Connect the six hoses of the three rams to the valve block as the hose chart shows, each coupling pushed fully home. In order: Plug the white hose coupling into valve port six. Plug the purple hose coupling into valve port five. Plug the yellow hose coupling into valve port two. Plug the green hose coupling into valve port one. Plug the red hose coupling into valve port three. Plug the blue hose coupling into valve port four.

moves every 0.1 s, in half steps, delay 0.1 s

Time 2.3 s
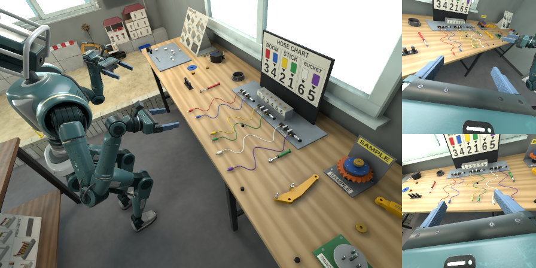C545 R449635410577539551556499417110e368669351 L380625503586536464467485407110e300672532

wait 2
B501497499
B503494498
B504491497
B506489497
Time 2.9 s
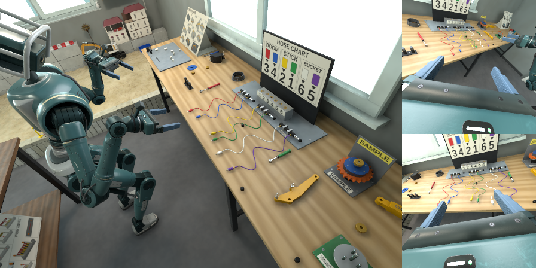C545 R451635409577539551555499417110e369669350 L382625502586536464467485407110e301672531

B507487496
B508484495
B509481494
B510479493
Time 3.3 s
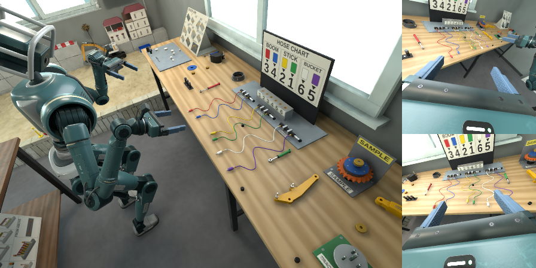C545 R457635404577539550554499416110e373669347 L389625498585536463466485407110e309672529

B511477492
B512474491
B513472491
B514471491
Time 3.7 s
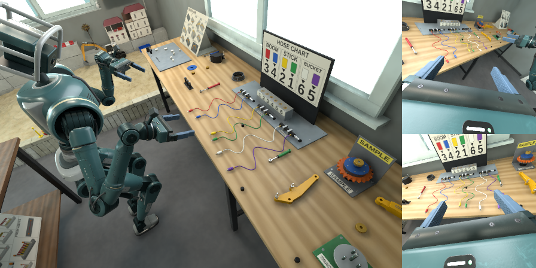C545 R467635396579539548552499415110e381669341 L401625491584536460463485408110e321672524

B515469490
B516467489
B517465489
B517464488
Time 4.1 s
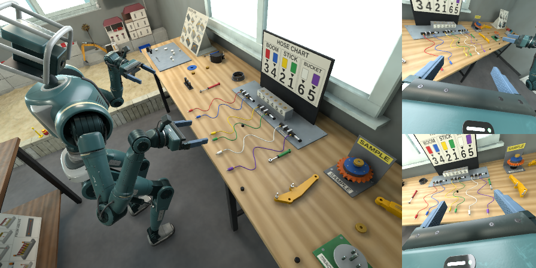C545 R480635384580539545549499413110e392669332 L417625481583536458460485409110e337672517

B517464488
B518463488
B519462488
B519461487
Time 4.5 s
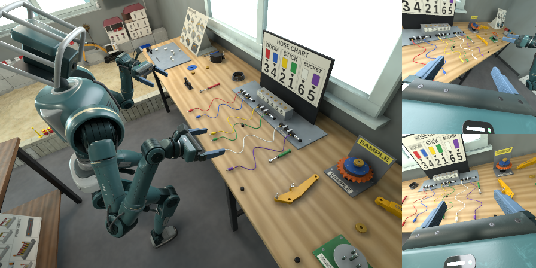C545 R492635372582539543547499412110e404669322 L432625471582536455457485411110e356672508

B519460487
B519460487
B519460487
B519461487
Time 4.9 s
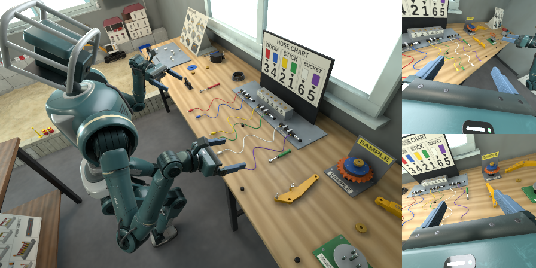C545 R509635355583539539543499410110e417669310 L454625456580536452454485413110e377672498

B518461487
B518461487
B518462488
B518463488
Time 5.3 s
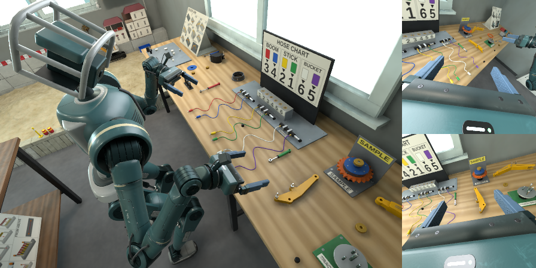C545 R523635338585539536539499408110e430669297 L472625442578536448450485415110e397672487

B517464488
B517466489
B516467490
B515469490
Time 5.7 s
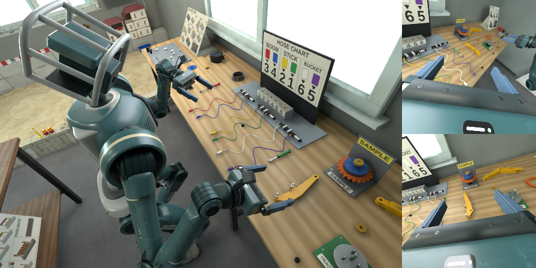C545 R535635324586539533536499407110e441669285 L487625429576536446447485416110e414672477

B514470490
B513472491
B512475492
B512477492
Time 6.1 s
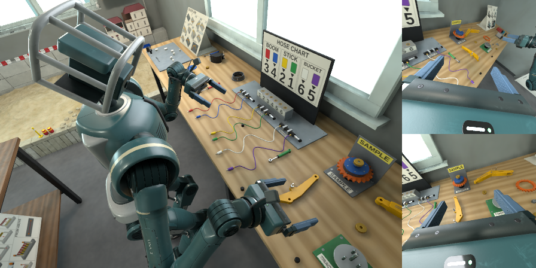C545 R544635311587539530533499406110e449669275 L500625418574536444445485418110e429672467

B510479493
B509481494
B508483495
B507486495
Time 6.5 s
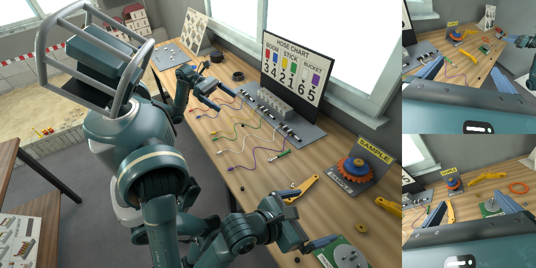C545 R551635302587539528531499405110e455669268 L509625410573536442443485419110e439672460

B505489496
B504492497
B503494498
hold
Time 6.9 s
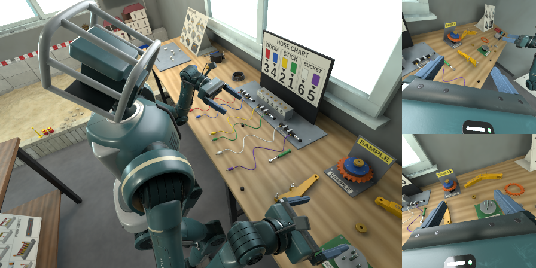C545 R554635298588539527530499405110e458669264 L513625406572536441442485420110e444672456

hold
hold
hold
hold
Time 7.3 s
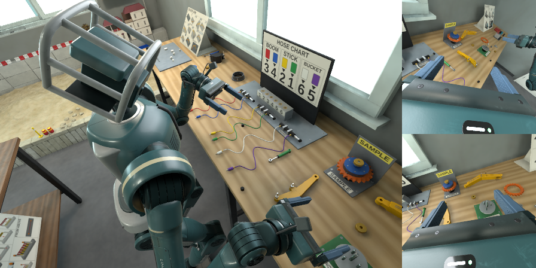C545 R554635297588539527530499405110e459669263 L513625406572536441442485420110e445672456

L503508501500498504460
L506518504503494510460
L512534506504490518460
L512548507504488527460
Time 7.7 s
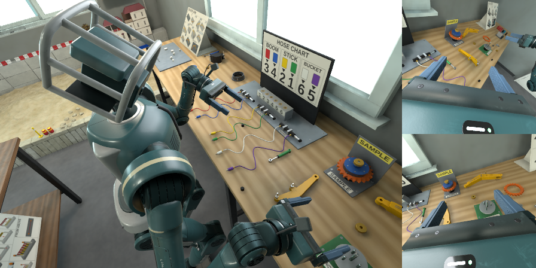C545 R554635297588539527530499405110e459669263 L514628406572541444445483418094e445672456

L511554508504486531460
L509554509505484533460
L507554510507484532460
L502554508507484532461e510488511
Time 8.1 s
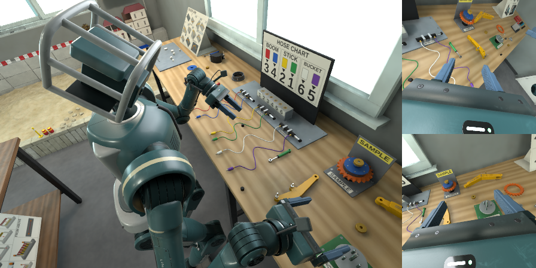C545 R554635297588539527530499405110e459669263 L517640408566559453459475412058e447671457

L497554508505484533500e507476528
L495552509505484533500e505466542
L493550508505486533500e508462543
L488548508505484533500e509460538
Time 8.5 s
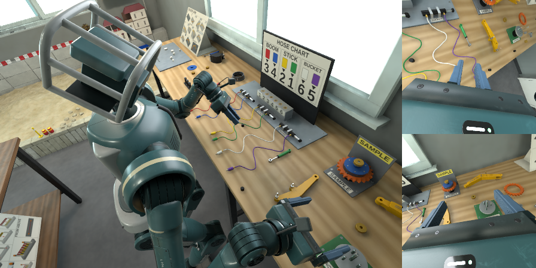C545 R554635297588539527530499405110e459669263 L516652409554576463477471407024e448666462

L486546507505484533500e510460535
L483546506507486532500e512460530
L482544504507486532500e514460524
L479540502505484533500e515460522
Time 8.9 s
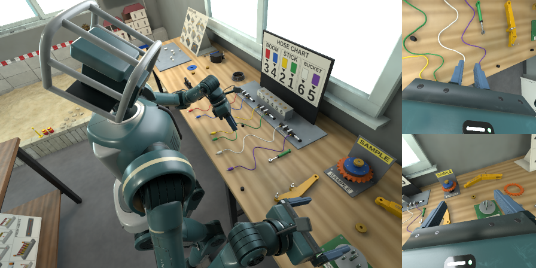C545 R554635297588539527530499405110e459669263 L513662410537589472495472404024e451658470

L476538501505484533500e518460518
L476536501505484533500e519462515
L475532499505484533500e519462511
L472530498505484533500e520462508
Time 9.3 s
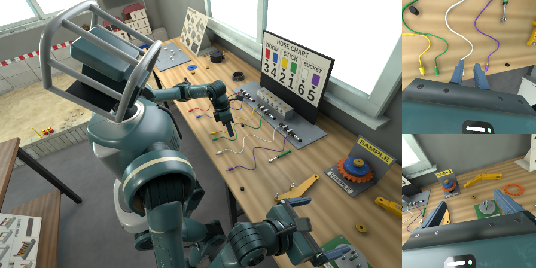C545 R554635297588539527530499405110e459669263 L508670410516596479514476404024e454649474

L471528496505486533500e521462506
L471524494505486533500e523462502
L471520492505484533500e524464499
L471518492505484533500e523476493
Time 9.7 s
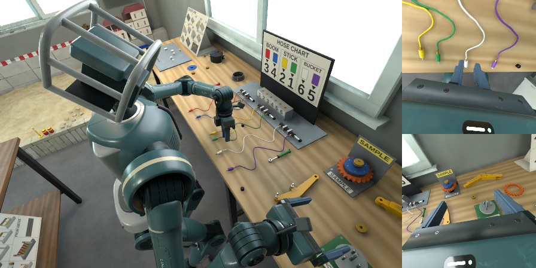C545 R554635297588539527530499405110e459669263 L501676409493598483529486405024e459641475

L473514491506486530500e522482490
L474512488505488529500e520482490
L482508491504490522500e516484492
L490504494502494513500e511488495
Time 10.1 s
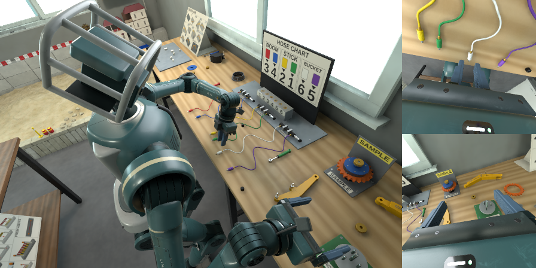C545 R554635297588539527530499405110e459669263 L496679407473595485541498409024e463636474

L495500498501498506500
L497500499
hold
hold
L499514498500498500500
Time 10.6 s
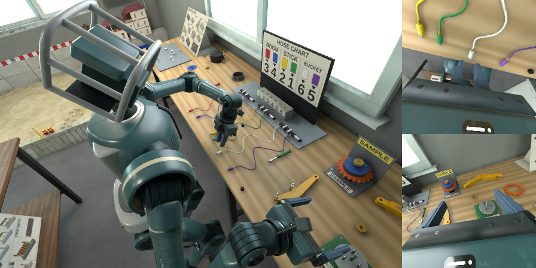C545 R554635297588539527530499405110e459669263 L495679406469594486543500410024e465635473

L497532495499496498500
L495548494499496498500
L494554492500496500500
L497546493
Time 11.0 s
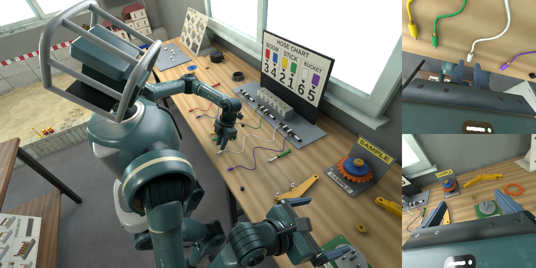C545 R554635297588539527530499405110e459669263 L494684406470594485544500410024e464638473

L499534498
L500524500
L500516500
hold
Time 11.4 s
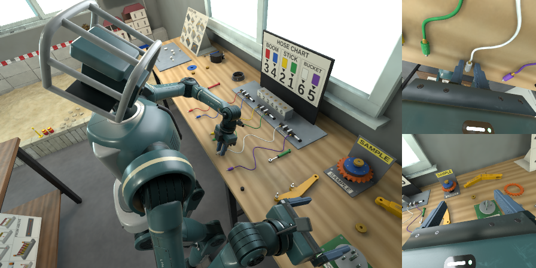C545 R554635297588539527530499405110e459669263 L493694405469594484546500411023e463641472

L500508500500500500477
hold
hold
hold
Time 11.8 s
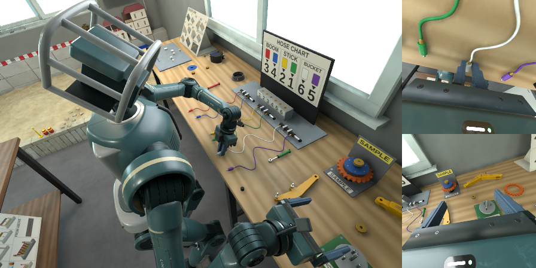C545 R554635297588539527530499405110e459669263 L494694404470594484545499411013e463641471

hold
hold
hold
hold
L496492506503500501500
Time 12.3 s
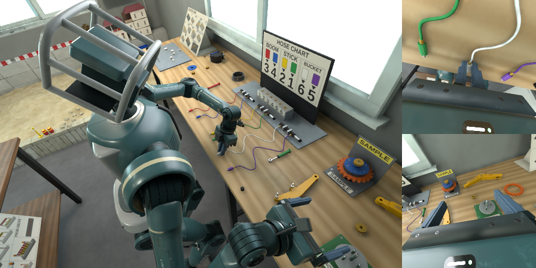C545 R554635297588539527530499405110e459669263 L494694404470594483545499411012e463641472

L498474505503500496500
L506444504502504486500
L515422508505508478500
L523416515506508471500
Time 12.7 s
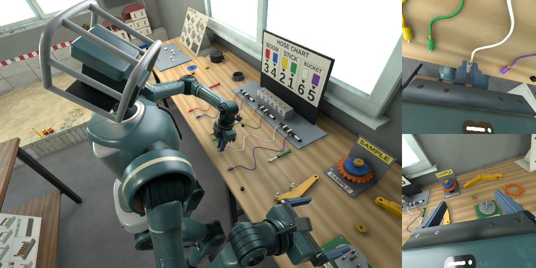C545 R554635297588539527530499405110e459669263 L495685405477596486544497410012e463638473

L531420518506508466500
L541424525508510465500
L548432530508510465500
L555440536508510465500
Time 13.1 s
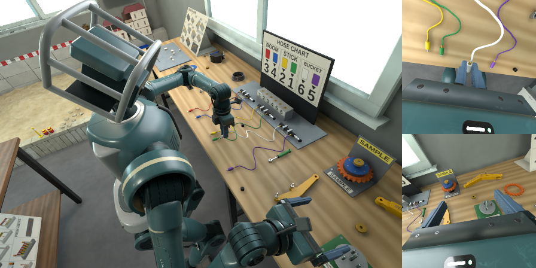C545 R554635297588539527530499405110e459669263 L502668410501600492536492407012e463628477

L560448537508510465500
L566456539508510465500
L569462542507510463500
L573468545507510463500
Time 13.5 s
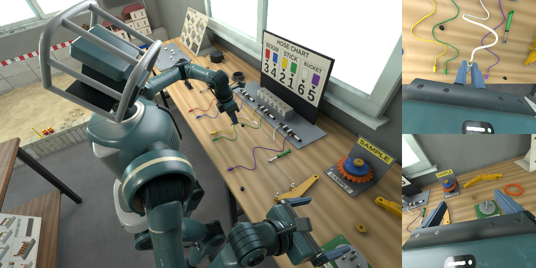C545 R554635297588539527530499405110e459669263 L516657418527596496526489404012e460621481

L573476545506510466500
L573482545506510466500
L573488545507510463500
L573492545507510463500
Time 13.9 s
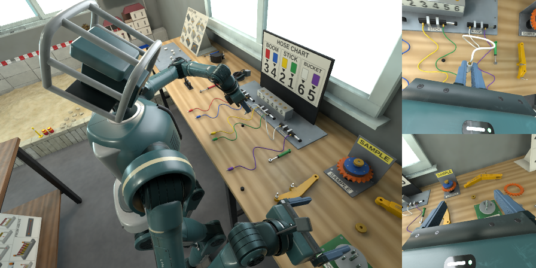C545 R554635297588539527530499405110e459669263 L532652428551586498516488402012e456621484

L575498546507510463500e478514510
L577502545507510463500e478518510
L576506543507510463500e483524506
L574512542507510463500
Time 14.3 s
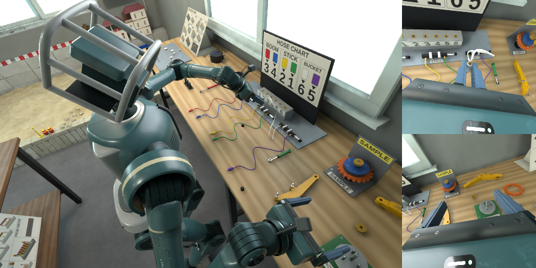C545 R554635297588539527530499405110e459669263 L547652437570572497506490401012e451624486

L574518542507510463500
L573526540505510464500
L573532536505510464500
L568540531506510466500
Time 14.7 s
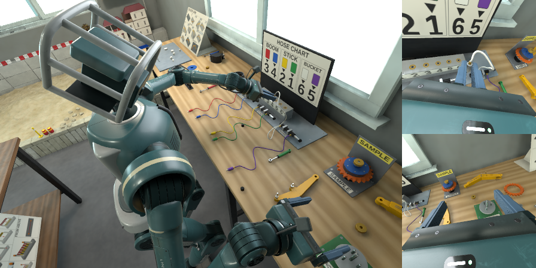C545 R554635297588539527530499405110e459669263 L563655447586551495497495400012e450631486

L561548526505508473500
L544546517503504483500
L525536506
L511520499
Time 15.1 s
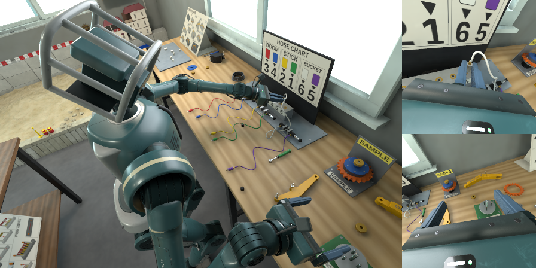C545 R554635297588539527530499405110e459669263 L576665453594533491491500400012e453641480

hold
hold
hold
L504506500
L509512500
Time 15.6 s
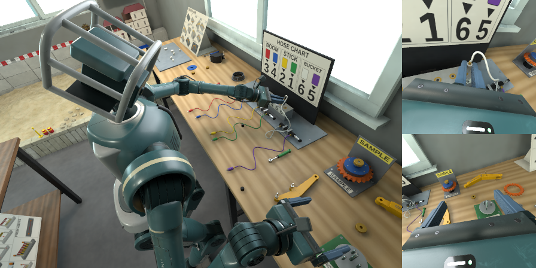C545 R554635297588539527530499405110e459669263 L577667453594533492491500400012e453642479

L512514501
L512516501
L506516499e501516488
L502516499e499518489
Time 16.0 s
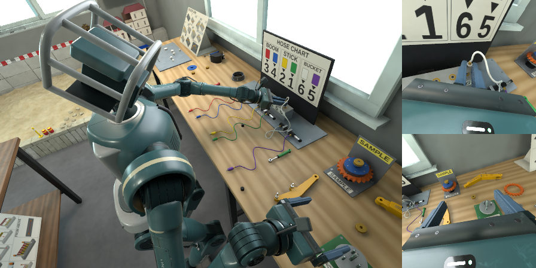C545 R554635297588539527530499405110e459669263 L580670453594533491491500400012e455643477

L500516500e499512494
L500518500501500502500e500508496
L500522500e499510494
L500528500500500504500e501510493
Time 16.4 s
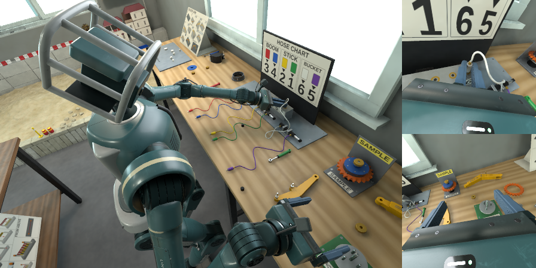C545 R554635297588539527530499405110e459669263 L580672453594532492491500400012e455646475

L500530500e503510492
L500532500499500507500e501510493
hold
hold
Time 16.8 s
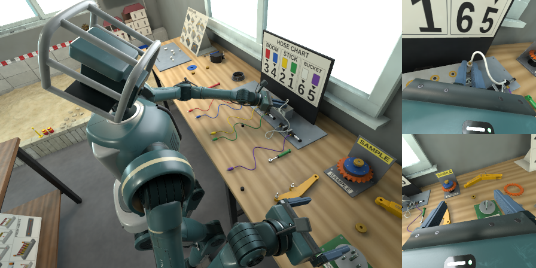C545 R554635297588539527530499405110e459669263 L580674453594532491491500400012e455648474

hold
L500512500500500504500
L500500500501500502500
L500498500500500500500
L500496500
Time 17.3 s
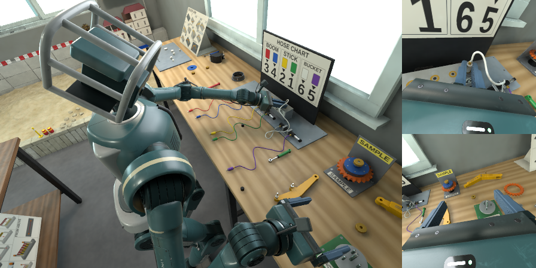C545 R554635297588539527530499405110e459669263 L580674453594533491491500400012e455648474

hold
hold
L500496500500500500515
L500496500500500500512
hold
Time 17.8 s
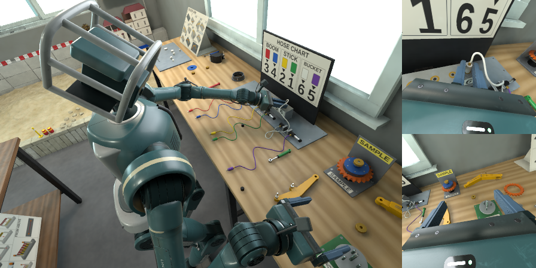C545 R554635297588539527530499405110e459669263 L580673453594533491491500400021e455648474

hold
L493500499
L480496501
L459488498499498503500
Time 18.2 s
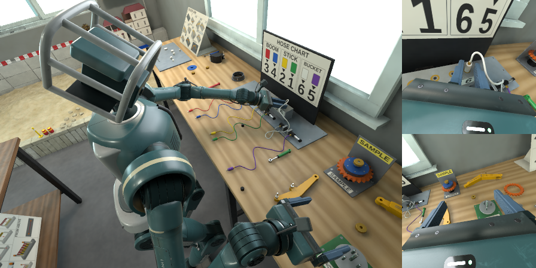C545 R554635297588539527530499405110e459669263 L579673453594533491491500400024e454648475

L438482490498498510500
L427480482496496520500
L428484475496494529500e475472530
L434488470496492533500e491468522
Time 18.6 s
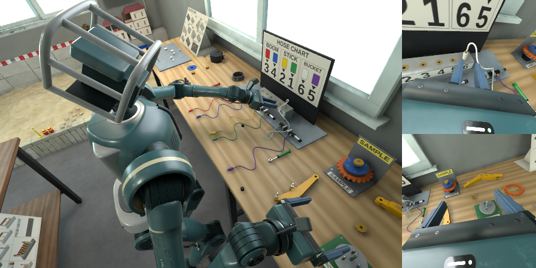C545 R554635297588539527530499405110e459669263 L565669450590542493494497400024e446648480

L438490463495492536500e503470514
L440494458495492536500e511474508
L443496456495492536500
L445496451495492536500
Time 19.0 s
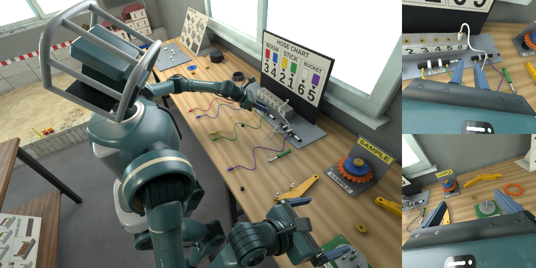C545 R554635297588539527530499405110e459669263 L552667442577564496501493400024e445642484

L448498447495494536500
L450500447495494536500
L451502444495492536500
L452502443495492536500
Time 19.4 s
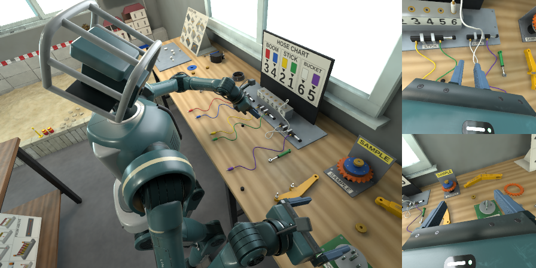C545 R554635297588539527530499405110e459669263 L540666431558581497508490401024e452639481

L454504442495492536500
L456506441497492535500
L456506441497492535500
L458508440495492536500
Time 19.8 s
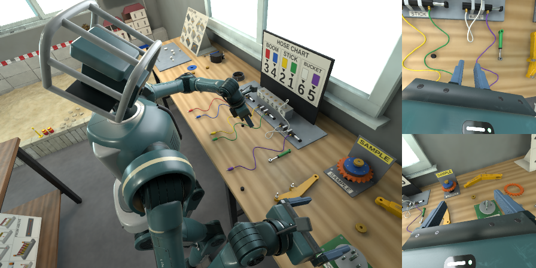C545 R554635297588539527530499405110e459669263 L530667418535594497517491402024e461637475

L460510441495492536500e542482464
L460512440495494536500e541466469
L460512441496492533500e537464471
L461516439496492533500e535468467
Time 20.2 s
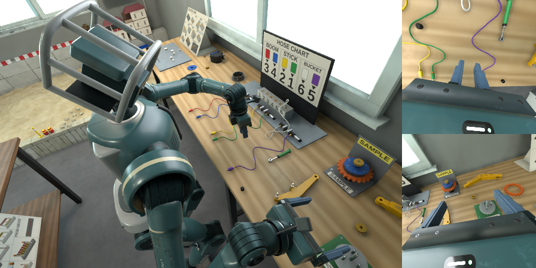C545 R554635297588539527530499405110e459669263 L521669405509599495524493403024e471634467

L464518440494492534500e533480462
L464520440494492534500e529486459
L462524440494492534500e526500456
L462530440495494531500
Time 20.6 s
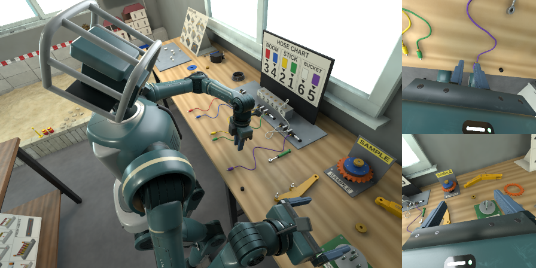C545 R554635297588539527530499405110e459669263 L513673392484598491532497405024e478629459

L463540442495494527500
L468542453497496517500
L480536472499498507500
L489524487
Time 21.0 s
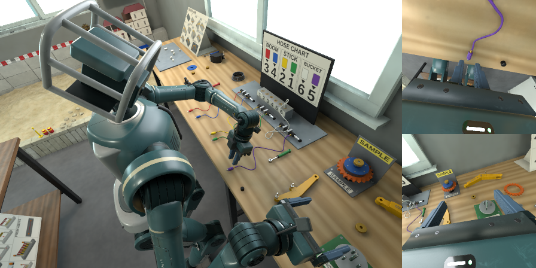C545 R554635297588539527530499405110e459669263 L505682380468594488535500406024e481634450

hold
hold
hold
hold
L498510501500502500500
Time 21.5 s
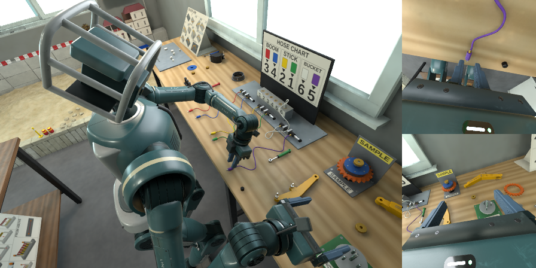C545 R554635297588539527530499405110e459669263 L504684380468594488536500407024e481636449

L497522504500506500500
L497534504500506500500
L497540504500506500500
L499534503
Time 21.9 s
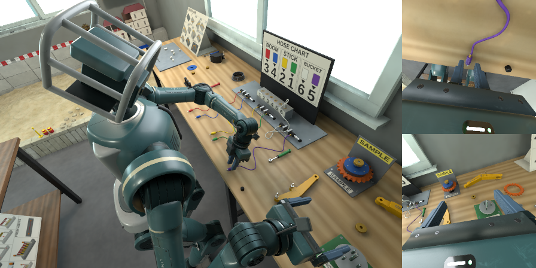C545 R554635297588539527530499405110e459669263 L504689380468594489532500405024e480638449

L500524500
L500516500
L500510500
L500508500
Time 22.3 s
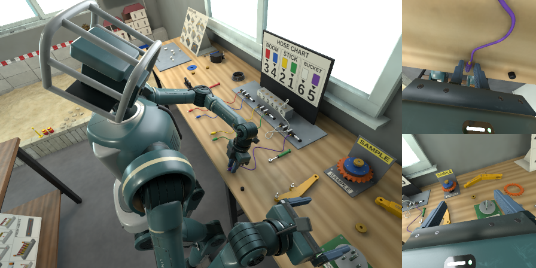C545 R554635297588539527530499405110e459669263 L504694380467594489531500405024e479640448

hold
L500508500500500500477
hold
hold
hold
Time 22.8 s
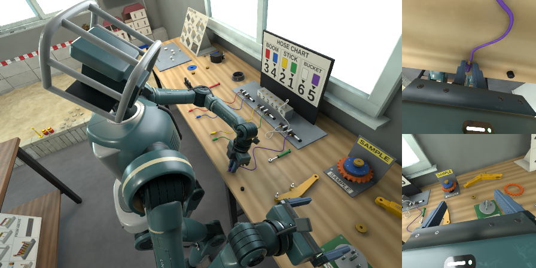C545 R554635297588539527530499405110e459669263 L504694379468594488531499405013e479640448

hold
hold
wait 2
L499492507
L500474509504500498500
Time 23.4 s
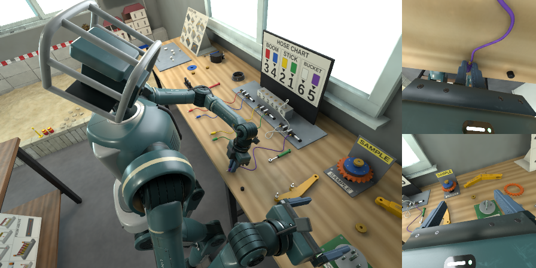C545 R554635297588539527530499405110e459669263 L504694379468594488531499405012e479640448

L506442508503502488500
L513420514502504477500
L521412525503504470500
L529414537506506466500
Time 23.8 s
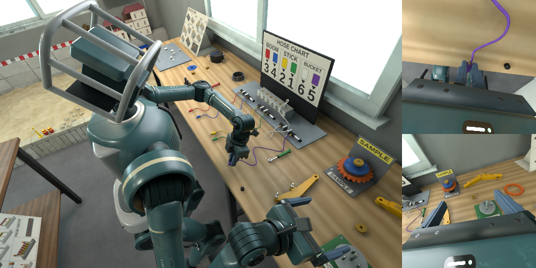C545 R554635297588539527530499405110e459669263 L505683382477597491529498404012e480634452

L538424546506508466500
L545432556506508466500
L550442562505506464500
L554452565505506464500
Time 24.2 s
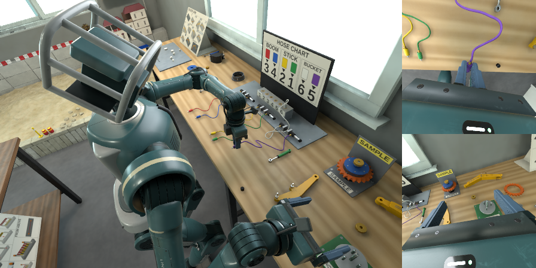C545 R554635297588539527530499405110e459669263 L513666392502600495524495403012e478622461

L556460569505506464500
L557468572505506464500
L559474571505508464500
L560480573505508464500
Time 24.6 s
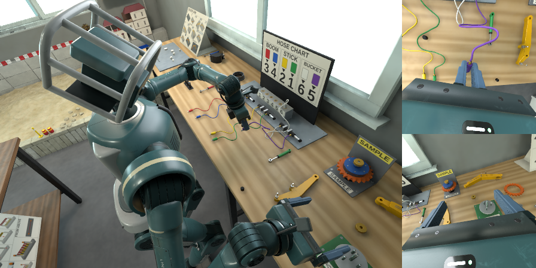C545 R554635297588539527530499405110e459669263 L526656407529596498517492402012e471617471

L560486573505506464500
L561490575505506464500
L563494574504506462500
L563500574504508462500
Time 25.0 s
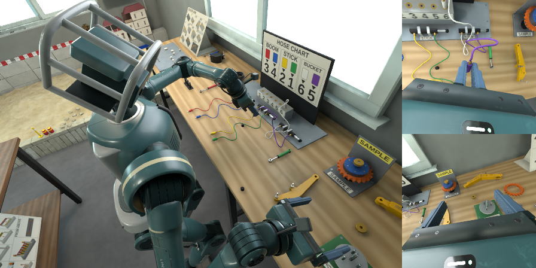C545 R554635297588539527530499405110e459669263 L539653423554584499510492401012e461618480

L562504572505508464500
L562508572503506465500
L564514571504506462500
L563518570504506462500
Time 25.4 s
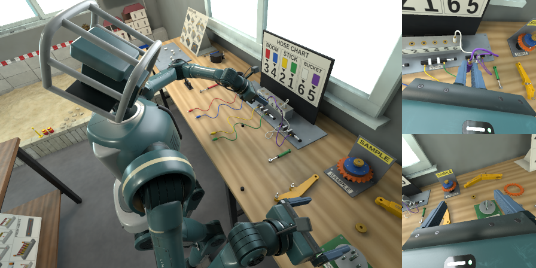C545 R554635297588539527530499405110e459669263 L553654440574567498503494400012e452624486

L564524569504506462500
L565532564504506462500e492540493
L561544557502506468500
L555550545502506477500
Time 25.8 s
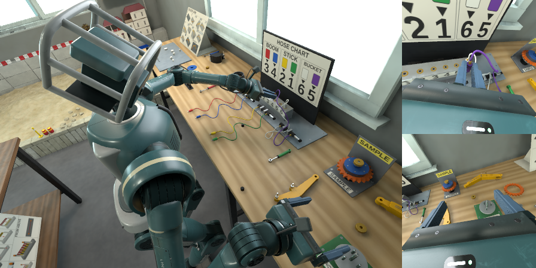C545 R554635297588539527530499405110e459669263 L567659455590544497497498400012e448632486

L538546528502502486500e513550472
L521534512e508544476
L510520502e506524486
Le502508495
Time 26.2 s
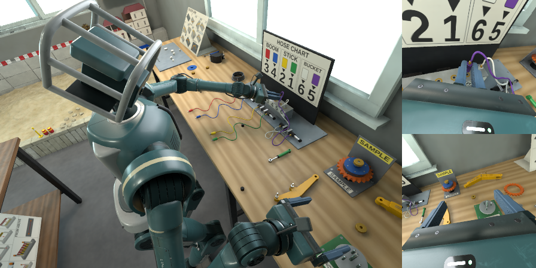C545 R554635297588539527530499405110e459669263 L575668462594533495495500400012e451641481

hold
hold
L502506495
L501512493e500516491
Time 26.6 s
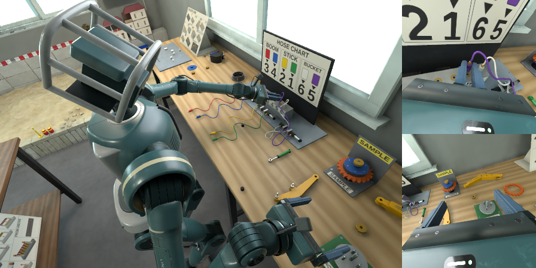C545 R554635297588539527530499405110e459669263 L576669462594533495495500400012e451642480

L502514495e499520489
L500514500e498516492
L500514500e499510494
L500518500e500506496
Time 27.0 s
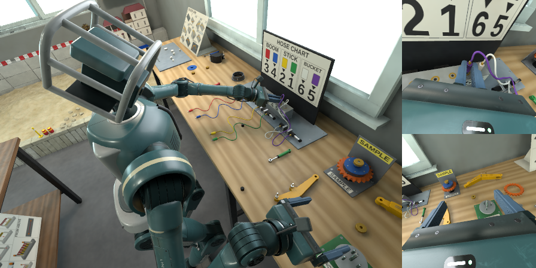C545 R554635297588539527530499405110e459669263 L576671461594533495495500400012e451646479

L500524500499500503500e503506496
L500528500500500504500e503506496
L500532500501500506500e506504495
L500532500e505502496
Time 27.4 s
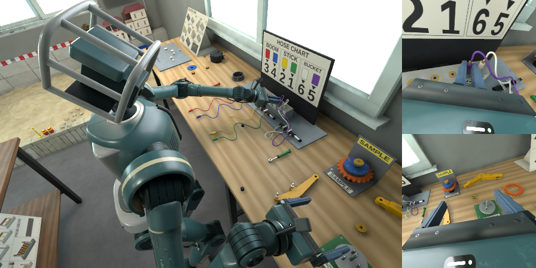C545 R554635297588539527530499405110e459669263 L576673461595532495495500400012e451647478

Le503502496
L500528500499500507500
hold
hold
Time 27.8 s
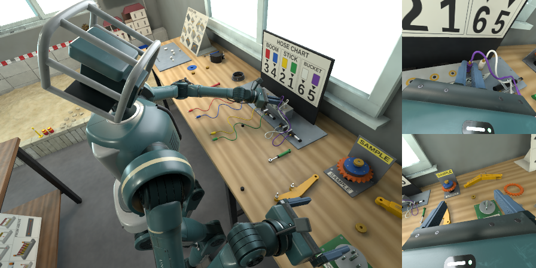C545 R554635297588539527530499405110e459669263 L576674461595532495495500400012e451647478

L500512500500500504500
L500500500499500503500
L500498500
hold
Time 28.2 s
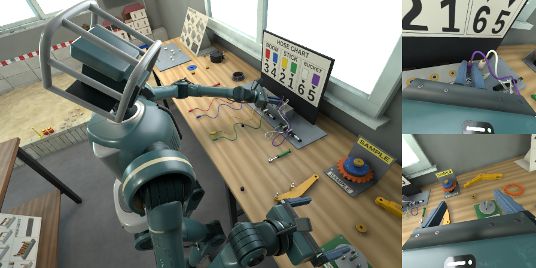C545 R554635297588539527530499405110e459669263 L576674461594533495495499400012e451647478

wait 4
L500496500
hold
hold
L500496500499500498515
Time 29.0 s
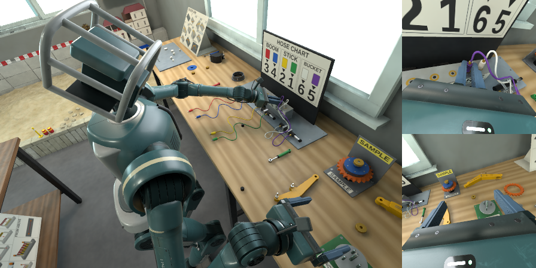C545 R554635297588539527530499405110e459669263 L576674461594534495495499400012e451646478

L500496500499500498512
hold
hold
L491500500
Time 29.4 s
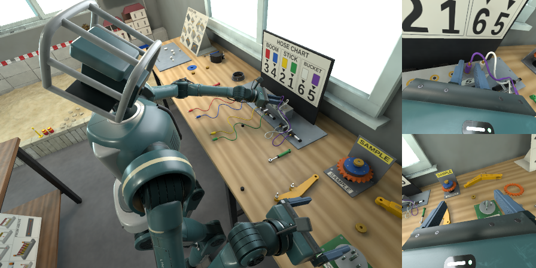C545 R554635297588539527530499405110e459669263 L576673461594533494495499400024e451646478

L478494500
L459488502501498506500
L438484501499496516500
L429482496496496524500
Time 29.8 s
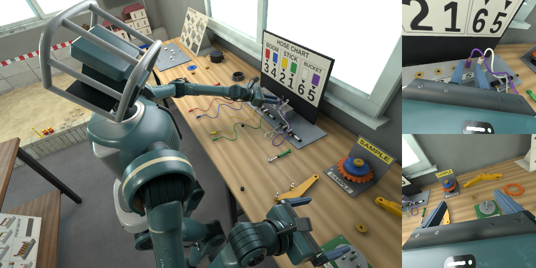C545 R554635297588539527530499405110e459669263 L569671461593536496496499400024e447646481

L433486495495494531500
L437490493496494538500
L436492491496494538500e489452523
L435492489496494538500
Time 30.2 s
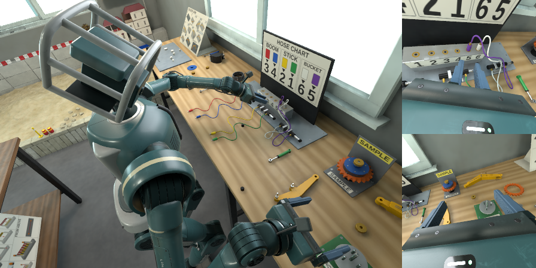C545 R554635297588539527530499405110e459669263 L555668460582557498501495400024e440639488

L436494487494494538500
L438496486494494538500
L437498484496492538500
L437500484496492538500
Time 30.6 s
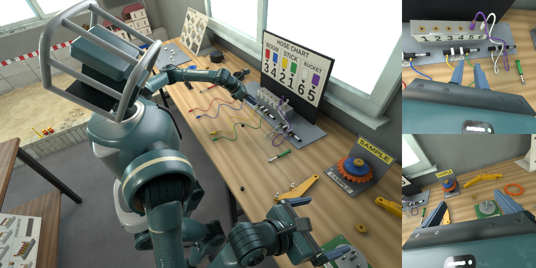C545 R554635297588539527530499405110e459669263 L541666457564577499507493401024e438631491

L438500481494494538500
L438502481494494538500
L437504480496494538500
L437506480496492538500
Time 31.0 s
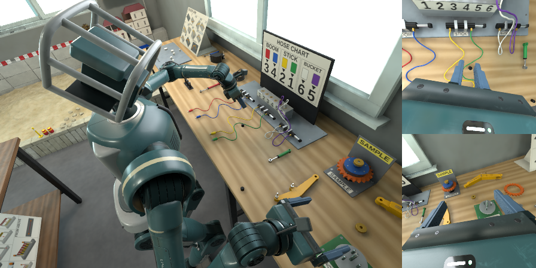C545 R554635297588539527530499405110e459669263 L527666453541591498514492401024e440627491

L440508478495492536500
L439510476494494538500
L439512476494494538500
L439514476496494538500
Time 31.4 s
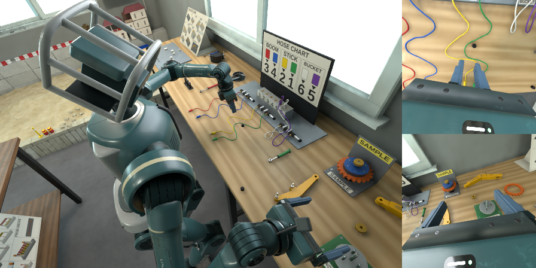C545 R554635297588539527530499405110e459669263 L513668448514599496521493402024e442626490

L441518475495494536500e516500492
L443522474495492536500e514502493
L446526475495492536500e513504494
L446534475495494536500e513500494
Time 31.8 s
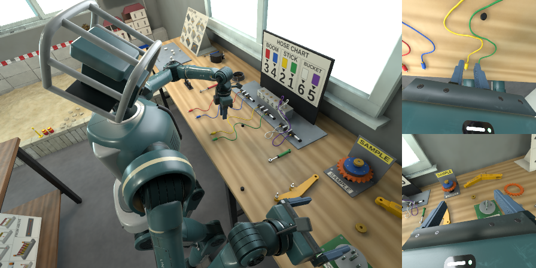C545 R554635297588539527530499405110e459669263 L501673443488599493527497404024e445626489

L446542475495496531500e508506494
L456544477497496521500
L471538485
L486526494499500503500
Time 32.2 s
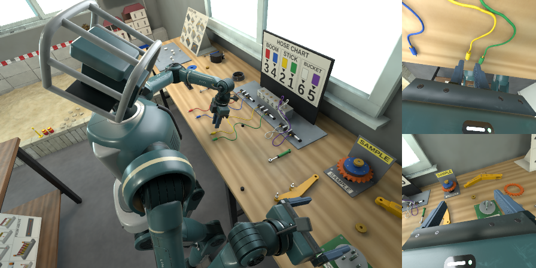C545 R554635297588539527530499405110e459669263 L490681438469594490531500405024e447628488

hold
hold
hold
hold
L498510501500502500500
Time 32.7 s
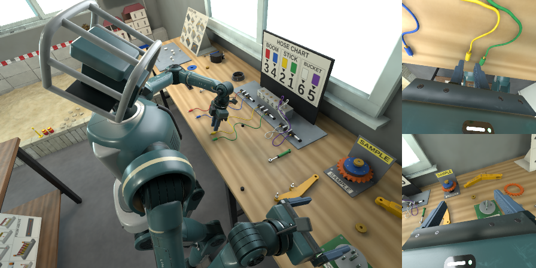C545 R554635297588539527530499405110e459669263 L489684437468594489531500405024e446630488

L497522504500504500500
L497534504501504502500
L497538504501504502500
L496532502
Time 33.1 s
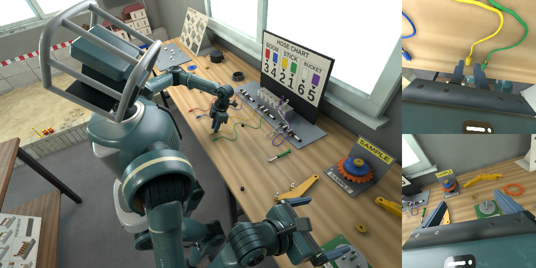C545 R554635297588539527530499405110e459669263 L489689438467594490529500404024e446632487

L498524501
L500518500
L502512499
hold
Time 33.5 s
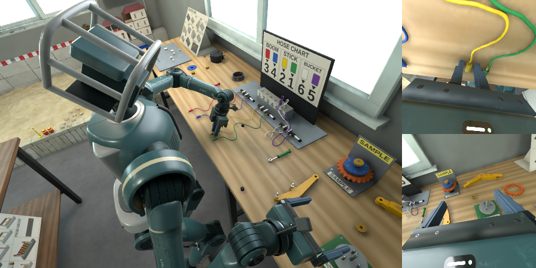C545 R554635297588539527530499405110e459669263 L488694438467594491528500404024e446634487

L500504500
L500504500500500500477
hold
hold
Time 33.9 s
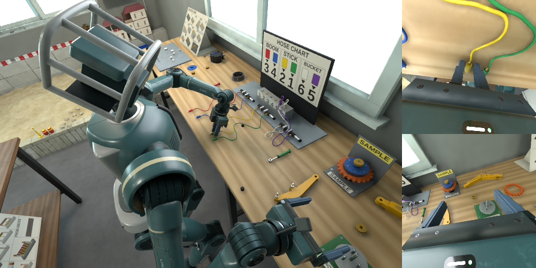C545 R554635297588539527530499405110e459669263 L488694438467594490528500404018e446634487

hold
hold
hold
L499490503502500499500
L500472504502502495500
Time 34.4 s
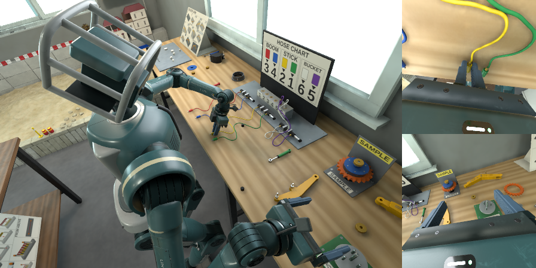C545 R554635297588539527530499405110e459669263 L488694438467594490528500404012e446634487

L506444504502504486500
L512426507502504477500
L520420513500506469500
L527422518500508467500
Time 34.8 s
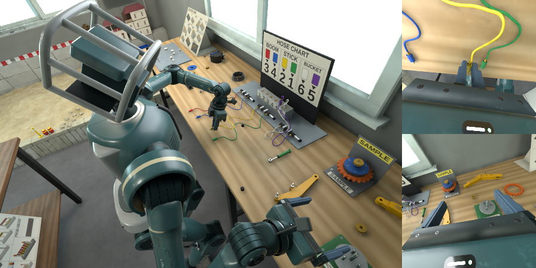C545 R554635297588539527530499405110e459669263 L490683439477597493525499403012e443629489

L534426524501508466500
L543432528503508465500
L550440534502508463500
L554448538500510464500
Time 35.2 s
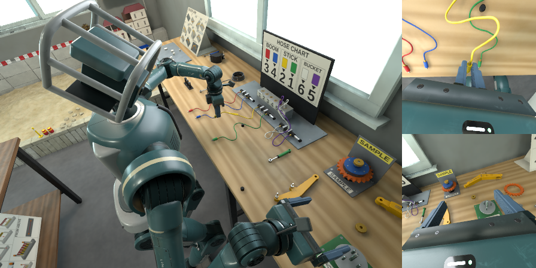C545 R554635297588539527530499405110e459669263 L497667444503600494519494402012e437622493

L560456542500508464500
L563464543503508465500
L566470544502508463500
L567476546502508463500e476500505
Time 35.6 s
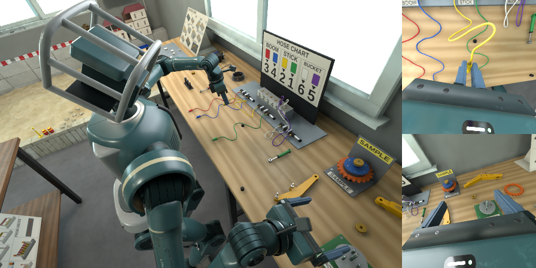C545 R554635297588539527530499405110e459669263 L510657453529596494510491401012e432620495

Re500500500 L569482546502508463500e480500505
L569488546502508463500
L570496548500508464500
L569498546500508464500
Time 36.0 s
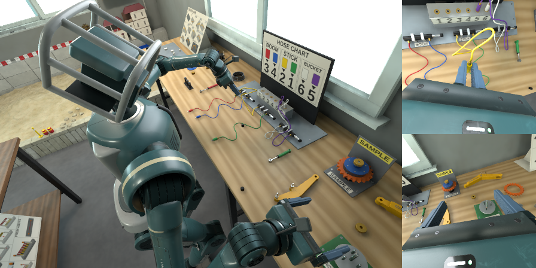C545 R554636297588539527530499405110e459669263 L525653463553584493501491400012e428620496

L570504544502508463500
L572508543502508463500
L572514543500510464500
L571520541500510462500
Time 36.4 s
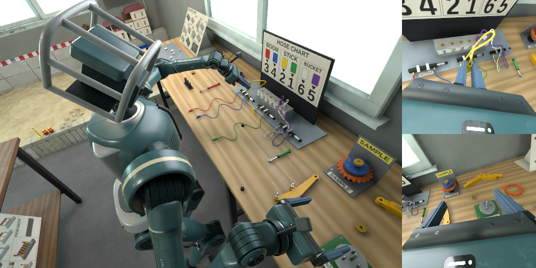C545 R554635297588539527530499405110e459669263 L540653473573568490493493400012e427625495

L568526538501508462500
L566534535502508463500
L564544531502508468500
L560550527500506473500
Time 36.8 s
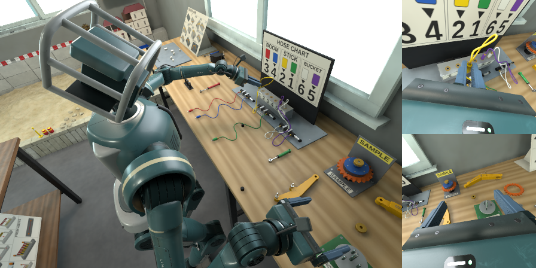C545 R554635297588539527530499405110e459669263 L555658482588545485484497401012e432633492

L543546515500502482500
L524536504
L509520500499500498500
hold
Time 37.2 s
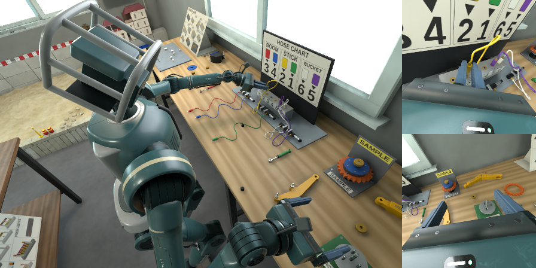C545 R554635297588539527530499405110e459669263 L564667486593533483482501402012e439644486

hold
L501500497
L501502497
L501508497
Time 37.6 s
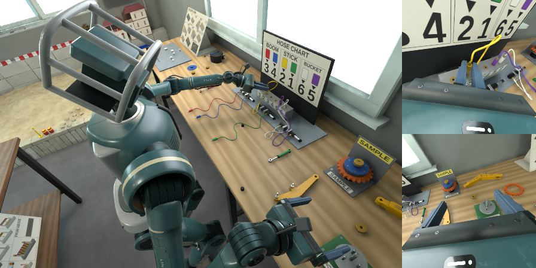C545 R554635297588539527530499405110e459669263 L565668486593533483482500402012e439644485

L502514499
L502514499
L500512500
L500514500
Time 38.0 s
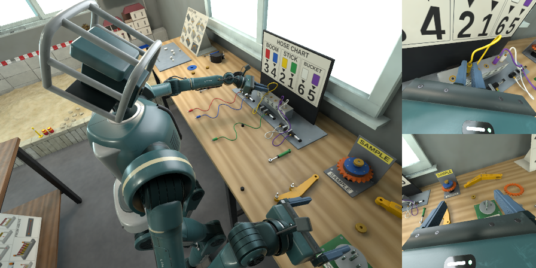C545 R554635297588539527530499405110e459669263 L565671486593533483482500402012e440646485

L499518498
L499524498500500504500
L499528498
L499532498
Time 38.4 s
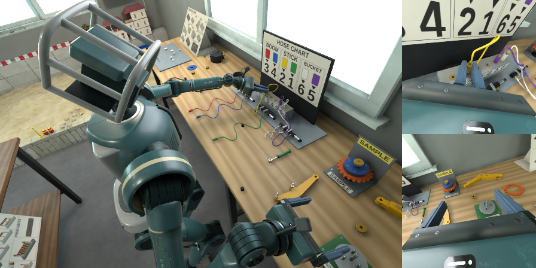C545 R554635297588539527530499405110e459669263 L565672486593532484483500402012e440647484

L499534498501502506500
L499528498
hold
hold
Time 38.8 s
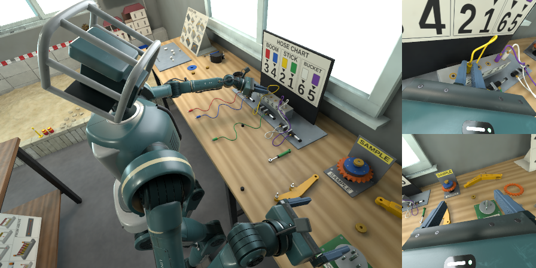C545 R554635297588539527530499405110e459669263 L565673486593532484482501402012e440648483

L499528498499502503500
L499524498499502498500
L499512498499500498500
L499500498500500500500
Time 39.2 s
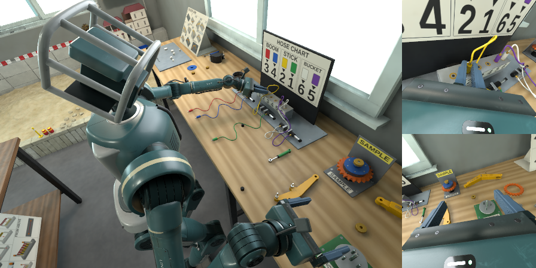C545 R554635297588539527530499405110e459669263 L565673486594530483482500402012e440650482

L501498497
hold
hold
hold
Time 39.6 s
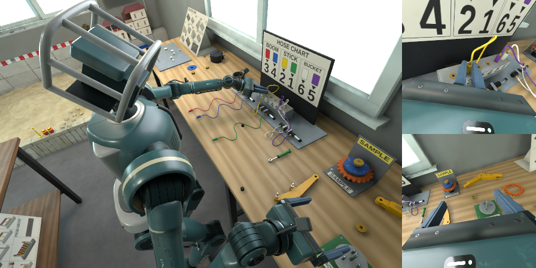C545 R554635297588539527530499405110e459669263 L565673486594529483482501402012e439649483

L499496498499500498514
L499496498499500498512
hold
L500502500
L494500501
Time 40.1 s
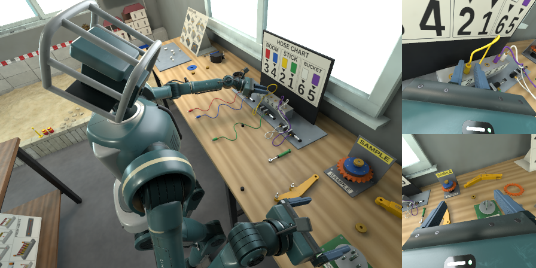C545 R554635297588539527530499405110e459669263 L565672486594529483482500402024e439650483

L481496502
L459490502500500504500
L436484500498498514500
L428482493498494523500
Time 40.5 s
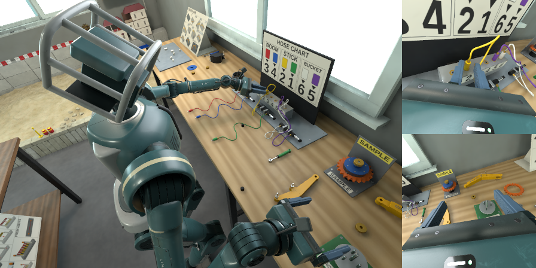C545 R554635297588539527530499405110e459669263 L560672486594530483482500402024e434648485

L431488487497492530500
L438492481496492533500
L442492477497490535500
L442492472497490535500
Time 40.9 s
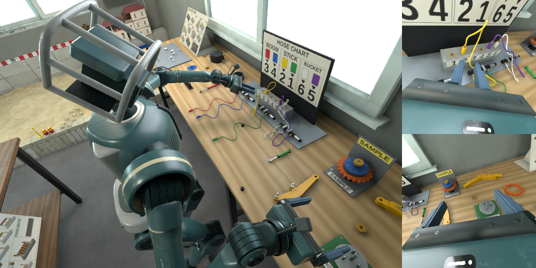C545 R554635297588539527530499405110e459669263 L545668483587548487487495401024e423633494

L443494470497490535500
L445496464498490537500
L448496461498492537500
L449498458497492535500
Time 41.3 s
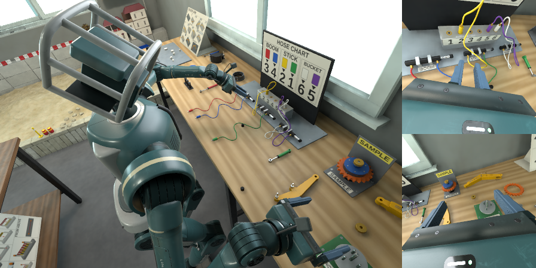C545 R554635297588539527530499405110e459669263 L533667476572569491497491400024e419627496

L450500456495492536500
L453502454495492536500
L454504451498492537500
L456504450498492537500
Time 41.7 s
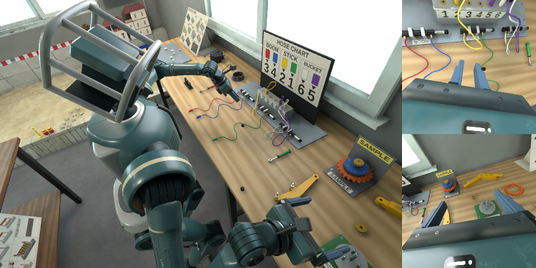C545 R554635297588539527530499405110e459669263 L522667467552585493506488401024e422625496

L456506450497490535500
L458508449497492535500
L457508448495492536500
L459510447496492538500
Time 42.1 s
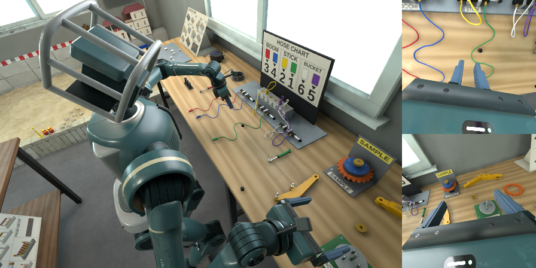C545 R554635297588539527530499405110e459669263 L512668456529596494516489402024e430624495

L459512449498492537500
L462514449497490535500
L461516448497490535500
L463520447497492535500
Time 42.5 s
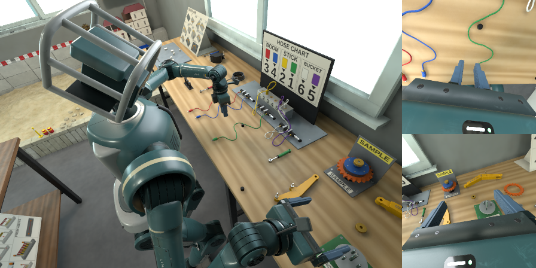C545 R554635297588539527530499405110e459669263 L503671445503600493525492404024e440625491

L464524449497492535500
L463530451496492533500
L462540449496492529500
L467542456498494519500
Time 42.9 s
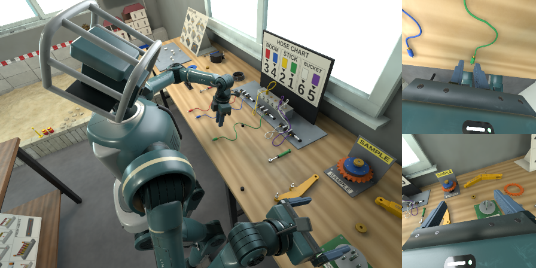C545 R554635297588539527530499405110e459669263 L495676433477597489532497405024e449629486

L477536471500498509500
L487524486499500503500
L496512495
hold
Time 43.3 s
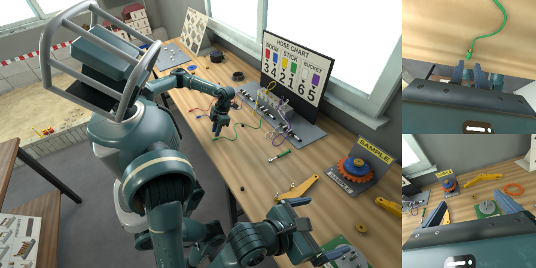C545 R554635297588539527530499405110e459669263 L489683426469594488535500406024e451634484

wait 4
L501500502
hold
hold
hold
L500512500500502500500
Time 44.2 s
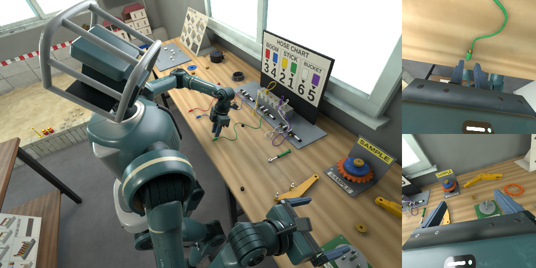C545 R554635297588539527530499405110e459669263 L490684427469594488535499406024e451634484

L501522502
L501532502501504502500
L501536502501504502500
L501534502
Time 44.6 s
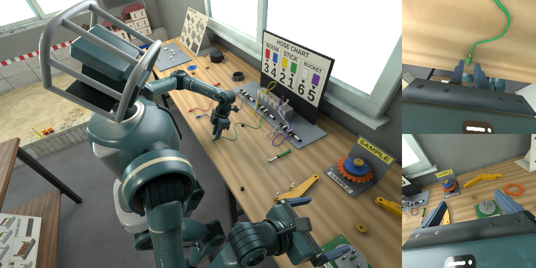C545 R554635297588539527530499405110e459669263 L490689427468594489533500406024e451636483

L498526501
L500516500
L500510500
hold
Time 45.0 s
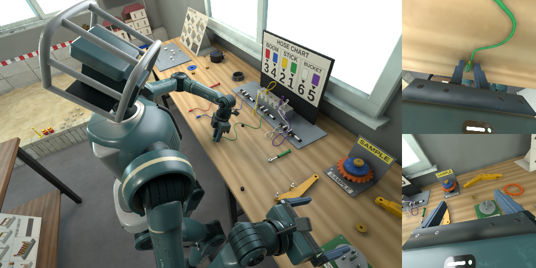C545 R554635297588539527530499405110e459669263 L489694427467594489532500405024e451638482

L500508500500500500476
hold
hold
hold
hold
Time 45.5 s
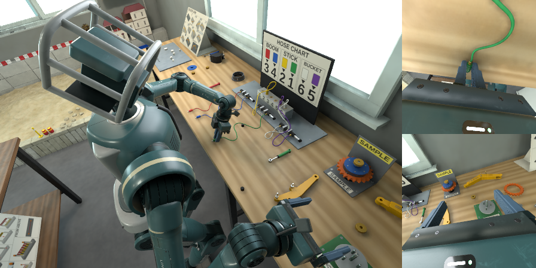C545 R554635297588539527530499405110e459669263 L490694426468594488532499405012e451638482

hold
hold
hold
L499494507502500499500
L499476512503500496500
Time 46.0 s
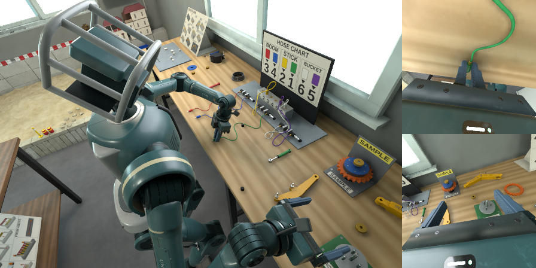C545 R554635297588539527530499405110e459669263 L490694426468594488532499405012e451638482

L506446517503502488500
L513428523505504478500
L519422531506504471500e477450527
L526424536507504468500
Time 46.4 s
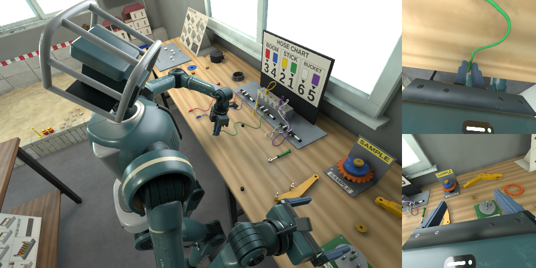C545 R554635297588539527530499405110e459669263 L491684430477597491531499405012e448633486

L533430542508504465500
L540436545508504465500
L545442552508504465500
L549450554508504465500
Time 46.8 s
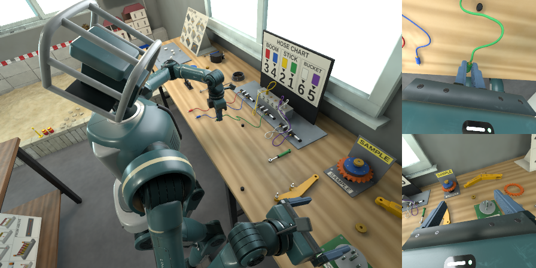C545 R554635297588539527530499405110e459669263 L497670438499600496528497404012e442624491

L554458556508504465500
L557462557508504465500
L559470558508504465500
L560476560507504463500
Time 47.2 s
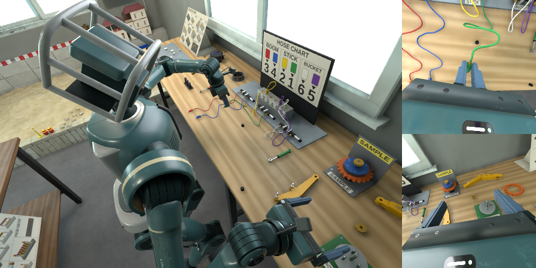C545 R554635297588539527530499405110e459669264 L510658451528596502523495403012e435620494

L560482560507506463500
L563486561507504463500
L565492560508504465500
L566496559508504465500
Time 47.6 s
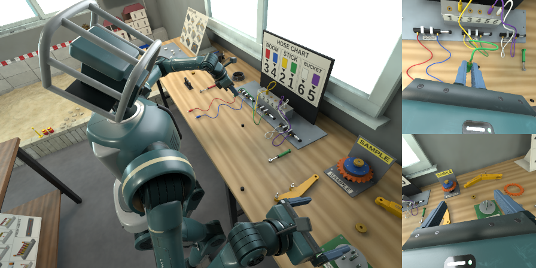C545 R554635297588539527530499405110e459669264 L521654463550586505519495402012e428621496

L565502557507504463500
L565506557507504463500e491514500
L566512554507504463500
L566518554509504463500
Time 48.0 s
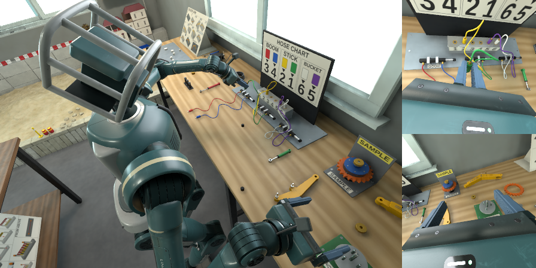C545 R554635297588539527530499405110e459669263 L536654476571570507515496401012e426625496

L565526551509506463500
L563532547508506465500
L561542544505504469500
L557550535503502474500
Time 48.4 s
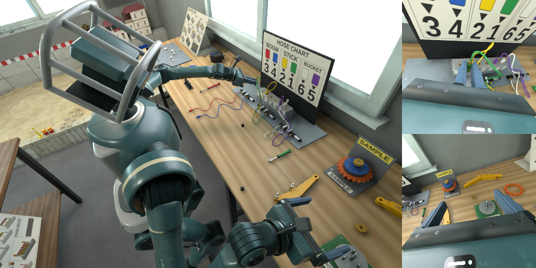C545 R554635297588539527530499405110e459669263 L552659489589545508510499400012e428632494

L539546521504502485500
L521534507
L510518502499500498500
hold
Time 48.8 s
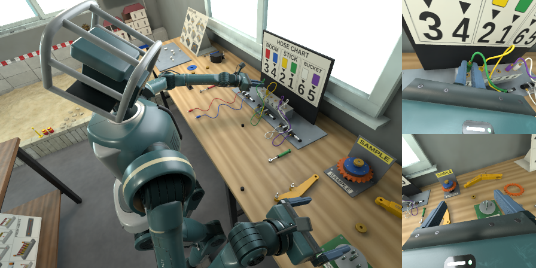C545 R554635297588539527530499405110e459669263 L560668495594534508508501400012e434639490

hold
hold
hold
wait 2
L501506497
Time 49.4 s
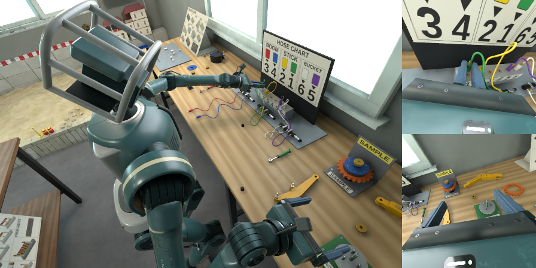C545 R554635297588539527530499405110e459669263 L561669495594533508508500400012e435639489

L502514495
L501516497
L500514500
L500514500
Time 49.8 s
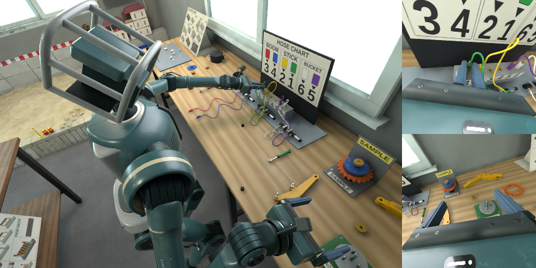C545 R554635297588539527530499405110e459669263 L561671494594533508508500400012e435641489

L500518500499498503500
L500524500
L500528500500500504500
L500532500
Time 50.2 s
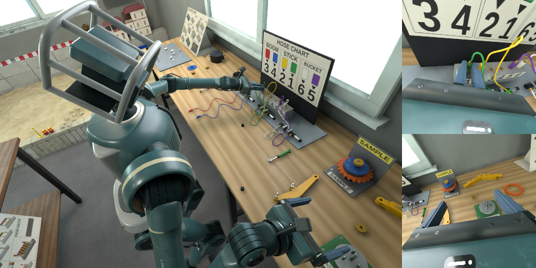C545 R554635297588539527530499405110e459669263 L561672494594533508509500400012e435643488

L500532500499500507500
hold
L498528501
hold
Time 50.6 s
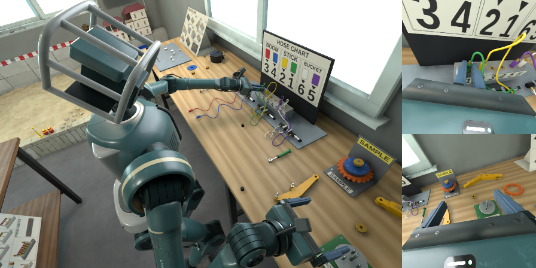C545 R554635297588539527530499405110e459669263 L561674494594533508508500400012e435643488

hold
L500514500500500504500
L500502500499500503500e499492503
L500498500e499490503
Le501494502
hold
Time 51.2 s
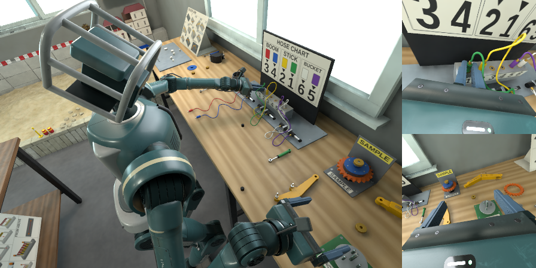C545 R554635297588539527530499405110e459669263 L561674494594533508508500400012e435642488

hold
hold
hold
L500498500502500499515
L500498500502500499512
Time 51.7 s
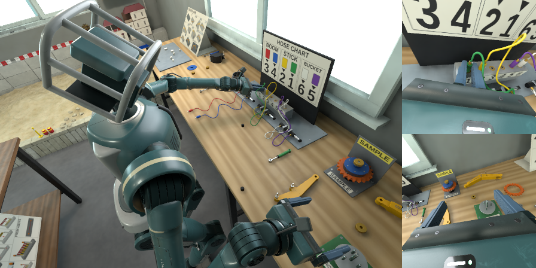C545 R554635297588539527530499405110e459669263 L561674494594534508508500400012e435642488

L499500498500500500500
hold
L491498500
L478494500
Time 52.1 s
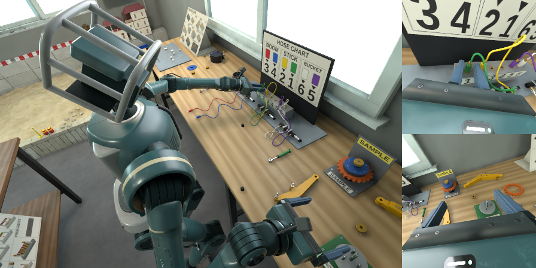C545 R554635297588539527530499405110e459669263 L561673494594533508508500400024e435642488

L456488497498498505500
L431484496495496513500e442470526
L420480496493496521500e437450531
L420484496491494531500e446446526
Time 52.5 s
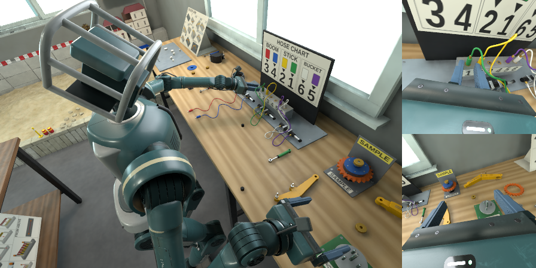C545 R554635297588539527530499405110e459669263 L552671494592538509510499400024e426640491

L425490496489492537500e459448520
L427492496489492537500
L425494496489492537500
L425496496489492537500
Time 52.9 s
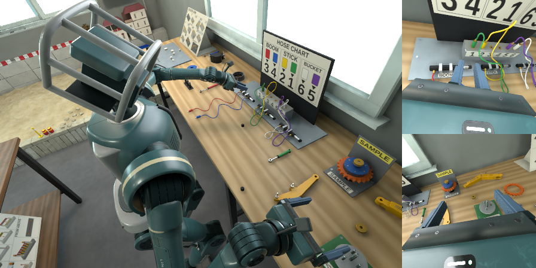C545 R554635297588539527530499405110e459669263 L535667493580559510516495401024e416629496

L425496496489494537500
L425498496489494537500
L426498498489492537500
L424500499489492537500
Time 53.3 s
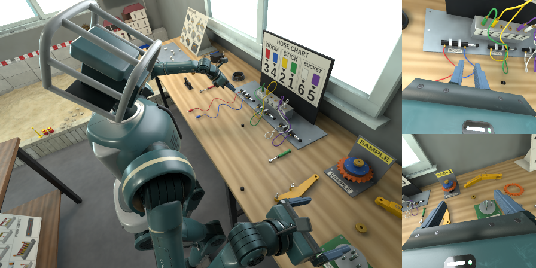C545 R554635297588539527530499405110e459669263 L519667492561579508523492403024e410623497

L424502499487492537500
L424504499487492537500
L424506499489492537500
L424508499489492537500
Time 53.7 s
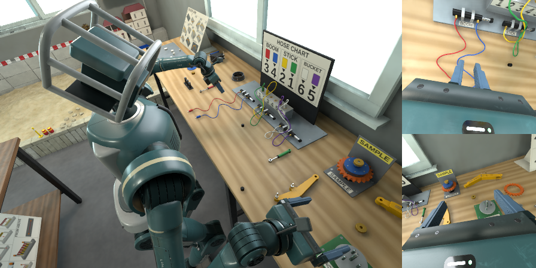C545 R554635297588539527530499405110e459669263 L502667492537593504531491405024e407620497

L426510498489492537500
L426512498489492537500
L424516499489492537500
L424518499489492537500
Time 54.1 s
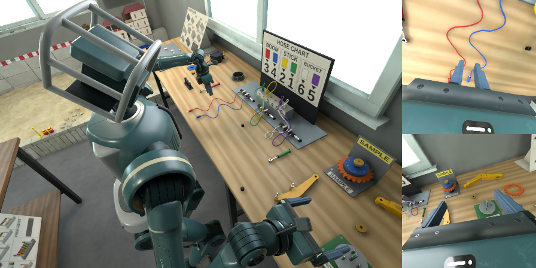C545 R554635297588539527530499405110e459669263 L486669492512599497539493408024e404618497

L428522497489492537500
L429526496489492537500
L429534496490492534500
L429544496492494529500
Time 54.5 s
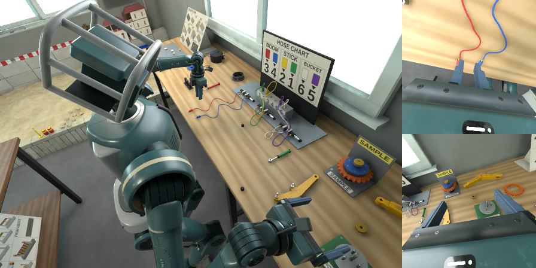C545 R554635297588539527530499405110e459669263 L470674491485598489545497411024e403619497

L443544497494496521500
L464538495496498511500
L483526497
hold
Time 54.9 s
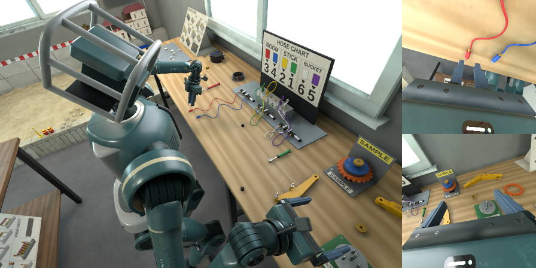C545 R554635297588539527530499405110e459669263 L457683490470594484549500413024e399620496

hold
hold
hold
L501508502500504500500
L501518502500508500500
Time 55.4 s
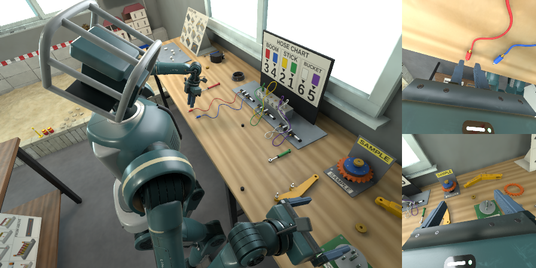C545 R554635297588539527530499405110e459669263 L457684490470594483549500413024e399620496

L502530504500510500500
L501536506500512500500
L499534503
L500526500e505496502
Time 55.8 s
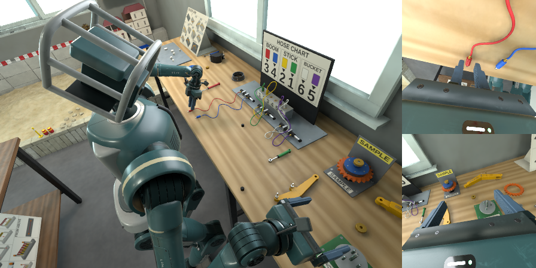C545 R554635297588539527530499405110e459669263 L457690491469594486542500409024e401621496

L500518500e503496501
L501510502
hold
hold
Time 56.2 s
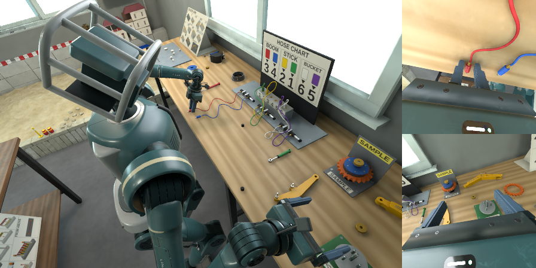C545 R554635297588539527530499405110e459669263 L457694491469594486541500409024e402622496

L500504500500500500476
hold
hold
hold
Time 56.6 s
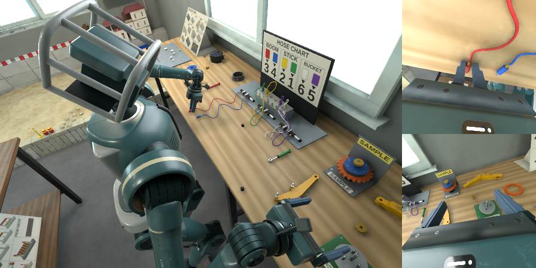C545 R554635297588539527530499405110e459669264 L457694490469594485541499409013e402622496

hold
hold
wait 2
L498488501502500499500
L501470502503502496500
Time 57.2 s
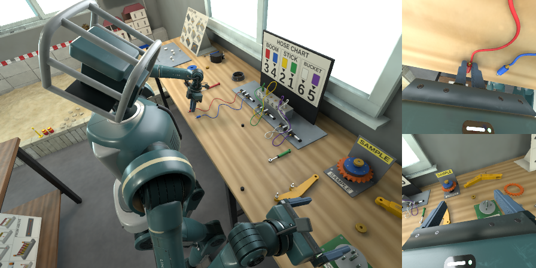C545 R554635297588539527530499405110e459669264 L457694491469594485541499409012e402622496

L513440498504502489500
L523416493505504482500
L540406492507504472500
L555408489507506468500
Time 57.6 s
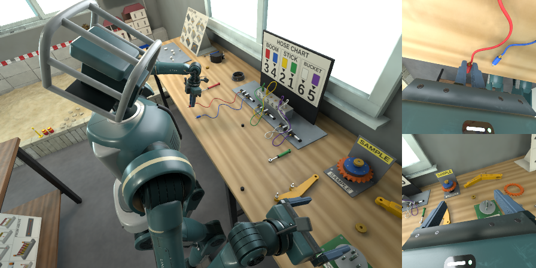C545 R554635297588539527530499405110e459669263 L459685491475596488540499408012e398618496

L569414487508506465500
L579422484509506464500
L587430482509506464500
L591436482509506464500
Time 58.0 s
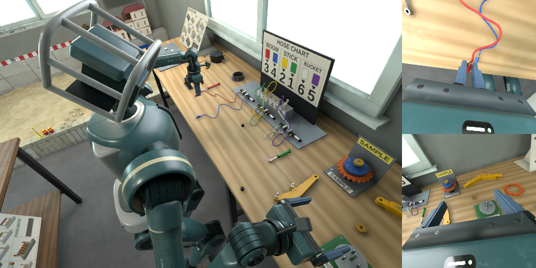C545 R554635297588539527530499405110e459669263 L474663488502600496535495406012e398615496

L597444480509506464500
L600450481509506464500
L604456481509506464500e546502504
L606462480510506462500e549502501
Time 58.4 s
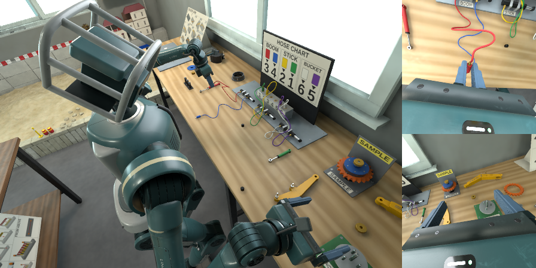C545 R554635297588539527530499405110e459669263 L492651484525597501530494405012e408616498

L606466480510506462500e550506498
L608472479511506463500e552508497
L610478480509506464500e559514494
L610484480509506463500e557518490
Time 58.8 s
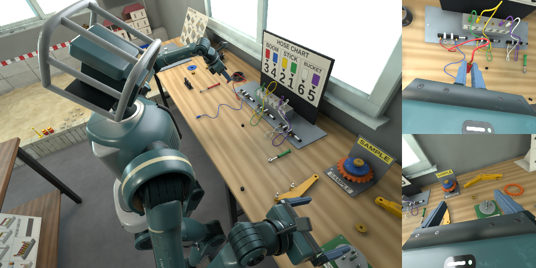C545 R554635297588539527530499405110e459669264 L518642479553584507523494403012e420617497

L610490480510506462500e554522487
L610496480510506462500
L610506480511506463500
L608514481511506463500
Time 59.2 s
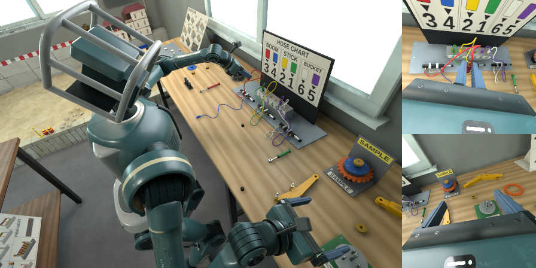C545 R554635297588539527530499405110e459669263 L539640475572569509517495402012e433622494

L605526483509506463500
L599542483509506464500
L582562489508506470500
L561580493507504477500
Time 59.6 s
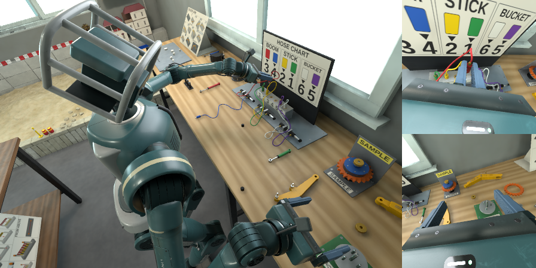C545 R554635297588539527530499405110e459669263 L566645470590544510512498401012e446631488

L530582499
L504578505503500496500
L491560513e487524495
L487542520
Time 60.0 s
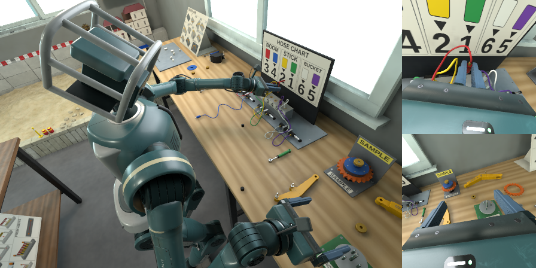C545 R554635297588539527530499405110e459669263 L573661469594534509510500400012e449643481

L484526528
L482518531
L483510533
L486506527
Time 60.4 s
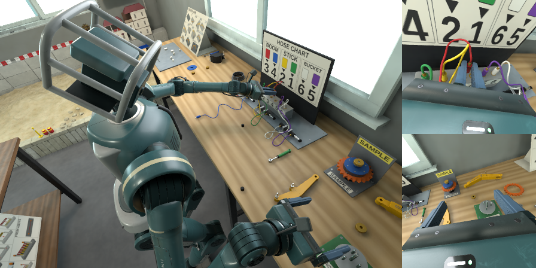C545 R554635297588539527530499405110e459669263 L570667475594533509510501400012e445645483

L492502515
hold
hold
L501506497
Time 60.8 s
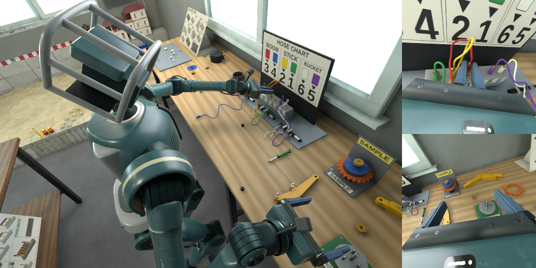C545 R554635297588539527530499405110e459669263 L568668478594534509510501400012e443644484

L502512495
L501516497
L502514499e497518490
L500514500e499520489
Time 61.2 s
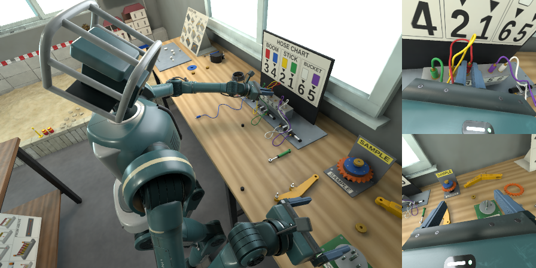C545 R554635297588539527530499405110e459669263 L568671478594534509510501400012e443646483

L500518500498500501500e500516491
L500522500499500503500e500514491
L500528500500500504500e502514490
L500530500
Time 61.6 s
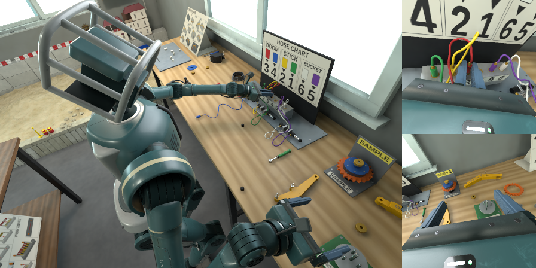C545 R554635297588539527530499405110e459669263 L568672478594533509510501400012e442649481

L500532500499500507500
L500526500
hold
hold
L500512500499500503500
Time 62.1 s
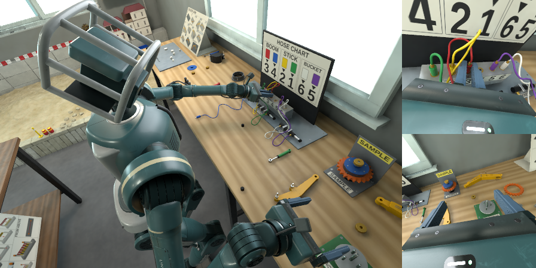C545 R554635297588539527530499405110e459669263 L568673478594533509510501400012e442650481

L500500500498500501500
L500498500
hold
hold
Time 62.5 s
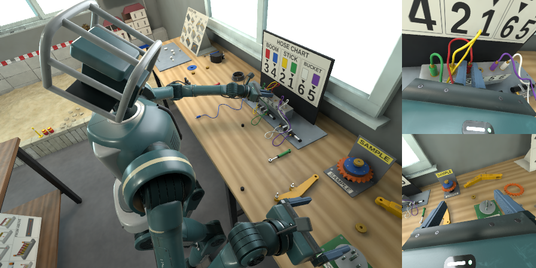C545 R554635297588539527530499405110e459669263 L568673478594534509510500400012e442650481

hold
L499496498
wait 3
L499496498500500500515
L499496498500500500506
L498500501500500500500
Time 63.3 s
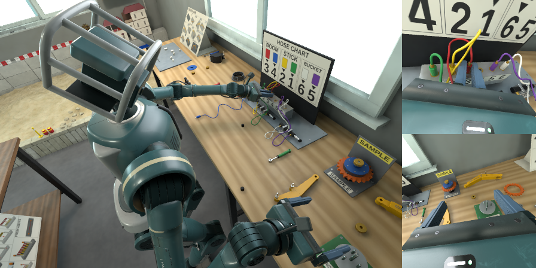C545 R554635297588539527530499405110e459669263 L569672478594534509510500400017e442650481

hold
L493500499
L479494497
L458488496500500504500
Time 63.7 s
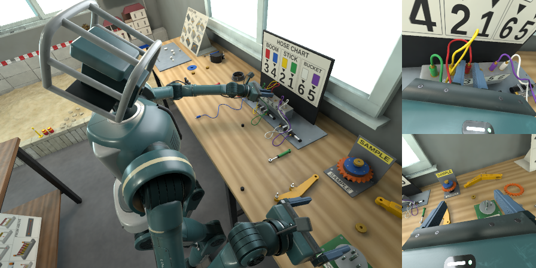C545 R554635297588539527530499405110e459669263 L568672478594534509510500400018e442650481

L434484496498498514500
L424482495493496523500
L425486496492496530500
L429490496492496535500e471446532
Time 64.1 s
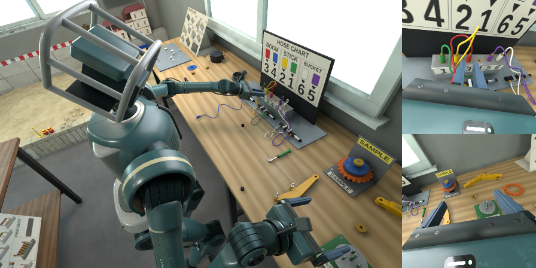C545 R554635297588539527530499405110e459669263 L555669477590542510511499401018e432646487

L429490496491496537500
L428492497491496537506
L428496497491496537500
L428496499491496537500
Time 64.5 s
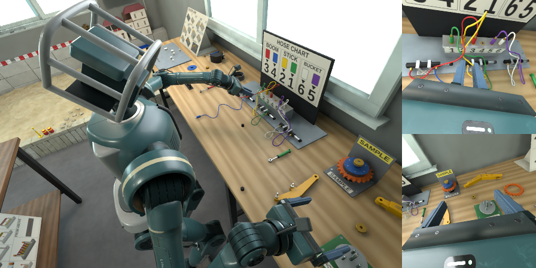C545 R554635297588539527530499405110e459669263 L540666476576565509515497401019e426636493

L428496499491496537500
L428500499491496537500
L428502499491496537500
L428502499491496537500
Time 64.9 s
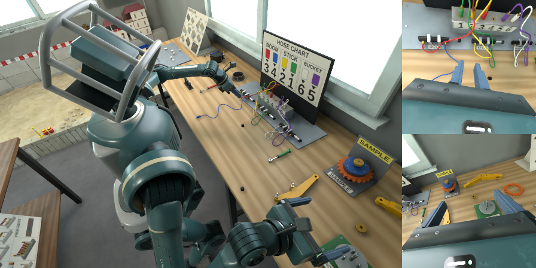C545 R554635297588539527530499405110e459669263 L524666475555583506519495402024e423630495

L428504499491496537500
L428506499491496537500
L428508499493496537500
L427512500493494537500
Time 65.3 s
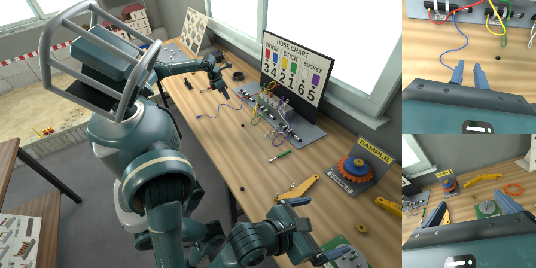C545 R554635297588539527530499405110e459669263 L508667475531595502523495403024e420627496

L429512501491494537500
L429514501491496537500
L428518499491496537500
L430524498491496537500
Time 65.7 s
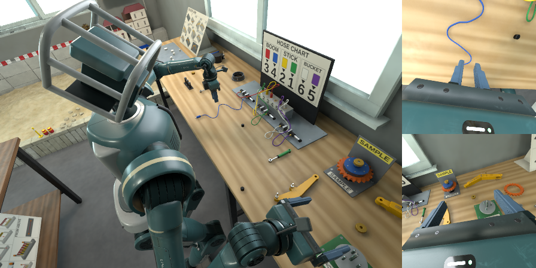C545 R554635297588539527530499405110e459669263 L492669475504600497528496404024e419626496

L433526499491496537500
L433534499492496535500
L434544496494496529500
L445546496496496520500
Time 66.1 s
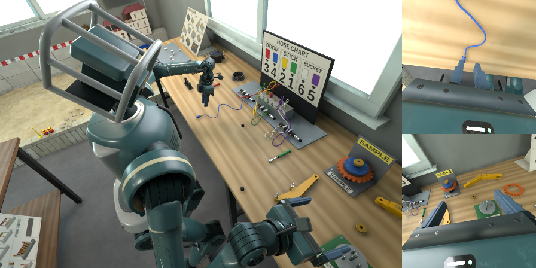C545 R554635297588539527530499405110e459669263 L477675475477597491531498405024e417627496

L467538496498498510500
L485526496
L496512497
hold
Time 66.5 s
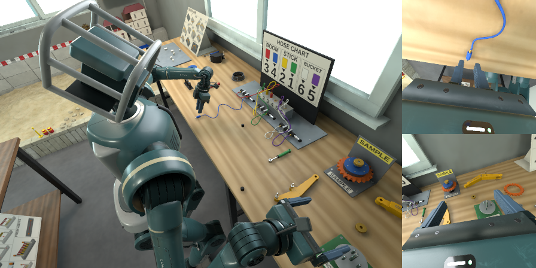C545 R554635297588539527530499405110e459669263 L469684474468594489533500406024e413628496

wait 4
L501500502
hold
hold
hold
L500510500500502500500
L500522500500504500500
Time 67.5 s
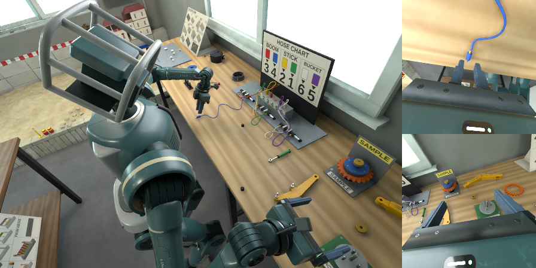C545 R554635297588539527530499405110e459669263 L469684474468594489533500406024e413628496

L498532501500504500500e500502500
L498536501500504500500
L499532503
L500524500
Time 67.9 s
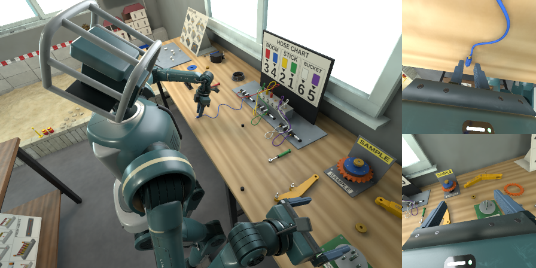C545 R554635297588539527530499405110e459669263 L469690474468594490530500405024e414629496

L500516500
L500512500
hold
hold
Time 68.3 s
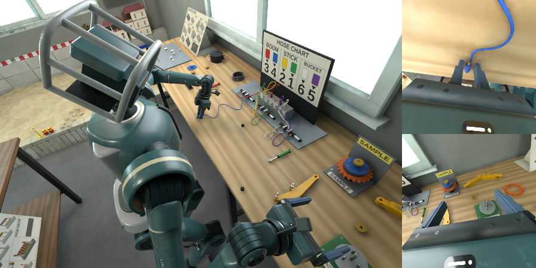C545 R554635297588539527530499405110e459669263 L469694474468594490530500405024e414631496

L500504500500500500476
hold
L499504503
hold
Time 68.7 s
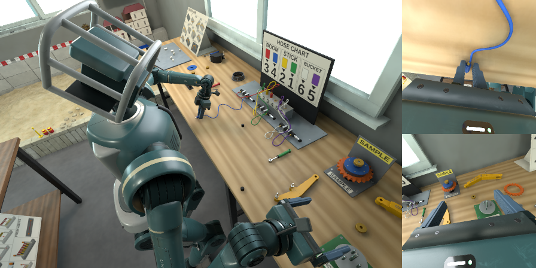C545 R554635297588539527530499405110e459669263 L469694474468594489530499404013e414631495

hold
hold
L499490503
L501472502501500497500
L511444499502500490500
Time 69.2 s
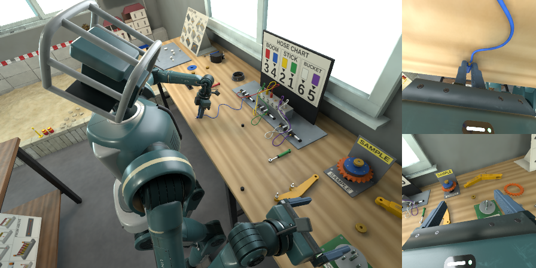C545 R554635297588539527530499405110e459669263 L469693474468594490530500405012e414630496

L519420498505502482500
L532410498505504473500
L543412497505504469500
L556416495506504466500
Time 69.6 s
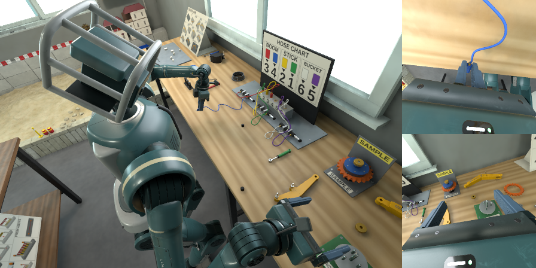C545 R554635297588539527530499405110e459669263 L472680474477597492529499404012e411625497

L566422495507504463500
L575430495507504463500
L580436495506504466500
L584442495506504466500
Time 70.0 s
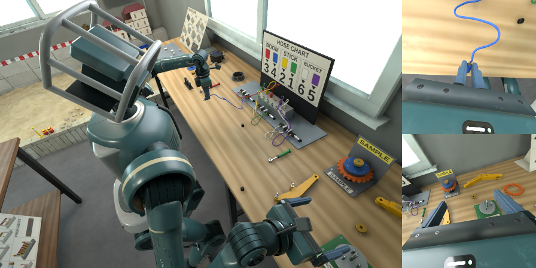C545 R554635297588539527530499405110e459669263 L487660473507600498525496403012e413622497

L589448495507504463500
L592452493507506463500
L592458493508506465500e536500496
L595464494507504463500e541498493
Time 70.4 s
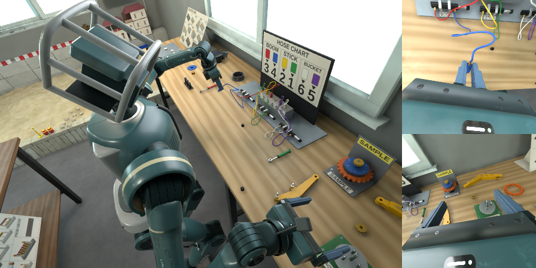C545 R554635297588539527530499405110e459669263 L506649472532595501520495402012e422622497

L598470495507504463500
L599478494507504463500
L599480494507504463500
L599490494507504463500
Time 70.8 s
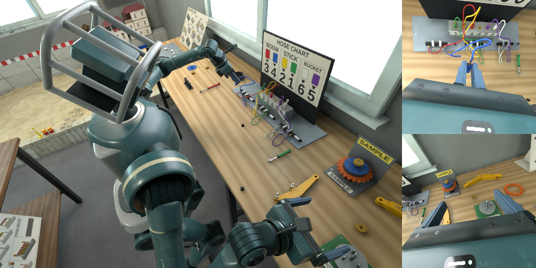C545 R554635297588539527530499405110e459669263 L528642470556583505515495401012e432623495

L600496496507504463500
L600506496508504465500
L598514495507504463500
L596528496507506463500
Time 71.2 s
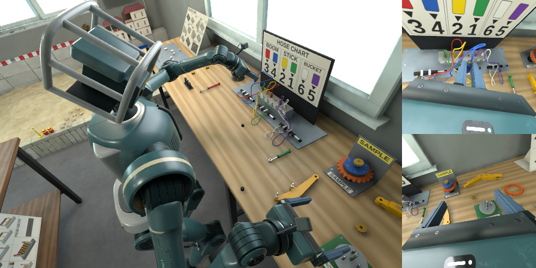C545 R554635297588539527530499405110e459669263 L549640469576565506511496401012e441628491

L590542498505504464500
L576560501506504466500
L558576501505504469500
L533588504503502479500
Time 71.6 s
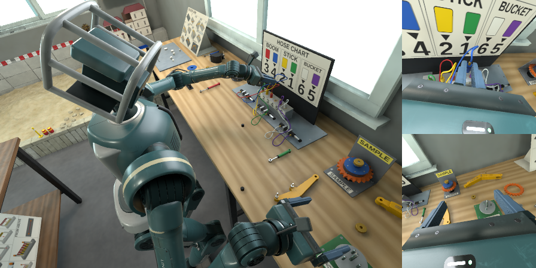C545 R554635297588539527530499405110e459669263 L569649469590543506507498400012e448639484

L510588506502500490500e491546478
L497570504503500496500
L493546503
L495522503
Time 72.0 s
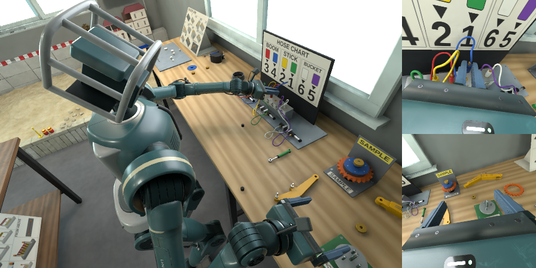C545 R554635297588539527530499405110e459669263 L573666470594533506506500400012e447649479

hold
hold
hold
hold
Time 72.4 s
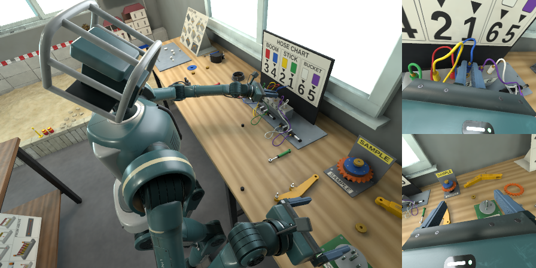C545 R554635297588539527530499405110e459669263 L572668470594533506506500400012e446650479

L501506497
L501512497
L502514499
L500514500
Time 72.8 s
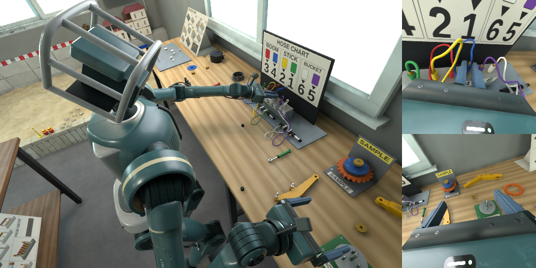C545 R554635297588539527530499405110e459669263 L572670470594533506506500400012e446651478

L500516500
L500520500499500503500
L500524500
L500528500
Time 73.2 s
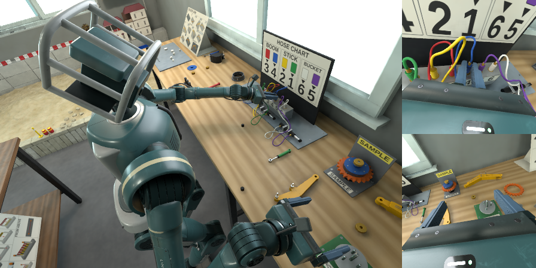C545 R554635297588539527530499405110e459669263 L572672470594533506506500400012e446652477

L498532501498500505500
L500532500
hold
hold
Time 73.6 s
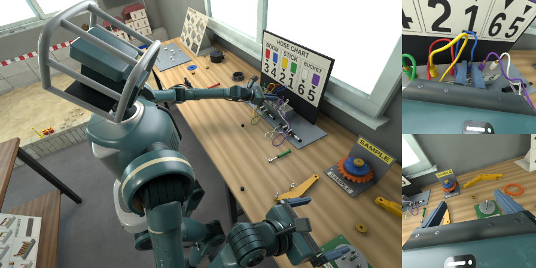C545 R554635297588539527530499405110e459669263 L572673470594532506506500400012e446653477

hold
L500512500500500504500
L500500500499500503500
L500496500
hold
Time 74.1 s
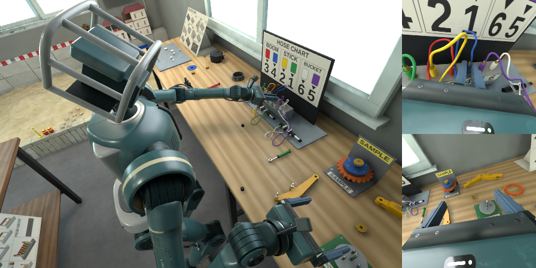C545 R554635297588539527530499405110e459669263 L572673470594533506506500400012e446653477

hold
L500496500500500500514
L500496500500500500506
hold
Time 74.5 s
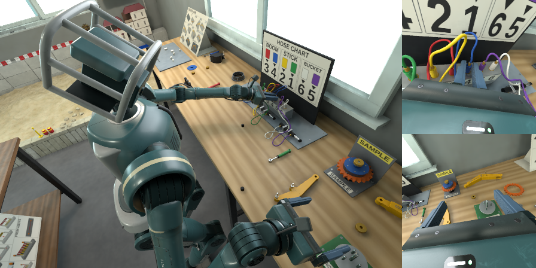C545 R554635297588539527530499405110e459669263 L572672469594533506506500400019e446652477

hold
L494500501
L482496500
L461488497501500502500
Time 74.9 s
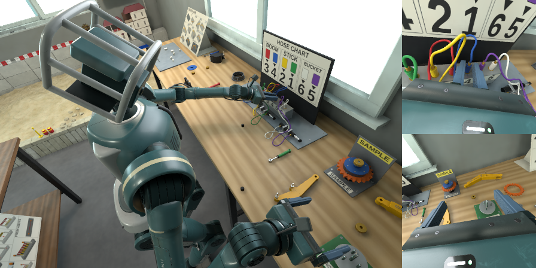C545 R554635297588539527530499405110e459669263 L571672469594534506506500400018e446652477

L437476495500502504500e448486534
L421468494501502511500e440468545
L414464493500504518500e439454548
L411462490499504521532e441448544
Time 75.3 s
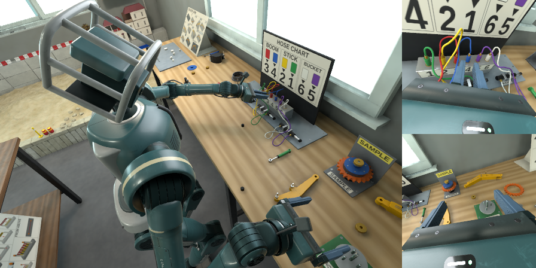C545 R554635297588539527530499405110e459669263 L557666468592539505505500400018e436650484

L411460490500504522500e444442540
L411460490500506522500
L412458487500506522500
L413460485500504522500
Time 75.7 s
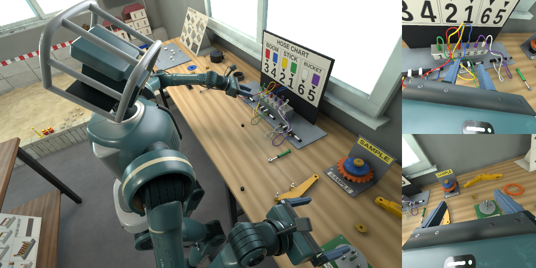C545 R554635297588539527530499405110e459669263 L537657466585553502502501400045e423638493

L417464485499504521500
L430474485499504516500
L454486487498502510500
L476494492
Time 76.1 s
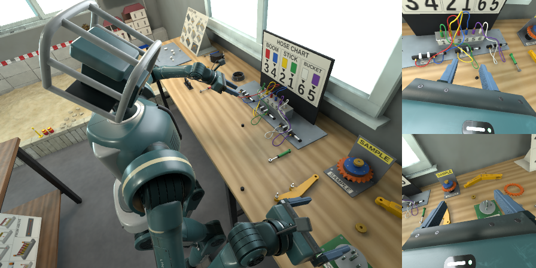C545 R554635297588539527530499405110e459669263 L521651463577563500499501400050e413628496

L491498495
hold
hold
hold
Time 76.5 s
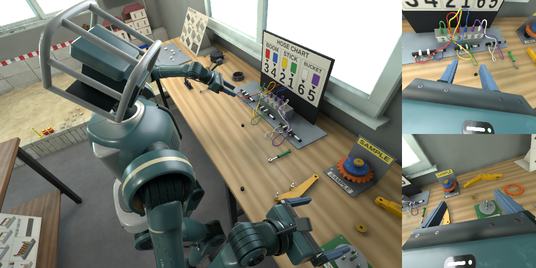C545 R554635297588539527530499405110e459669263 L519650462577564499499500400050e411627496

hold
hold
hold
hold
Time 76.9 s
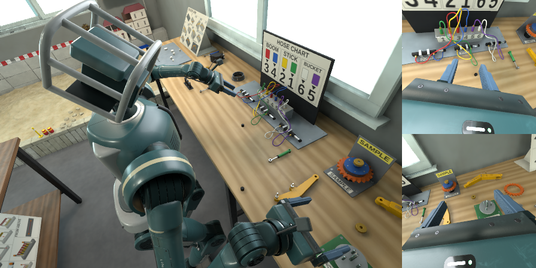C545 R554635297588539527530499405110e459669263 L519650462577564499499500400050e411627496

hold
hold
hold
hold
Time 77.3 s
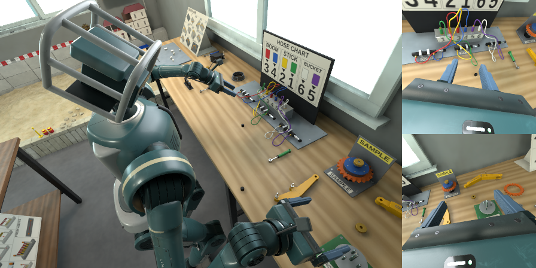C545 R554635297588539527530499405110e459669263 L519650462577564499499500400050e411627496

done
